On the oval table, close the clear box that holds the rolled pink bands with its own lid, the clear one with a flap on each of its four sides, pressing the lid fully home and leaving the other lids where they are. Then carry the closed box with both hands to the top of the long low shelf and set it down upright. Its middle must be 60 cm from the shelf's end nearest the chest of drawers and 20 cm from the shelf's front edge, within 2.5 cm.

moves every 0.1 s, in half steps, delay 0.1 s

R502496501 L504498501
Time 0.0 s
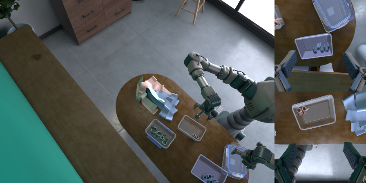C565 R608808350500600500433500574096e595765428 L653799275501600500568499427096e724755242

B500496500
B499485500
R501498502 L499496502 B497471500
B496457500
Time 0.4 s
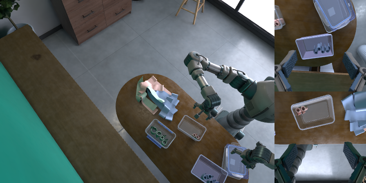C565 R607807351500600501433499574096e593765430 L652800276500600501568500427096e723755244

B495447500
B494440500
B494439500
B494442500
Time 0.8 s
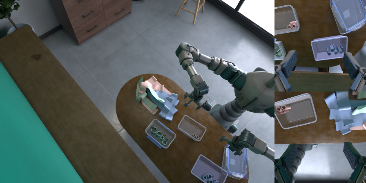C565 R594808369500600500433500574096e581766449 L639799294501600500568500427096e708755262

B495449500
B496459500
B497471500
B499484500
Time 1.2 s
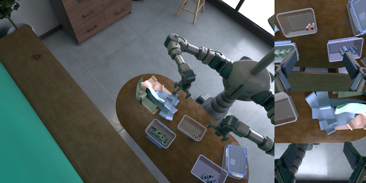C565 R578808390501600500433501574096e566765465 L623799315502600499568498427096e696755279

hold
hold
hold
hold
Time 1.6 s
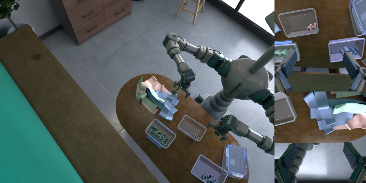C565 R578808390500600500433500574096e563764466 L623799315501600500568500427096e695756281

hold
hold
hold
hold
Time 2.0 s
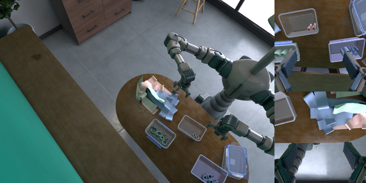C565 R577808391500600500433500574096e564765468 L622799316501600500568499427096e693755282

hold
hold
R504496499 L504498499 B500500500
L503500503
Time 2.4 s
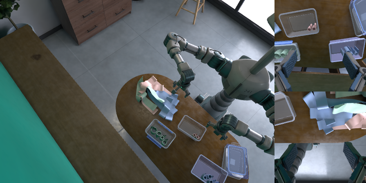C565 R577808391500600500433500574096e564765469 L622799316501600500568499427096e693755283

L500502506504502501500
L499504510506504502500e495518495
L501506511508506502500e492530492
L503508513510508503500e495538488
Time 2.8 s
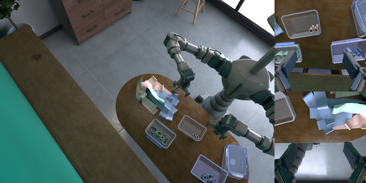C565 R577808391500600500433500574096e564765469 L622800318500600503566502425096e693757282

L502510517511508505500e493546488
L501512519513508506500e493550488
L501514519515510506500e497554487
Re497504495 L501514519519510507500e497562489
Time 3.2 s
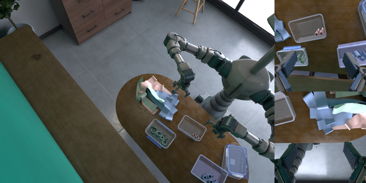C565 R577808391500600500433500574096e564765469 L621803321497599512562511422096e692766280

L503516519520508510500e501568488
L504514516520508510500e503572490
L507516512522508512500e506584491
L506514508524506513500e510588494
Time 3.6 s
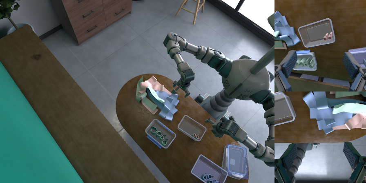C565 R577808391500600500433500574096e563766469 L621807325492596527555526421096e692780277

L508514502524502513500e515590498
L511516497523500514500e522592502
L515518492523498514500e529594506
L519520482523494514500e537594510
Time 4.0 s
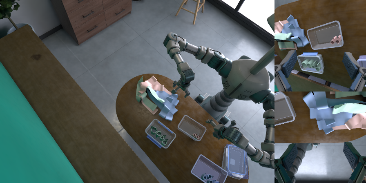C565 R577808391500600500433500574096e563766469 L623811325483589543550545426096e696799276

L521522475523490514500e543594516
L525526467521488514500e548592521
L531530463517486513500e553586527
L538534458515482512500e560584531
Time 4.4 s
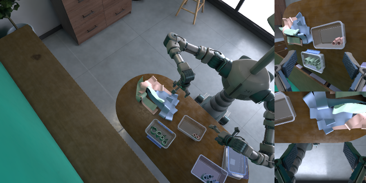C565 R577808391500600500433500574096e563766469 L627817319470578555549562439096e706819279

L544538454513480512500e567576535
L549542449510478509500e571570538
L556544447509476505500e573560543
L564548447506474502500e577554546
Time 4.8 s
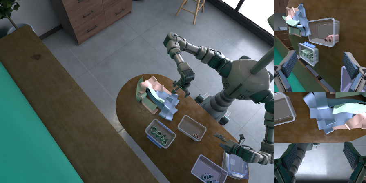C565 R577808391500600500433500574096e563766469 L635824310457571556552570451096e721835287

L570548446502474501500e578544548
L576550448501474498500e578536548
L579548451497474495500e579526546
L585546454494474492500e579518546
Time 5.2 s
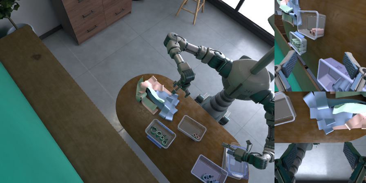C565 R577808391500600500433500574096e563766469 L650835299445568548559572464096e739845297

L588540459492476490500e575508545
L588536464492478490500e571500544
L587530468491480487500
L586526472490480485500
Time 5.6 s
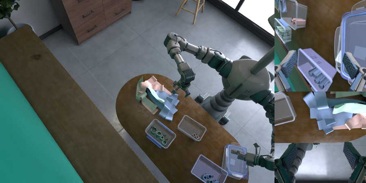C565 R577808391500600500433500574096e563766469 L671845288442574533570566474096e756848308

L583520475490482485500
L580516478490486485500e556480530
L576512481490488485500e553474525
L568508485490488485500e548474523
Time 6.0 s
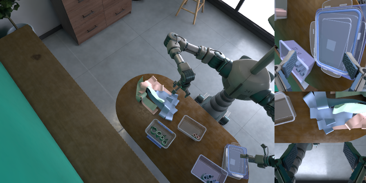C565 R577808391500600500433500574096e563766469 L689850283447582520579557478096e769845317

L561502488489490487500e540476521
L555500490491492487500e533478517
L546498492493494488500e528478512
L539498494492496490500e525480509
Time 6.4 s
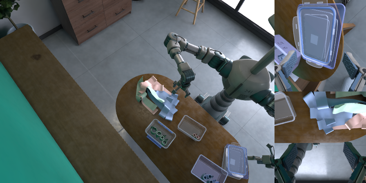C565 R577808391500600500433500574096e563766469 L702851280454588510586547480096e779841322

L532496496494496492500e519484507
L523496498495498495500e513488506
L515496498497498495500e508490502
L508496500e504494499
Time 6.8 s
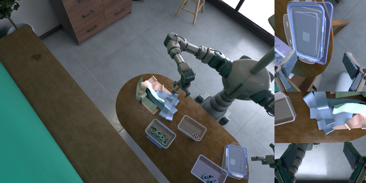C565 R577808391500600500433500574096e563766468 L708850279458591505589542480096e783837325

hold
hold
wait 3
L501494504
hold
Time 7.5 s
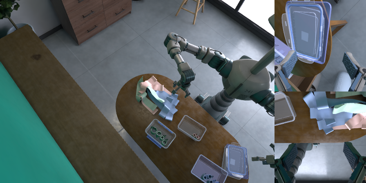C565 R577808391500600500433500574096e563766468 L709850279459591505589541481096e784837325

hold
L491526504500500500485e514484502
L481556503499502498472e516480502
L478566504e506492502
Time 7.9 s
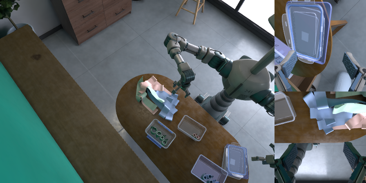C565 R577808391500600500433500574096e563766468 L709851279459591505589541481096e785835325

L478560504499502498485e496506501
L482546504
L489528503
L495512503
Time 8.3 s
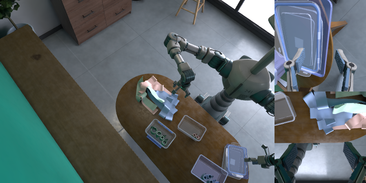C565 R577808391500600500433500574096e563766468 L704865279461592506590539479067e785835326

L499502502500500500460
L499498502500500500460
L499496502500500500460
L501496502500500500460
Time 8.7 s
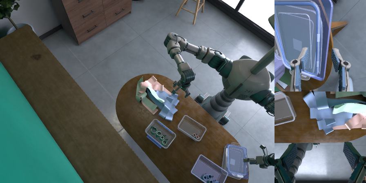C565 R577808391500600500433500574096e563766468 L703868279461592506590539479051e785836326

L501496502500500500478
hold
R502498499499502498496 L499492502
R512502480495514482500 L491466504
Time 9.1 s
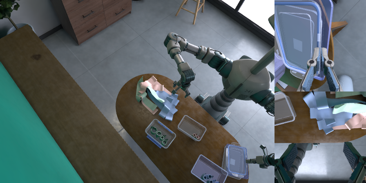C565 R577808391500600500433500574096e563766468 L703867279461592506590539480001e785836326

R523506463490526466493 L482438505
R525508455490532460500e493510486 L478424506
R525508453488534460496e494514490 L475422508
R527506453486534459500e495516495 L469418508
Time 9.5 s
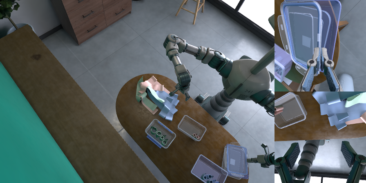C565 R581809384520598494447516584088e562768466 L700857280461592505590539479001e784833320

R529506454486534459496e495520495 L460414510
R528506452486534459500 L453412512501498502500
R526508451486534459497 L446412515501496502500
R526506451487534457500 L436414516500490500500
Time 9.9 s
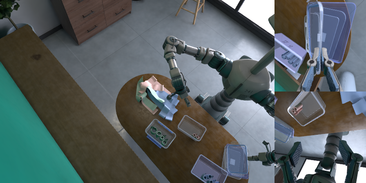C565 R587811373544587477478535591080e561772465 L691839282462592505590539480001e780823306

R525506453486534459496 L426422520501484498500
R522504458487532463500 L431432519502482499500
R520504464488528466500 L438440514502480501500e474292472
R520504464488528466496 L434446513502478501500e449304488
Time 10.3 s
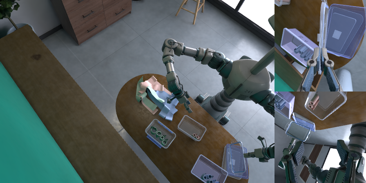C565 R592813362559569458512544589072e560778466 L677823285464593501593536490001e775790290

R522504458487530463500 L419450517502478499500
R523506454488532460496 L404458518502476499500
R523504452487534457500 L396472517502474499500
R523504452486534459497 L391482518502474499500
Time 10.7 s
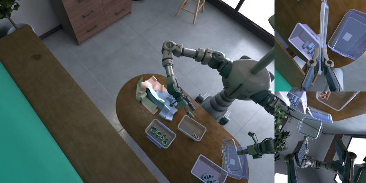C565 R596815354564551442538544581066e560785466 L663814287466594497594534504001e758750289

R523504452486536459500 L390484518502474499500
R523506452487536457496 L390486516502474499500e368466500
R523506452486534459500 L394488515502474499500e379504486
R525504453488532460496 L410492519502478499500e399520483
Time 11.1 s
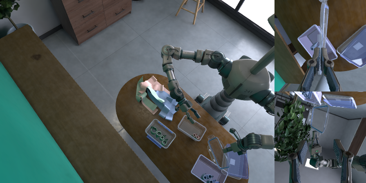C565 R601817342557522421573532561056e560795464 L637811291471595491592530526001e729734290

R523504452488534460500 L439494527502488501500e431520488
R521504462490528466500 L468494527499494502500e461516492
R513500483494516484500
R507496496497506495500
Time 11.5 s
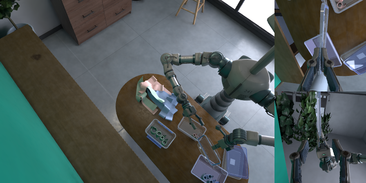C565 R605819332541502409591512541052e562812459 L622810296474596489589529536001e714736288

hold
L502498501
hold
hold
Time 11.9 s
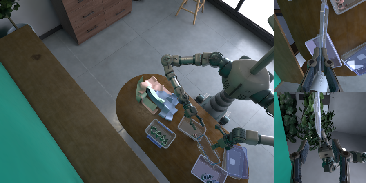C565 R606819331538500408592511538052e563814459 L622810297473596488589529536001e713737288

R503494503
R506494502 L504498499
R504496501
hold
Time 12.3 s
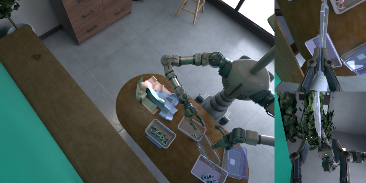C565 R606818331538500408592511538052e563814459 L622810296473596488589529536001e713737288

L502496501
R502496501500500500489
R510498480
R518498455499500502488
R520500447
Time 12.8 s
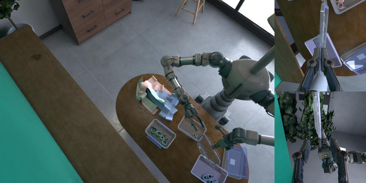C565 R607818328538500408592511538040e562814457 L622810297473596488589529536001e713737288

R518498455
R518498463
R517496467
R512498480
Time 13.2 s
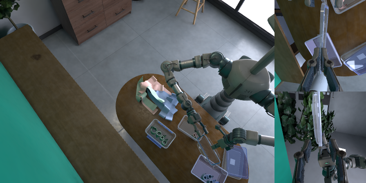C565 R610818319538500408592512538040e562815445 L622810296473596488589529536001e713737288

R504496493500500500460
hold
hold
hold
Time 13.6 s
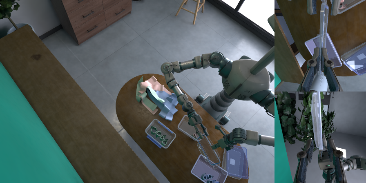C565 R611818316538500408592511538023e562814441 L622810296473596489589529536001e714737288

hold
hold
L501498502500500500518
hold
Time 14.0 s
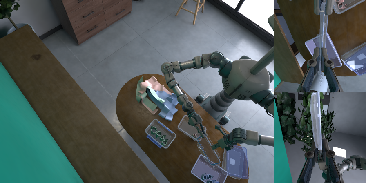C565 R612818316539500408592511539007e562814441 L622810296473596489589529536001e713737288

hold
hold
L504494501500500500514
R501496504501500498500 L515468504501500498500e513510491
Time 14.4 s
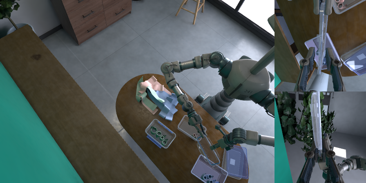C565 R611818316538500408592511538007e561814441 L622810296473596489589529536026e713737288

R497496505503500495500 L535438509499502496514e529506493
R487494511513496483500 L572456509500502484500e540500498
R476490520524492471500 L609498509503504468506e544504497
R468488525530490465500 L626526507503504459500e543508495
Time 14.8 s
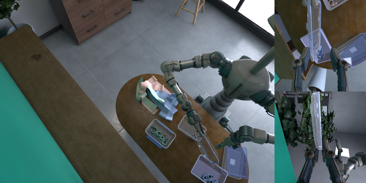C565 R609818318540503409591500540007e561812443 L633802298481598489591521535048e720737287

R467488524530490465500 L629532504503504459506e541512494
R467490524530492465500 L633532505503504457500e541514494
R468494525531492463500 L635532505502506455506e539516494
R467500524531490463500 L633532505501506457500e539520494
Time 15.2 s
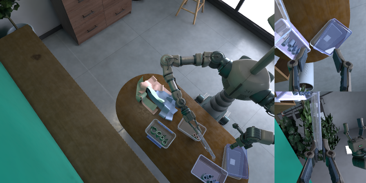C565 R602817323549512413584466543007e558798447 L661809298511599491594493532060e731740286

R468506525531490463500e498456501 L626530503502504461506e543526493
R468510525531490463500 L602526490506506479500
R471512523531490463500 L575524475508510500506
R473514524531490463500 L544522460510514525500
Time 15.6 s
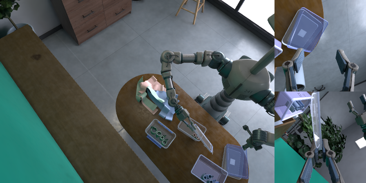C565 R594819329559516421566435537007e557789449 L684815297529596493593474527073e744747285

R473516524530490465500 L514518448512516547506
R475522524530490465500 L498516439515516558500
R479528525530492465500 L491514435514516562506
R481532526530492465500e499504481 L489514435514516564500
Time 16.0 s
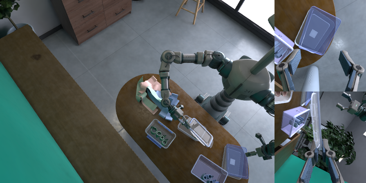C565 R588823334569516429543412522007e557786448 L687820285493600503599506515085e768772287

R480534530531490463500e499502473 L490512437515516566505
R480532528530490465500e500510477 L485510446514516562500
R485530525527492470500e500514477 L480506459511516553500
R489520518517494482500e500512484 L483504479506510533500
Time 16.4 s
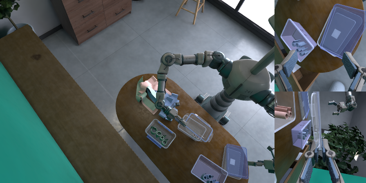C565 R584831339577512437517401503007e557787444 L684823272450585518587549506094e779801295

R495506509506498493500 Le493528502
L499496504e481536495
Le477540494
Le476540496
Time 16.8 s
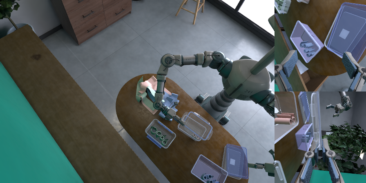C565 R583833341579511439511401498007e557789443 L683823270443580521582557505094e778809297

Le472540495
Le468546496
L501496504500502500500e462550496
R499498504501500498500 L491496510500504500500e467534493
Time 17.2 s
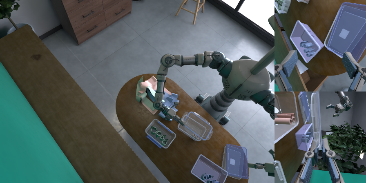C565 R583833341579511439512401498007e557789443 L683823270443580521582557505094e773820297

R496504507503498495500 L465496530498512499500e477496479
R495508509508498494500 L440494554497520497500e478466465
R496506507 L430492568496520491500e469450454
R499502504502500501500 L432490577494520484500e446458448
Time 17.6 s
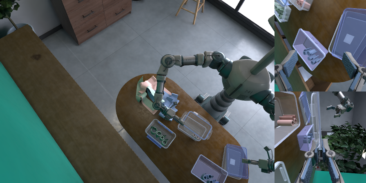C565 R582835342579511440509401494007e557789443 L674823278447581526583555496094e767821293

R501504504501500502500 L432490583493520481500e411488447
R501502502503500503500 L427488586493520481500e377512450
R499502502503500503500 L420488590491522481500e357498453
R499502504501500502500 L413488599491526479500e352472456
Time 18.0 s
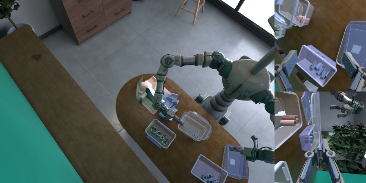C565 R582836342579513440510401492007e557789442 L661822292462588527588544483094e749817282

R498504506501500502500 L415488601492526477500e340470471
R501504504503500503500 L417488600492524477500
R499502502503500505500 L416488597491524479500
R501502502 L415490599489524478500
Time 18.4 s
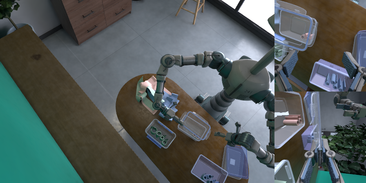C565 R582837342579516441512401490007e557788442 L642821313483595526589526464094e714811276

R501502502501500502500 L415488601490524477500e345444537
R501502502501500502500 L417488600492524477500e369408539
R501502502503500505500 L425496585493520481500e395404542
R501502502 L438510568495516488500e425428540
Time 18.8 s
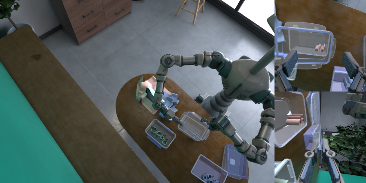C565 R582838342579519441515402489007e557787442 L621819336507598519583504445094e680799283

R504502501503500503500 L453524550499510496500e450454532
R504502499503500503500 L467532530e471476521
R504500499 L479528515e487490511
hold
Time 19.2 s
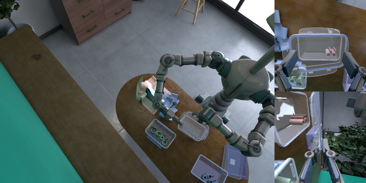C565 R581840343578522442518402487007e557786442 L611824345514598516580499440094e667787291

hold
hold
L504498499500500500500
R502500499
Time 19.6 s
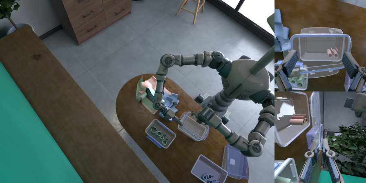C565 R582840342578522442518402487007e557786442 L610826346512598517580500440094e667787291

R502518499502500499500 L502498501
R505534497
R505538497502500499500
R503532497502502499500
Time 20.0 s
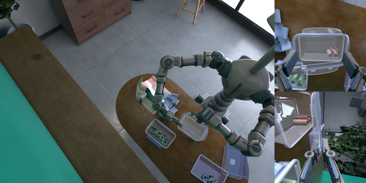C565 R582845342578522442517403486007e557789440 L610826346513598517580500440094e667787291

R502524499
R502516501502500501519
R504508501
hold
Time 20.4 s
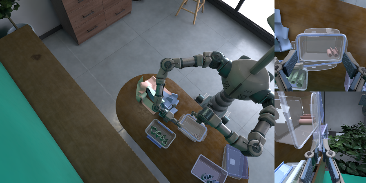C565 R582851342578523442517403484010e557793438 L610826346513598517580500440094e667787291

hold
R502496501499500502500
R499498502506500510500
R497502503512500516500
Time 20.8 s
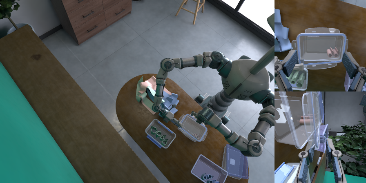C565 R582851342578523442517403484026e557793438 L610826346513598517580500440094e667787291

R497502503513500520500e499474496
R499502504513500520500
R497504505511500513500
R492506506506500508500
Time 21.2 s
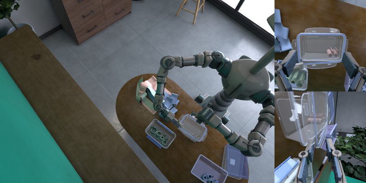C565 R580852343574539445530408475026e557787438 L610826346513598517580500440094e667787291

R492508508
R489506510
R489508511
R489508511e500520506
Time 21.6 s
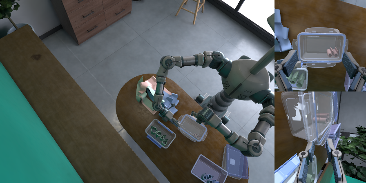C565 R578855344573542446533409473026e557786438 L610826346513598517580500440094e667787291

R486504513e500522508
R481498516e500514508
R473488522e499506510
R468480525
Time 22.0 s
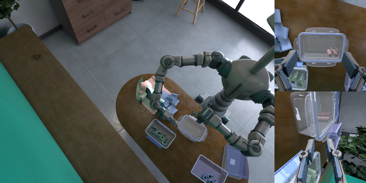C565 R574856348573542446532409473026e557789441 L610826346513598517580500440094e667787291

R479482517
hold
hold
hold
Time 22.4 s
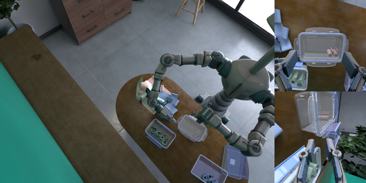C565 R570853350573542446532409473026e557788444 L610826346513598517580500440094e667787291

hold
R513464483503500503511 L512514509497500503495
R527436462508500508517 L519534515492498508488
R540450451518498524500 L524540517489498510500
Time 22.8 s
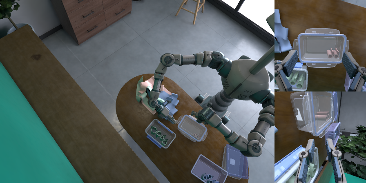C565 R571849348572544446534410472028e557787443 L611828347511598515580500440090e667787291

R548484447533496540515e511430437 L524540519489500510491
R550502445540496550500e520426410 L522540518489500510500
R550510445544496553504e534424391 L522540518489500510493
R549514447545496556500e548432376 L522540518490500508500
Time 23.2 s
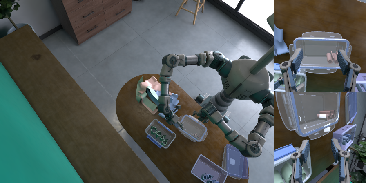C565 R579846338559570460555428457049e559771431 L615837350505600507580500440075e668791290

R549512447546498558505e564444364 L522540518490500508494
R549512449545498558500e577464361 L522540518489498510500
R547512450542498553500e580490370 L520538518489498510500
R535526464531498539500e562520401 L517546515492500506500
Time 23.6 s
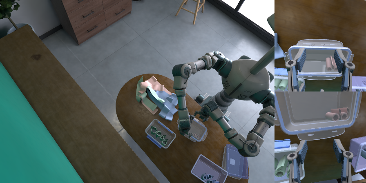C565 R591849325520598493579480441058e572758403 L620847355498600498581500441063e667794291

R520540479518500526500e537540433 L508552508
R510552494510500511500 L505556505498500501500
R504552501503500503500 L501552502498500501497
R503546505e494542492 L498544501500500500500
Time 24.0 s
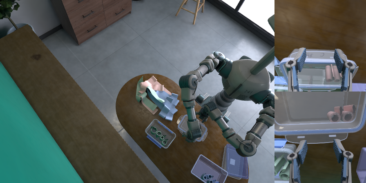C565 R594859320504600506580501440058e582764387 L621859356496600494581500441063e666799293

R504536507e487544501 L497536497e504516501
R507520512e488526505 L492520492e507510498
R512506518 L490506485
R515502521 L488500482
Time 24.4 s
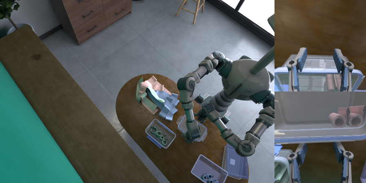C565 R595865321503600506581501441058e580771387 L620866355496600495581500441060e667803294

hold
R501498502 L500494500
R497492495 L506490508
R493470488 L511470513
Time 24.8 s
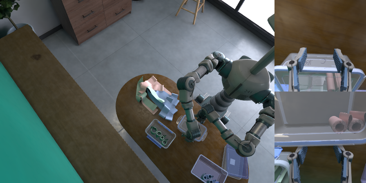C565 R596866322504600506580501440058e580770387 L620866355496600495581500441059e667804293

R491448487500502500500 L513448514499498502497
R489442501500512500500 L514440502500488500500
R491448518500526500493 L514448487502474499493
R488466536500546500500 L514468464504454499500
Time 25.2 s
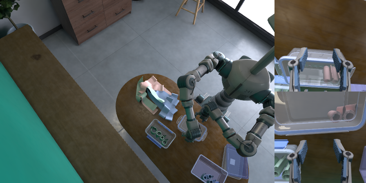C565 R593856321504600506576501435058e580767388 L622856356496600495584501446054e667799293

R486486552500564500488 L516486448506438500494
R486494560500570500500e467486553 L518494441508430500500
R486494560500570500494e466492557 L518494443508428502494
R483494562501572498500e465500559 L518496443506428502500
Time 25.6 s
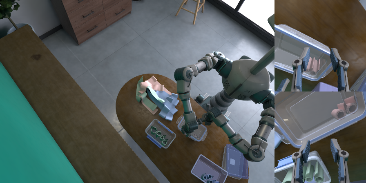C565 R590853332506600503539500408044e575760398 L626853345497600498599503490044e676799286

R485494562502572499495e470500556 L518494443506430500495
R484494560502572501500e472502559 L518494443506428500500
R484494560502572501494e471510563 L518494443508428500494
R485494562502572499500e472514565 L518496443508430500500
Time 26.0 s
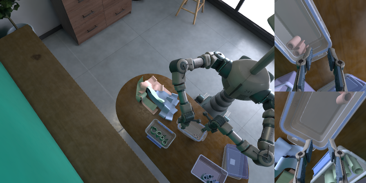C565 R586853345507600499486500401032e568758412 L629852332496600502590503543032e689801279

R486496558502568501500e477512562 L515496444506432502500
R488508544500554500500 L514510456504446501500
R492524529500536500500 L510524472502464501500
R498540516502518501500e489534501 L504538485500482500500
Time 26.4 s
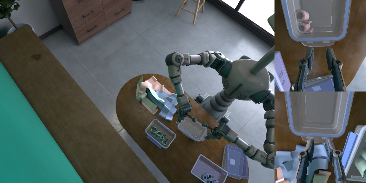C565 R584853355506600496447500415028e563760426 L632853322494600504565501576028e701802276

R501546504502506501497e487550494 L501546496500496500497
R502542499 L497542503
R507546498 L494532507
R513534489 L488516505
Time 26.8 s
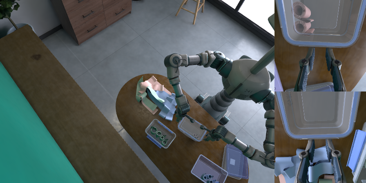C565 R583862357506600496440501420025e561767427 L632863321494600504559500581025e703807276

R518508486 L487502511
R520496489 L488496513
R519496491 L489494511
R512496493 L494496509
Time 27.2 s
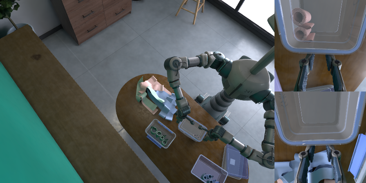C565 R584865356504600498440501420025e561769423 L631865321496600503559500581025e701808277

R507494498 L499492504
R499482504495498495500 L507480498503500505500
R494464509 L512464493503500505500
R499444502493500494500 L504446499504500507500
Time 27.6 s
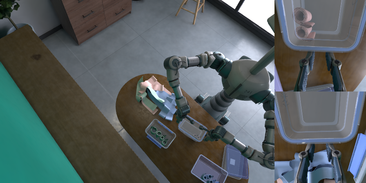C565 R584863356506600496440501420025e561768425 L632863320494600504559500581025e702808276

R515440490492500490500 L489440511508500510500
R536460474491500487500 L467462530511500513500
R551488466490498485500 L452488539511500513500
R538510475 L464508526508500510500
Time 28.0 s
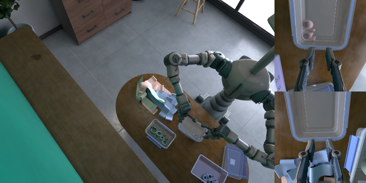C565 R588854353514599490440500420025e561766429 L627854324486598510559500581025e703805276

R515518492497500497500 L489516511
R504520499 L501520502e501506502
R502518501 L502518501
R502518501 L502520501
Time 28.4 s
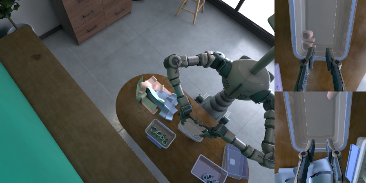C565 R591856350516598488441500419025e561768426 L624856326483598512559500581025e700807277

R500516500 L502518501
R500508500 L502508499
R499498502501500496514 L504500499502500499514
R494490507494500490500 L510490494505500505500
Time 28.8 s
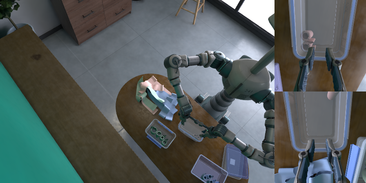C565 R592856350517598488441500419025e561768426 L624856326483598512559500581025e700807277

R486484513488500484540 L517486490510500515540
R483490516482500476529 L522490487518500526500
R480504520477500469539 L527504484523500531540
R476510518474500466500 L528510481526500534528
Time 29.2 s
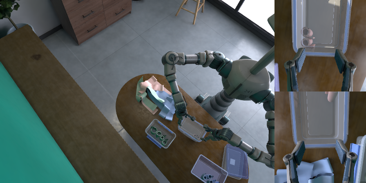C565 R588855353530593478441501419070e558773436 L627855324470593522559500581075e711808275

R476510518475500468500 L523510483525500532500
R486506513484500481500 L515506490513500520500
L507500498504500507500
hold
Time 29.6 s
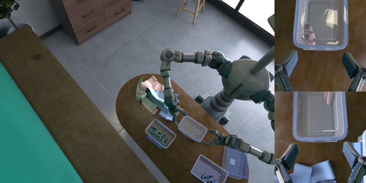C565 R584857356546582466441500419094e557785450 L631857321454582533559500581094e731811276

hold
R499522502500502500500 L500526500
R501546504 L498550501500502500500
R509550498502502501500 L492552508
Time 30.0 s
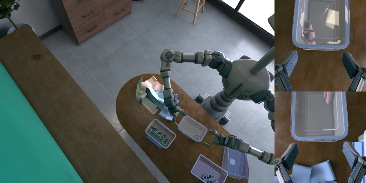C565 R584861356546582466440500420094e557785450 L631861321454582534559500581094e731812276

R515536492502502501494e499512473 L487536511500500500494
R512518493500500500500e499504479 L492518508
R504502499498500501481 L499500504499500502481
R501494502
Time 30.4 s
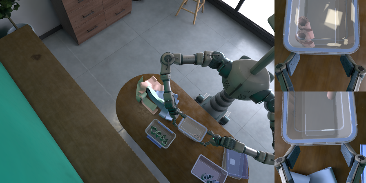C565 R586868355546582466440501420086e557789446 L629868322454582534560500580085e729817277

R501490502500500500500 L504492501
R502492499 L499492502
R505494497 L497494503
R509496496 L494496507500500500500
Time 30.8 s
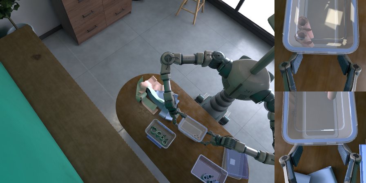C565 R586867355546582466440500420077e557788446 L629868322454582534560500580077e729816277

L494496509
R511492497 L494490509
R511484497 L496482507
R511470497 L496468507
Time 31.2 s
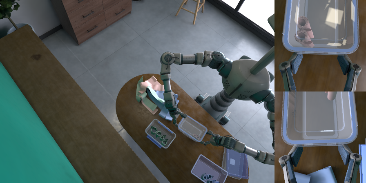C565 R586866355546582466440500420077e557788446 L629867322454582534559500580077e728816277

R509456496 L496456507e486480492
R509440498500502500500 L490442506500504500500
R506436502500506500500 L483436502500508500500
R501446511500516500500 L464444496500518500500
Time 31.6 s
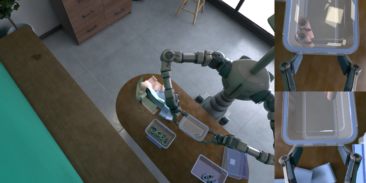C565 R586857355545582465438500421077e557784449 L628857322455582535561500579077e728812276

R495460517501528498500 L447460490499528502500
R492468521501534498500 L433468488499534502500
R492472521500536500500 L428470489499536502500
R495472519498534499500 L430470491499536502500
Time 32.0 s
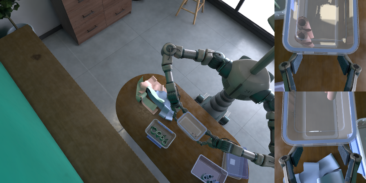C565 R583849359536582456423500437077e559779458 L617849318464582544577499564077e716809275

R496470515499534498500 L429470493499534502500
R496470514501532498500 L428470497498532501500
R497474510500530500500e508480517 L434474499499530502500
R501482504498518499500e505486505 L458482503499518502500
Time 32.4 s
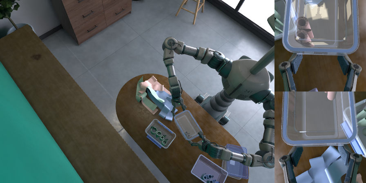C565 R581843363523582448409500459077e561775467 L603844315477582552591499541077e697807278

hold
L498496508
hold
hold
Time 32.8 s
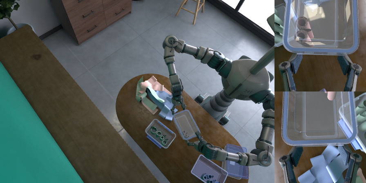C565 R580842364520582446406500465077e562773470 L599843315480582554593499536077e690806280

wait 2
B500499500
B500498500
B500498500
B500497500
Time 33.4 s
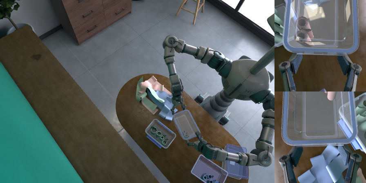C565 R580842364520582446406500465077e562773470 L599843315480582554593499536077e689806280

hold
B500497500
B500497500
B500496500
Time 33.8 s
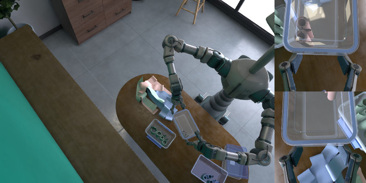C565 R579842365520582446406500465077e561773471 L598843316480582554593499536077e689806281

B500496500
B500496500
B500496500
B500495500
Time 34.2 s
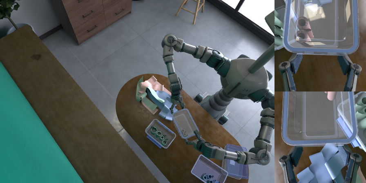C565 R578842366520582446406500465077e560773472 L597843317480582554593499536077e687806282

B500495500
B500495500
B500495500
B500494500
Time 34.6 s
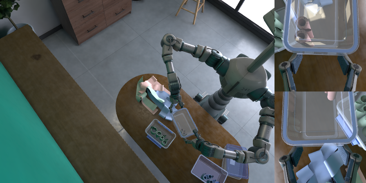C565 R576842368520582446406500465077e559773474 L596843318480582554593499536077e686806284

B500494500
B500495500
B500495500
B500495500
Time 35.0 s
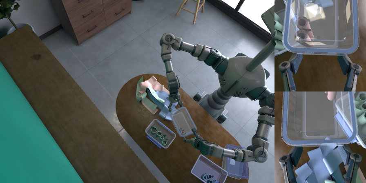C565 R575842369520582446406500465077e557773475 L594843320480582554593499536077e684806286

B500494500
B500494500
B500495500
B500495500
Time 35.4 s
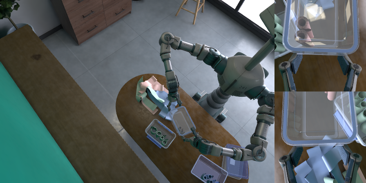C565 R573842371520582446406500465077e555773477 L593843322480582554593499536077e683806288

B500495500
B500495500
B500496500
B500496500
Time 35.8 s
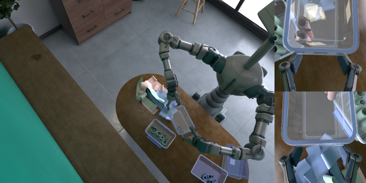C565 R572842373520582446406500465077e554773479 L591843324480582554593499536077e681806289

B500496500
B500496500
B500497500
B500497500
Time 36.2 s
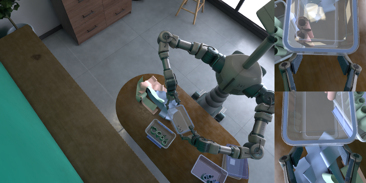C565 R570842374520582446406500465077e553773480 L590843325480582554593499536077e680806290

hold
B500498500
hold
B500498500
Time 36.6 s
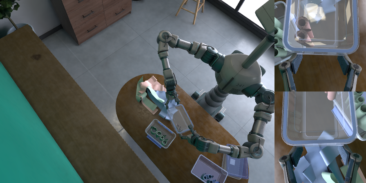C565 R570842375520582446406500465077e552773481 L589843326480582554593499536077e680806291

hold
hold
hold
hold
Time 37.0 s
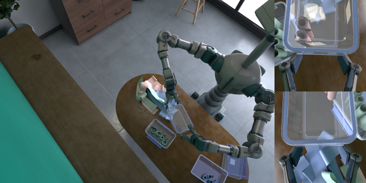C565 R569842375520582446406500465077e552773481 L589843326480582554593499536077e679806291

hold
B500499500
B500498500
B500497500
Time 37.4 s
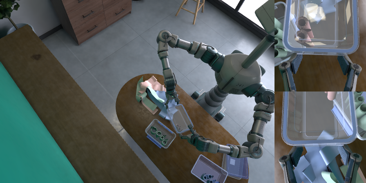C565 R569842375520582446406500465077e552773481 L589843326480582554593499536077e679806292

B500497500
B500497500
B500497500
B500497500
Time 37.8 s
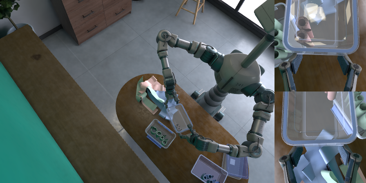C565 R569842376520582446406500465077e551773482 L588843327480582554593499536077e678806292

B500496500
B500496500
B500496500
B500496500
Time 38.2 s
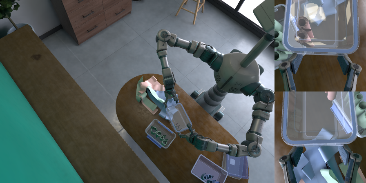C565 R568842377520582446406500465077e550773483 L587843328480582554593499536077e677806294

B500495500
B500495500
B500495500
B500494500
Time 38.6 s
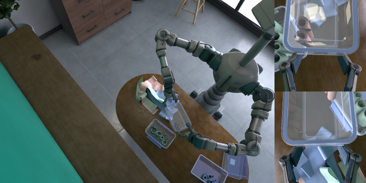C565 R566842379520582446406500465077e548773485 L586843329480582554593499536077e676806295

B500494500
B500495500
B500495500
B500495500
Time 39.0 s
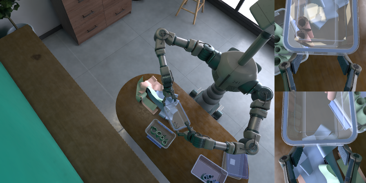C565 R564842381520582446406500465077e547773486 L584843331480582554593499536077e674806297

B500494500
B500494500
B500495500
B500495500
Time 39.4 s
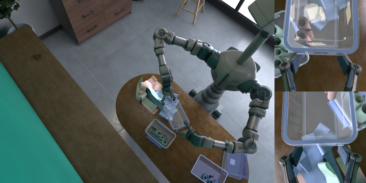C565 R563842382520582446406500465077e545773488 L583843333480582554593499536077e673806299

B500495500
B500495500
B500496500
B500496500
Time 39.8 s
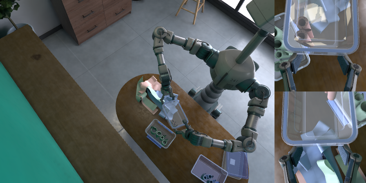C565 R561842384520582446406500465077e544773490 L581843335480582554593499536077e671806300

B500496500
B500496500
B500496500
hold
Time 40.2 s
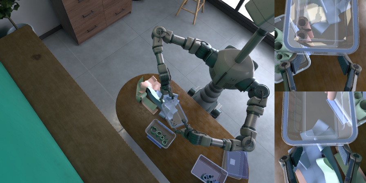C565 R560842385520582446406500465077e543773491 L580843336480582554593499536077e670806301

B500498500
B500498500
B500497500
hold
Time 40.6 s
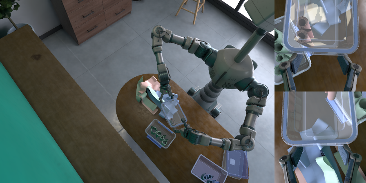C565 R560842386520582446406500465077e542773492 L579843337480582554593499536077e669806302

hold
hold
hold
B500499500
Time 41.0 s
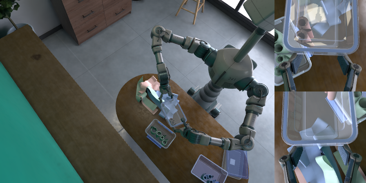C565 R559842387520582446406500465077e541773492 L579843337480582554593499536077e669806303

hold
hold
B500499500
B500498500
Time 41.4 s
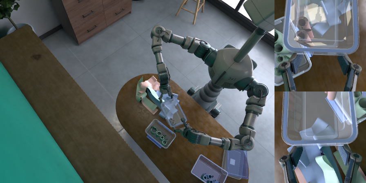C565 R559842387520582446406500465077e541773492 L579843337480582554593499536077e669806303

B500497500
B500497500
B500497500
B500497500
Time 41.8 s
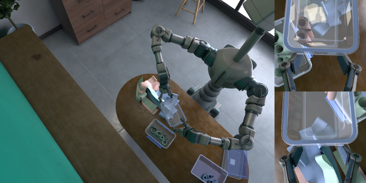C565 R558842387520582446406500465077e541773493 L578843338480582554593499536077e668806304

B500497500
B500496500
B500496500
B500495500
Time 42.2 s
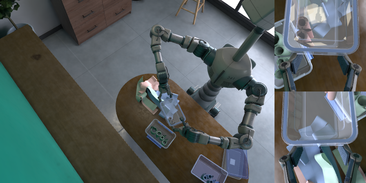C565 R558842388520582446406500465077e540773494 L577843339480582554593499536077e667806305

B500495500
B500495500
B500495500
B500495500
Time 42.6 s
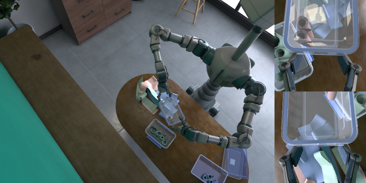C565 R556842390520582446406500465077e538773496 L575843341480582554593499536077e666806306

B500495500
B500495500
B500494500
B500494500
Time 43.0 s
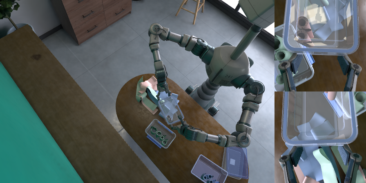C565 R554842392520582446406500465077e537773498 L574843342480582554593499536077e664806308

B500495500
B500495500
B500495500
B500495500
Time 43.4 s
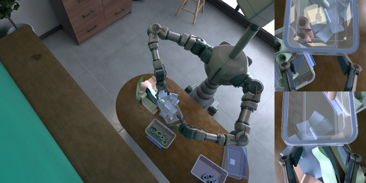C565 R553842394520582446406500465077e535773499 L572843344480582554593499536077e663806310

B500495500
B500495500
B500495500
B500495500
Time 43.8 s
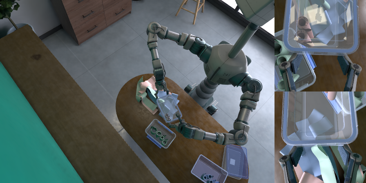C565 R552842395520582446406500465077e534773501 L571843345480582554593499536077e661806311

B500496500
B500496500
B500496500
B500497500
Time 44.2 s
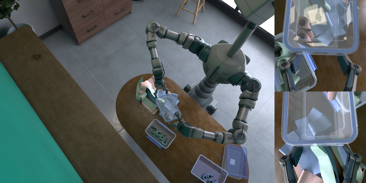C565 R550842397520582446406500465077e532773502 L570843347480582554593499536077e660806313

B500498500
B500498500
B500497500
hold
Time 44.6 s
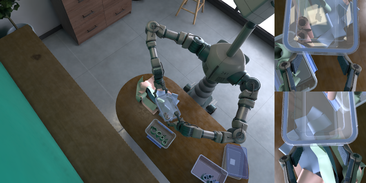C565 R549842397520582446406500465077e532773503 L569843348480582554593499536077e659806313

hold
B500499500
hold
hold
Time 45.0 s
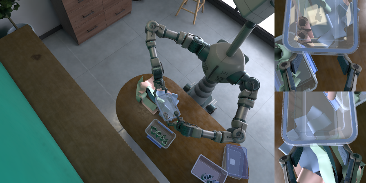C565 R549842398520582446406500465077e531773504 L568843348480582554593499536077e659806314

hold
hold
B500499500
B500498500
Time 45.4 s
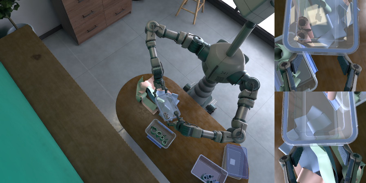C565 R549842398520582446406500465077e531773504 L568843348480582554593499536077e658806314

B500497500
hold
B500497500
B500497500
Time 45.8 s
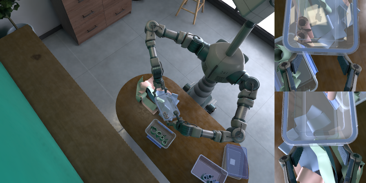C565 R548842399520582446406500465077e530773504 L568843349480582554593499536077e658806315

B500496500
B500496500
B500496500
B500496500
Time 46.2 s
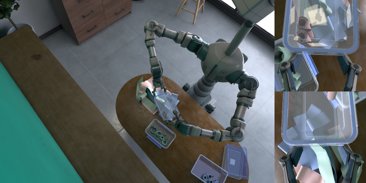C565 R547842400520582446406500465077e529773506 L566843350480582554593499536077e657806316

B500496500
B500495500
B500495500
B500495500
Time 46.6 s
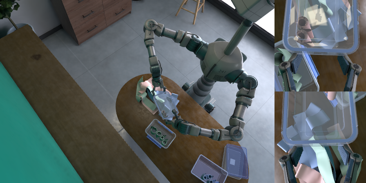C565 R546842401520582446406500465077e528773507 L565843352480582554593499536077e656806317

B500495500
B500494500
B500494500
B500495500
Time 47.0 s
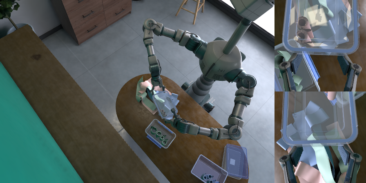C565 R544842403520582446406500465077e527773509 L564843354480582554593499536077e654806319

B500495500
B500495500
B500495500
B500495500
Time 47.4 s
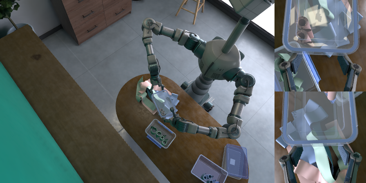C565 R543842405520582446406500465077e525773510 L562843355480582554593499536077e652806321

B500494500
B500494500
B500495500
B500496500
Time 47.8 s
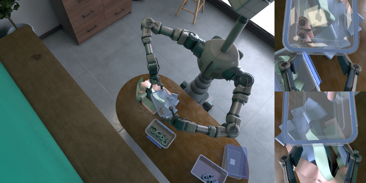C565 R541842406520582446406500465077e523773512 L560843357480582554593499536077e651806322

B500496500
B500496500
B500496500
B500497500
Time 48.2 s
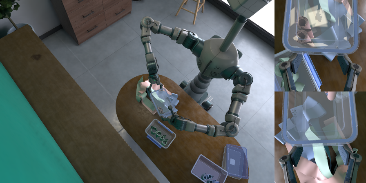C565 R540842408520582446406500465077e522773513 L559843358480582554593499536077e650806324

B500497500
B500497500
hold
B500498500
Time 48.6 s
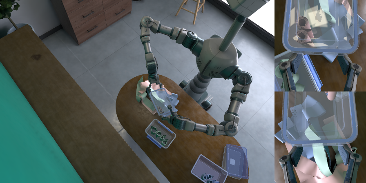C565 R539842409520582446406500465077e521773514 L558843359480582554593499536077e649806325

hold
B500499500
hold
hold
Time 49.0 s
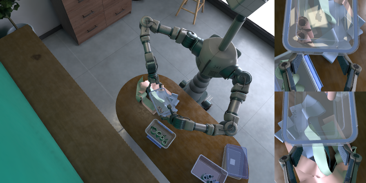C565 R538842409520582446406500465077e521773515 L558843360480582554593499536077e648806325

B500499500
hold
hold
B500499500
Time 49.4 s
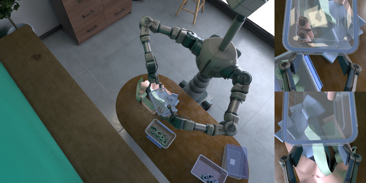C565 R538842409520582446406500465077e521773515 L558843360480582554593499536077e648806325

B500498500
B500497500
B500497500
B500497500
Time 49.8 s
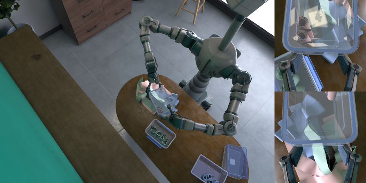C565 R538842410520582446406500465077e520773516 L557843360480582554593499536077e648806326

B500497500
B500497500
B500496500
B500496500
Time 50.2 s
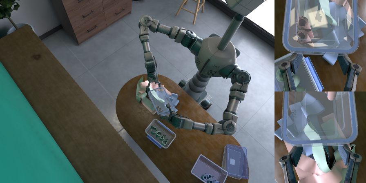C565 R537842411520582446406500465077e519773517 L556843361480582554593499536077e647806327

B500495500
B500495500
B500495500
B500495500
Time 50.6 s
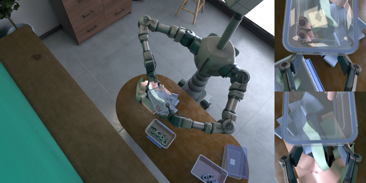C565 R535842412520582446406500465077e518773518 L555843363480582554593499536077e645806328

B500495500
B500495500
B500495500
B500495500
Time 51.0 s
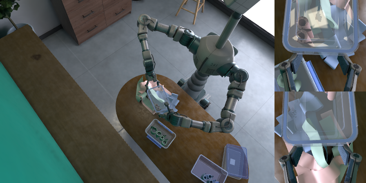C565 R534842414520582446406500465077e516773520 L553843365480582554593499536077e644806330

B500494500
B500494500
B500494500
B500495500
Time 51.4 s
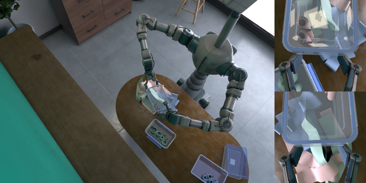C565 R532842416520582446406500465077e515773522 L552843366480582554593499536077e642806332

B500495500
B500495500
B500495500
B500496500
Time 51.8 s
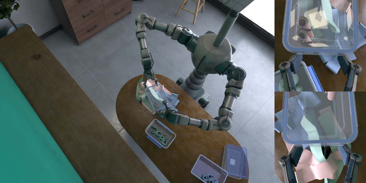C565 R531842418520582446406500465077e513773523 L550843368480582554593499536077e641806333

B500496500
B500496500
B500496500
B500496500
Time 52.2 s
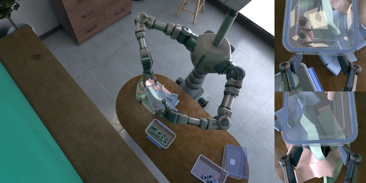C565 R530842419520582446406500465077e512773525 L549843369480582554593499536077e639806335

B500496500
B500497500
B500498500
B500498500
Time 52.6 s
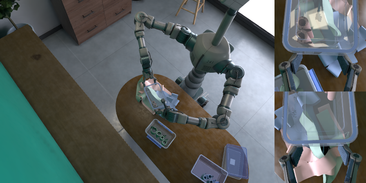C565 R528842420520582446406500465077e511773526 L548843371480582553593499536077e638806336

hold
B500498500
hold
hold
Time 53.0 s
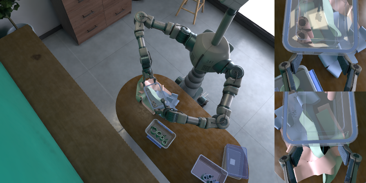C565 R528842420520582446406500465077e510773526 L548843371480582554593499536077e638806336

hold
hold
hold
B500499500
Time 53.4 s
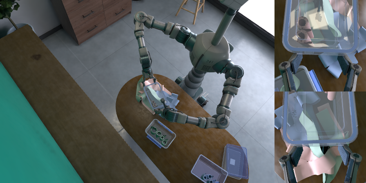C565 R528842421520582446406500465077e510773526 L548843371480582554593499536077e638806337

B500498500
B500498500
B500497500
B500497500
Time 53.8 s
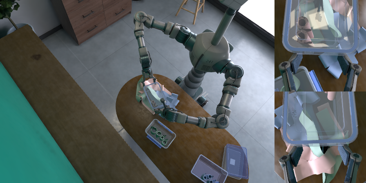C565 R528842421520582446406500465077e510773527 L547843372480582554593499536077e637806337

B500497500
B501497500
B501496500
B500496500
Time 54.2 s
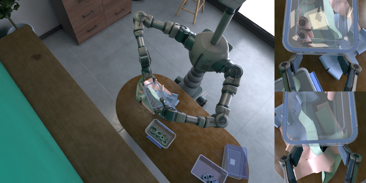C565 R527842422520582446406500465077e509773528 L546843373480582554593499536077e636806338

B499496500
B500495500
B500495500
B500495500
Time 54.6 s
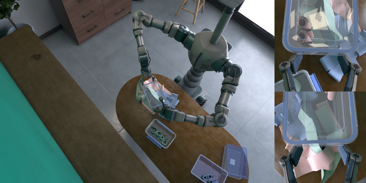C565 R526842423520582446406500465077e508773529 L545842374480582554593499536077e635806339

B500495500
B500495500
B500495500
B500495500
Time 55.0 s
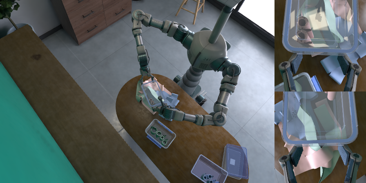C565 R524842425520582446406500465077e506773531 L543843375480582554593499536077e634806341

B500494500
B500494500
B500494500
B500495500
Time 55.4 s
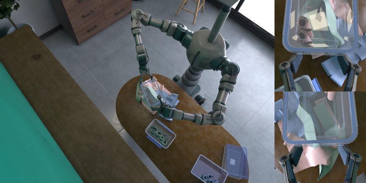C565 R522842427520582446406500465077e505773533 L542843377480582554593499536077e632806343

B500495500
B500495500
B500495500
B500495500
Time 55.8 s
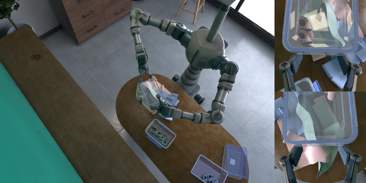C565 R521842429520582446406500465077e503773534 L540843379480582554593499536077e630806345

B500495500
B500496500
B500496500
B500496500
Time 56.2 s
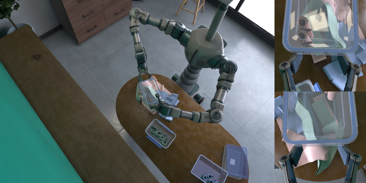C565 R519842430520582446406500465077e502773536 L539843381480582553593499536077e629806346

B500497500
B500497500
B500497500
B500497500
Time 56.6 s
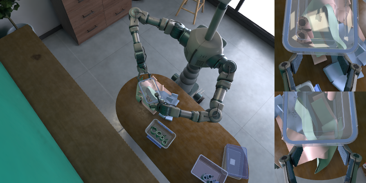C565 R518842431520582446406500465077e501773537 L538843382480582553593499536077e628806347

hold
B500499500
B500499500
hold
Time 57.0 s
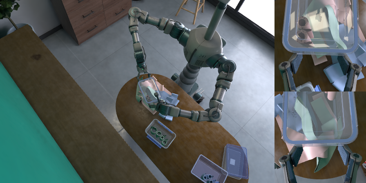C565 R518842432520582446406500465077e500773537 L537843382480582553593499536077e628806348

hold
hold
B500499500
hold
B500499500
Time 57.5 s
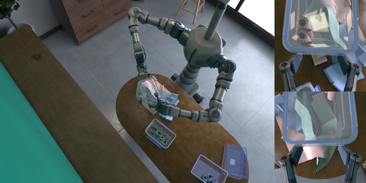C565 R518842432520582446406500465077e500773538 L537843382480582554593499536077e627806348

B500498500
B500497500
hold
B500497500
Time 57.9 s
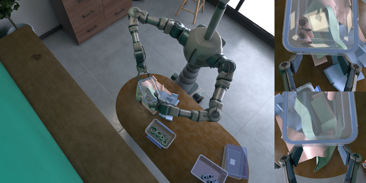C565 R517842432520582446406500465077e499773538 L537843383480582554593499536077e627806349

B500497500
B500496500
B500496500
B500496500
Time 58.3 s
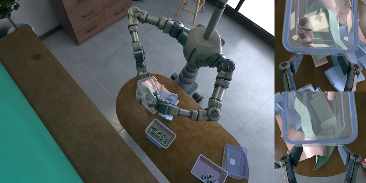C565 R516842433520582446406500465077e499773539 L536843384480582554593499536077e626806349

B500496500
B500495500
B500495500
B500495500
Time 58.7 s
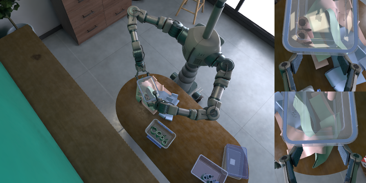C565 R515842435520582446406500465077e497773541 L534843385480582554593499536077e625806351

B500495500
B500495500
B500495500
B500494500
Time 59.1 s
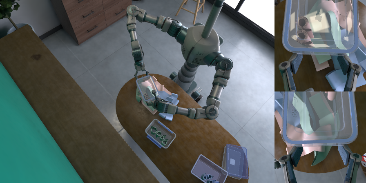C565 R513842436520582446406500465077e496773542 L533843387480582553593499536077e623806353

B500494500
B500495500
B500495500
B500495500
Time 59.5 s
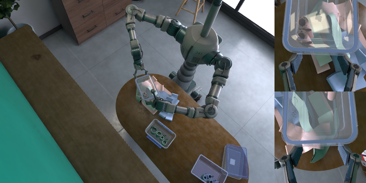C565 R512842438520582446406500465077e494773544 L531843389480582553593499536077e622806354

B500495500
B500495500
B500495500
B500495500
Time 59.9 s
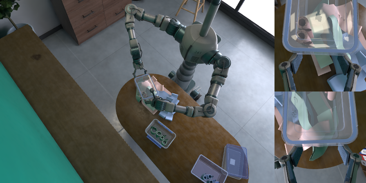C565 R511842440520582446406500465077e493773546 L530843390480582554593499536077e620806356

B500495500
B500496500
B500496500
B500496500
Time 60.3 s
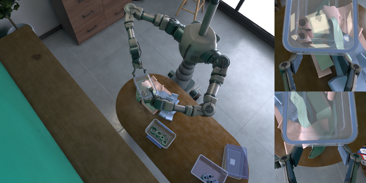C565 R509842441520582446406500465077e491773547 L528843392480582553593499536077e619806357

B500497500
B500497500
hold
B500498500
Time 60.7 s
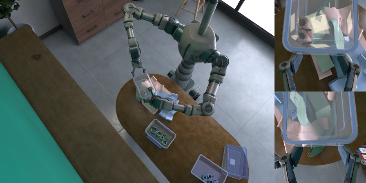C565 R508842442520582446406500465077e490773548 L527843393480582553593499536077e618806358

B500498500
hold
B500499500
hold
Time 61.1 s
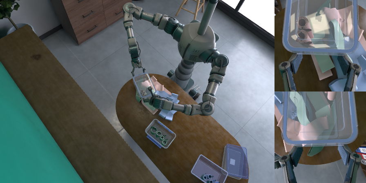C565 R507842443520582446406500465077e490773549 L527843393480582553593499536077e617806359

hold
hold
B500499500
hold
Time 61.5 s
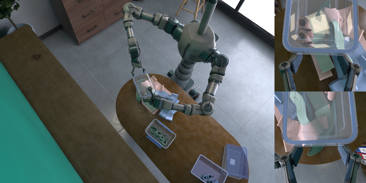C565 R507842443520582446406500465077e490773549 L527843394480582553593499536077e617806359

B500498500
hold
B500497500
B500497500
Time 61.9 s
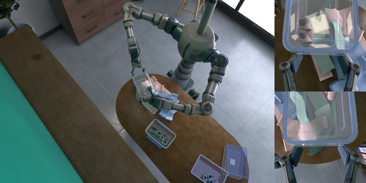C565 R507842444520582446406500465077e489773549 L526843394480582553593499536077e617806360

B500497500
B500497500
B500496500
B500496500
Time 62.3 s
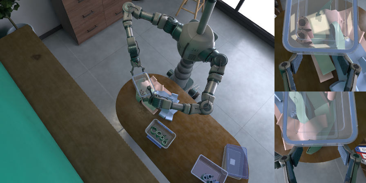C565 R506842445520582446406500465077e488773550 L525843395480582553593499536077e616806361

B500496500
B500496500
B500495500
B500495500
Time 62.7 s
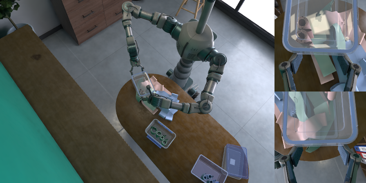C565 R505842446520582446406500465077e487773552 L524843397480582553593499536077e614806362

B500495500
B500495500
B500494500
B500494500
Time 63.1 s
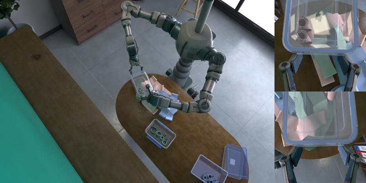C565 R503842447520582446406500465077e486773553 L523843398480582553593499536077e613806364

B500495500
B500495500
B500495500
B500494500
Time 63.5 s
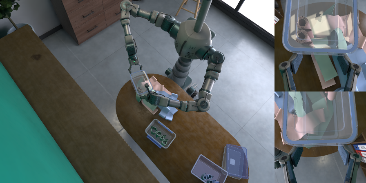C565 R501842449520582446406500465077e484773555 L521843400480582553593499536077e611806365

B500494500
B500495500
B500495500
B500495500
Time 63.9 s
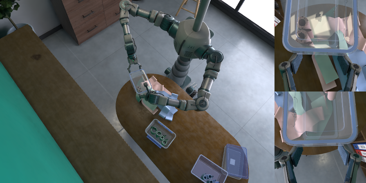C565 R500842451520582446406500465077e482773557 L519843402480582553593499536077e610806367

B500495500
B500496500
B500496500
B500496500
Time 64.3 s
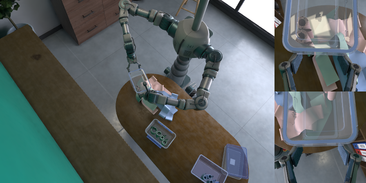C565 R498842453520582446406500465077e481773558 L518843403480582553593499536077e608806369

B500497500
B500497500
B500497500
B500497500
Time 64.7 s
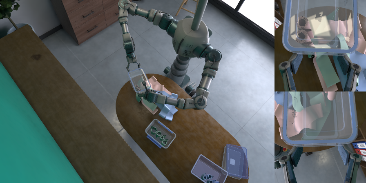C565 R498842454520582446406500465077e480773559 L517843404480582553593499536077e607806370

hold
B500499500
B500499500
hold
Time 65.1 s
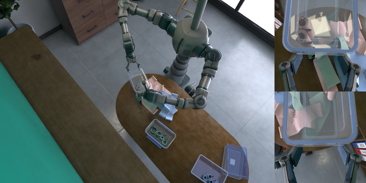C565 R497842454520582446406500465077e479773560 L516843405480582553593499536077e607806370

hold
hold
B500499500
hold
B500498500
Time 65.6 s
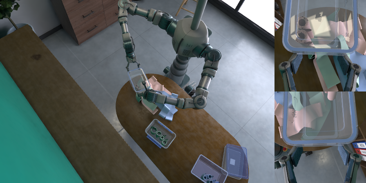C565 R497842454520582446406500465077e479773560 L516843405480582553593499536077e607806371

B500497500
B500497500
B500497500
B500496500
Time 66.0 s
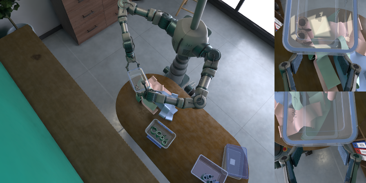C565 R496842455520582446406500465077e479773561 L516843405480582554593499536077e606806371

B500495500
B500495500
B500495500
B500494500
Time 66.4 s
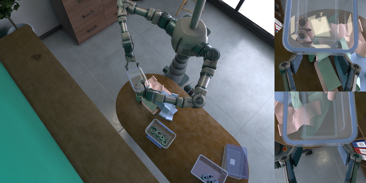C565 R495842457520582446406500465077e477773562 L514843407480582554593499536077e605806373

B500494500
B500493500
B500492500
B500492500
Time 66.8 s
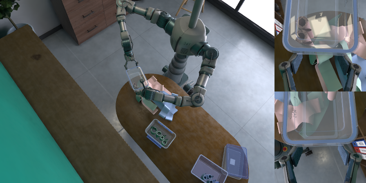C565 R493842458520582446406500465077e475773564 L513843409480582553593499536077e603806375

B500492500
B500491500
B500490500
B500490500
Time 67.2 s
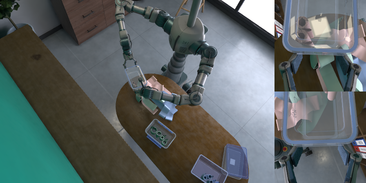C565 R491842461520582446406500465077e473773567 L510843412480582554593499536077e600806377

B500490500
B500489500
B500488500
B500488500
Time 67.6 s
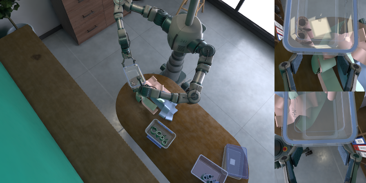C565 R488842464520582446406500465077e470773570 L508843415480582553593499536077e597806381

B500488500
B500488500
B500487500
B500487500
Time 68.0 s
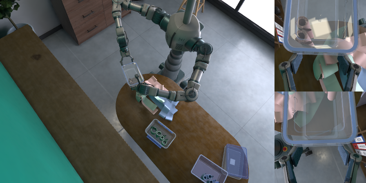C565 R484842468520582446406500465077e466773574 L504843419480582553593499536077e594806385

B500486500
B500486500
B500485500
B500485500
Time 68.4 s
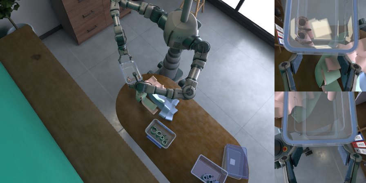C565 R480842473520582446406500465077e462773579 L500843423480582554593499536077e590806389

B500485500
B501485500
B501485500
B500484500
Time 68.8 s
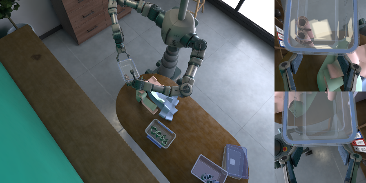C565 R476842478520582446406500465077e458773583 L495843428480582553593499536077e585806394

B500484500
B500484500
B500483500
B500483500
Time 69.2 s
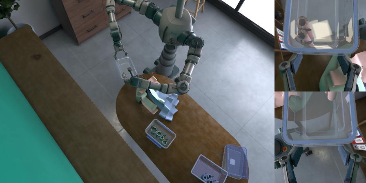C565 R471842483520582446406500465077e453773588 L490843433480582553593499536077e581806399

B500483500
B500483500
B500483500
B500482500
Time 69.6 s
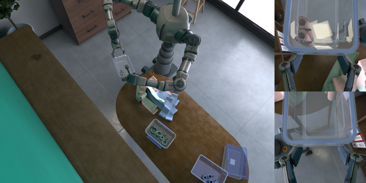C565 R466842488520582446406500465077e448773594 L485843439480582553593499536077e576806404

B500482500
B500482500
B500482500
B500482500
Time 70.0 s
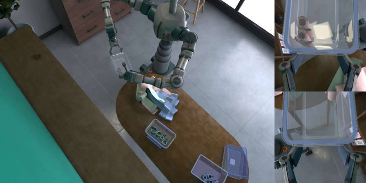C565 R461842494520582446406500465077e443773600 L480843444480582553593499536077e570806410

B500482500
B500483500
B500482500
B500482500
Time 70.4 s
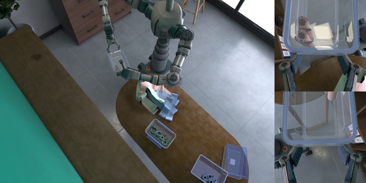C565 R455842500520582446406500465077e438773605 L475843450480582553593499536077e565806416

B500482500
B500482500
B500482500
B500482500
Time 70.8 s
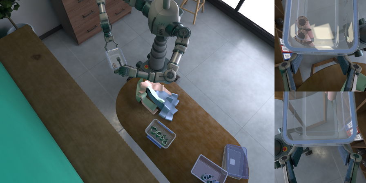C565 R450842505520582446406500465077e432773611 L470843456480582553593499536077e560806421

B500482500
B500482500
B500483500
B500483500
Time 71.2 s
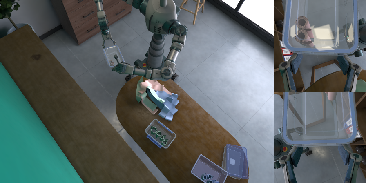C565 R445842511520582446406500465077e427773617 L464843462480582553593499536077e554806427

B500483500
B500482500
B500483500
B500483500
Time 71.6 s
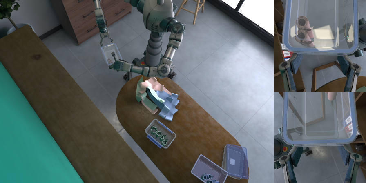C565 R440842517520582446406500465077e422773622 L459843467480582554593499536077e549806433

B500483500
B500483500
B500484500
B500484500
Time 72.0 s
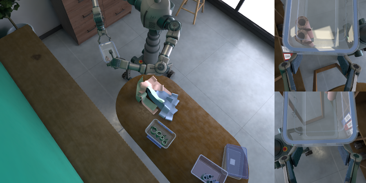C565 R435842522520582446406500465077e417773628 L454843473480582553593499536077e544806438

B500485500
B500485500
B500485500
B500485500
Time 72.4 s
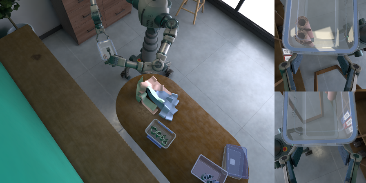C565 R431842526520582446406500465077e413773633 L450843477480582553593499536077e540806443

B500485500
B500486500
B500487500
B500487500
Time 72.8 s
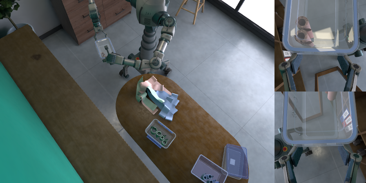C565 R426842532520582446406500465077e408773637 L445843482480582553593499536077e536806448

B500487500
B500487500
B500488500
B500488500
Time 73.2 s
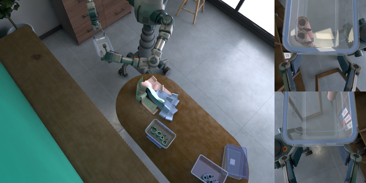C565 R422842536520582446406500465077e404773642 L442843486480582553593499536077e532806452

B500488500
B500489500
B500490500
B500490500
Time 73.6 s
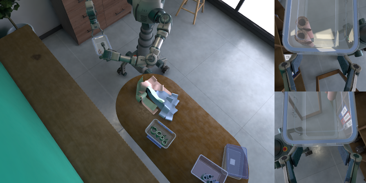C565 R419842540520582446406500465077e401773645 L438843490480582553593499536077e528806456

B500490500
B500491500
B500492500
B500492500
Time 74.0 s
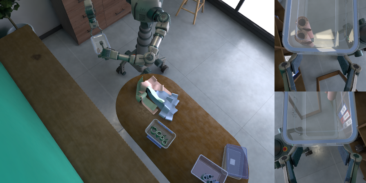C565 R416842542520582446406500465077e398773648 L436843493480582553593499536077e526806459

B500492500
B500493500
B500493500
B500494500
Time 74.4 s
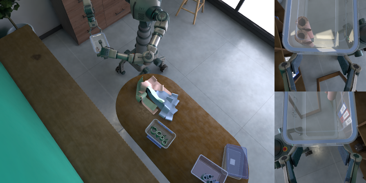C565 R414842545520582446406500465077e396773651 L433843496480582553593499536077e523806461

B500494500
B500495500
B500495500
B500496500
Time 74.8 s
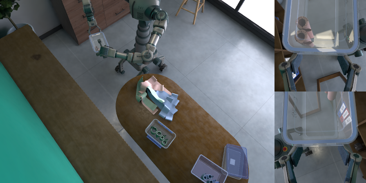C565 R412842547520582446406500465077e394773653 L431843498480582553593499536077e522806463

B500497500
B500498500
B500498500
B500498500
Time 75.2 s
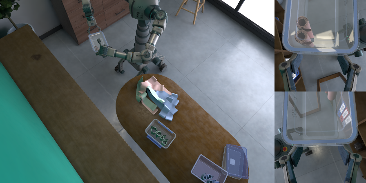C565 R411842548520582446406500465077e393773654 L430843499480582553593499536077e521806464

hold
hold
B502499500
B508497500
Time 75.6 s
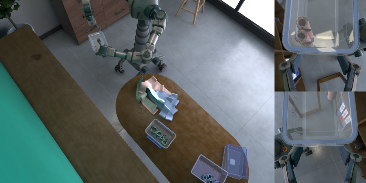C565 R411842548520582446406500465077e393773654 L430843499480582553593499536077e520806464

B516495500
B525492500
B533489500
B541486500
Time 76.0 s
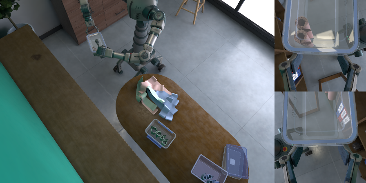C565 R405842546520582446406500465077e387773651 L425842496480582553593500536077e514806462

B548484499
B553483499
B558482499
B563480500
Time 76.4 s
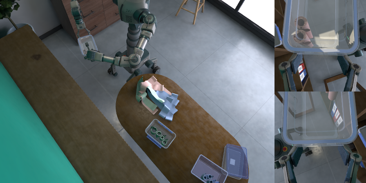C565 R386842537520582446406500465077e368773643 L405843488480582554593499536077e495806453

B565479500
B566479499
B566479499
B566479499
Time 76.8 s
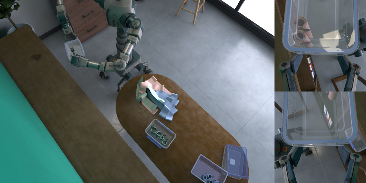C565 R359842525520582446406500465077e341773631 L378843476480582554593499536077e468806441

B563480499
B559481499
B555482500
B549484500
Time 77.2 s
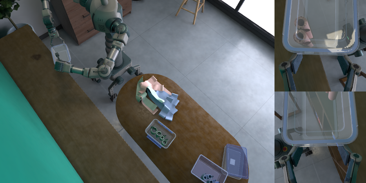C565 R332842514520582446406500465077e316773620 L351843464480582554594499535077e442806429

B542486499
B534489499
R512494495500498500500 B526492500
B518494500
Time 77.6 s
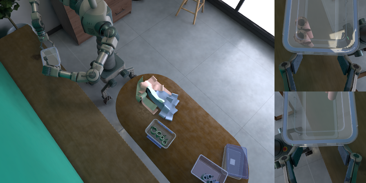C565 R314842506520582446406500465077e297773612 L333843456481582554594499535077e424806421

B509497500
hold
R511496497
hold
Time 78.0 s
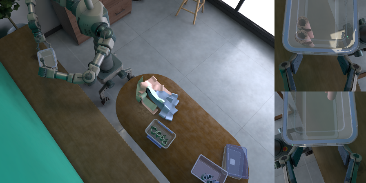C565 R309842504520582446406500465077e293773609 L328843454481582554594499535077e419806419

hold
hold
hold
hold
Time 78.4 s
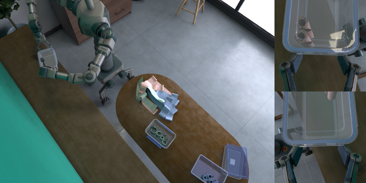C565 R310842504520582446406500465077e293773609 L329843454480582554594499535077e419806419

hold
hold
R477506477500490500500 L482506497499490502500
R448514461500482500500 L464514486499482502500
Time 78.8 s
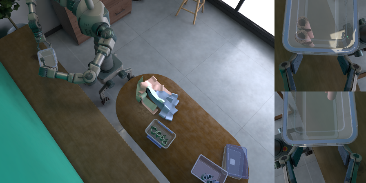C565 R310842504520582446406500465077e293773610 L329843454480582554594499535077e419806419

R436520452499478498500 L457520482502480501500
R436520452498480499500 L457520484501480502500
R438518452500480500500 L458518487499480502500
R438516452499480502500 L458516487499480502500
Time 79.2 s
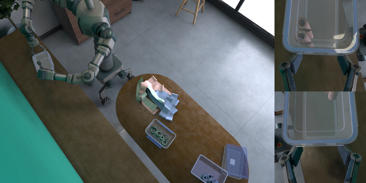C565 R296847496528582450412501453077e290777600 L321847449474582551588499547077e416807421

R439518450498480501500 L457518484499480502500
R443518451498482501500 L458518487499480502500
R455522459499484502500 L465522491499484502500
R470528467499488502500 L472528495501488502500
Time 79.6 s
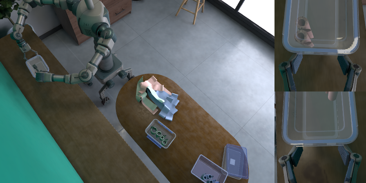C565 R282851488534582454419501442077e288784585 L314851445467582547581499558077e411808424

R487536478 L484536500
R501540488 L492538506499496502500
R508530494 L497530510
R510518494 L498518508
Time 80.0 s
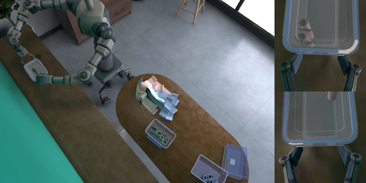C565 R275859483537582456423501436077e288790577 L309860442464582544577499564077e409812426

R510512492 L498512508
R510510492 L498508508
L498502508
R510498494 L497498510
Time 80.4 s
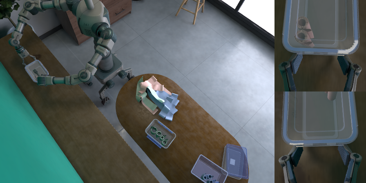C565 R275863483537582456423500436077e288792576 L309864442463582544577500564077e409814427

hold
hold
R510502494 L497502510
R510506494 L497506510
R510504494500498500500 L498508508
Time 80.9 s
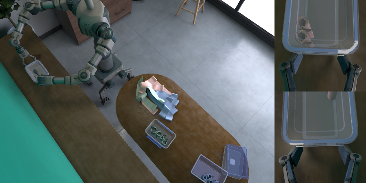C565 R275864483537582456423500436077e288792576 L309864442463582544577500564077e409814427

hold
hold
hold
R507500498500498500506 L501502504500500500506
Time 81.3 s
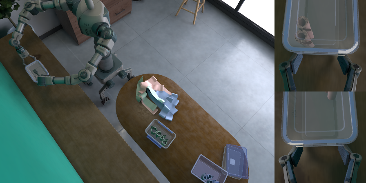C565 R275864483537582456423500436077e288792576 L309864442463582544577500564077e408814427

R503498503500498500518 L506500500500500500519
R497496510 L510496492
R491488518500500500500 L517490484
R483470526 L525472476
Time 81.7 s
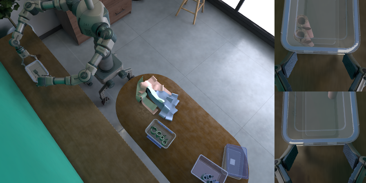C565 R275864484537582456423500436096e288792577 L309865442464582544577500564096e409814426

R477450533 L532450467
R477426531 L529426469
R483408524 L523408475
R486400521e502456515 L520400480
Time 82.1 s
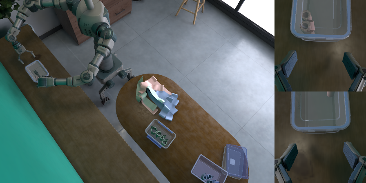C565 R269855490537582456423500436095e287788582 L315855435463582544576500565096e415810422

R488408522e500460506 L520408480
R494442513 L513442489
hold
hold
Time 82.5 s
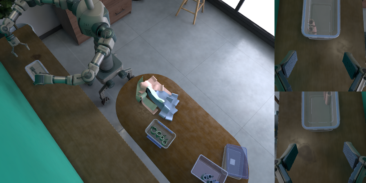C565 R266838494537582456423500436095e288780587 L318838432463582544576500565096e417802419

hold
R502496501
hold
hold
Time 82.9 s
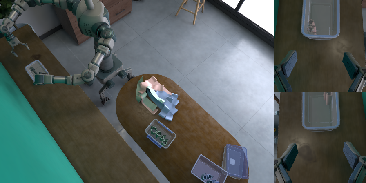C565 R266837494537582456423501436095e288780586 L318838432463582544577500564096e417802419

hold
hold
hold
hold
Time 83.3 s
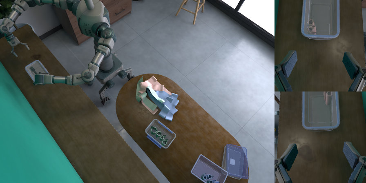C565 R266837494537582456423501436095e288780586 L318838432463582544577500564096e417802419

hold
hold
hold
hold
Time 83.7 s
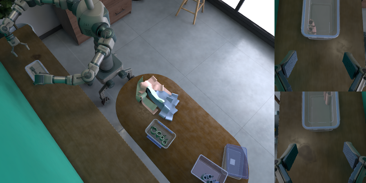C565 R266837494537582456423501436095e288780586 L318838432463582544577500564096e417802419

done
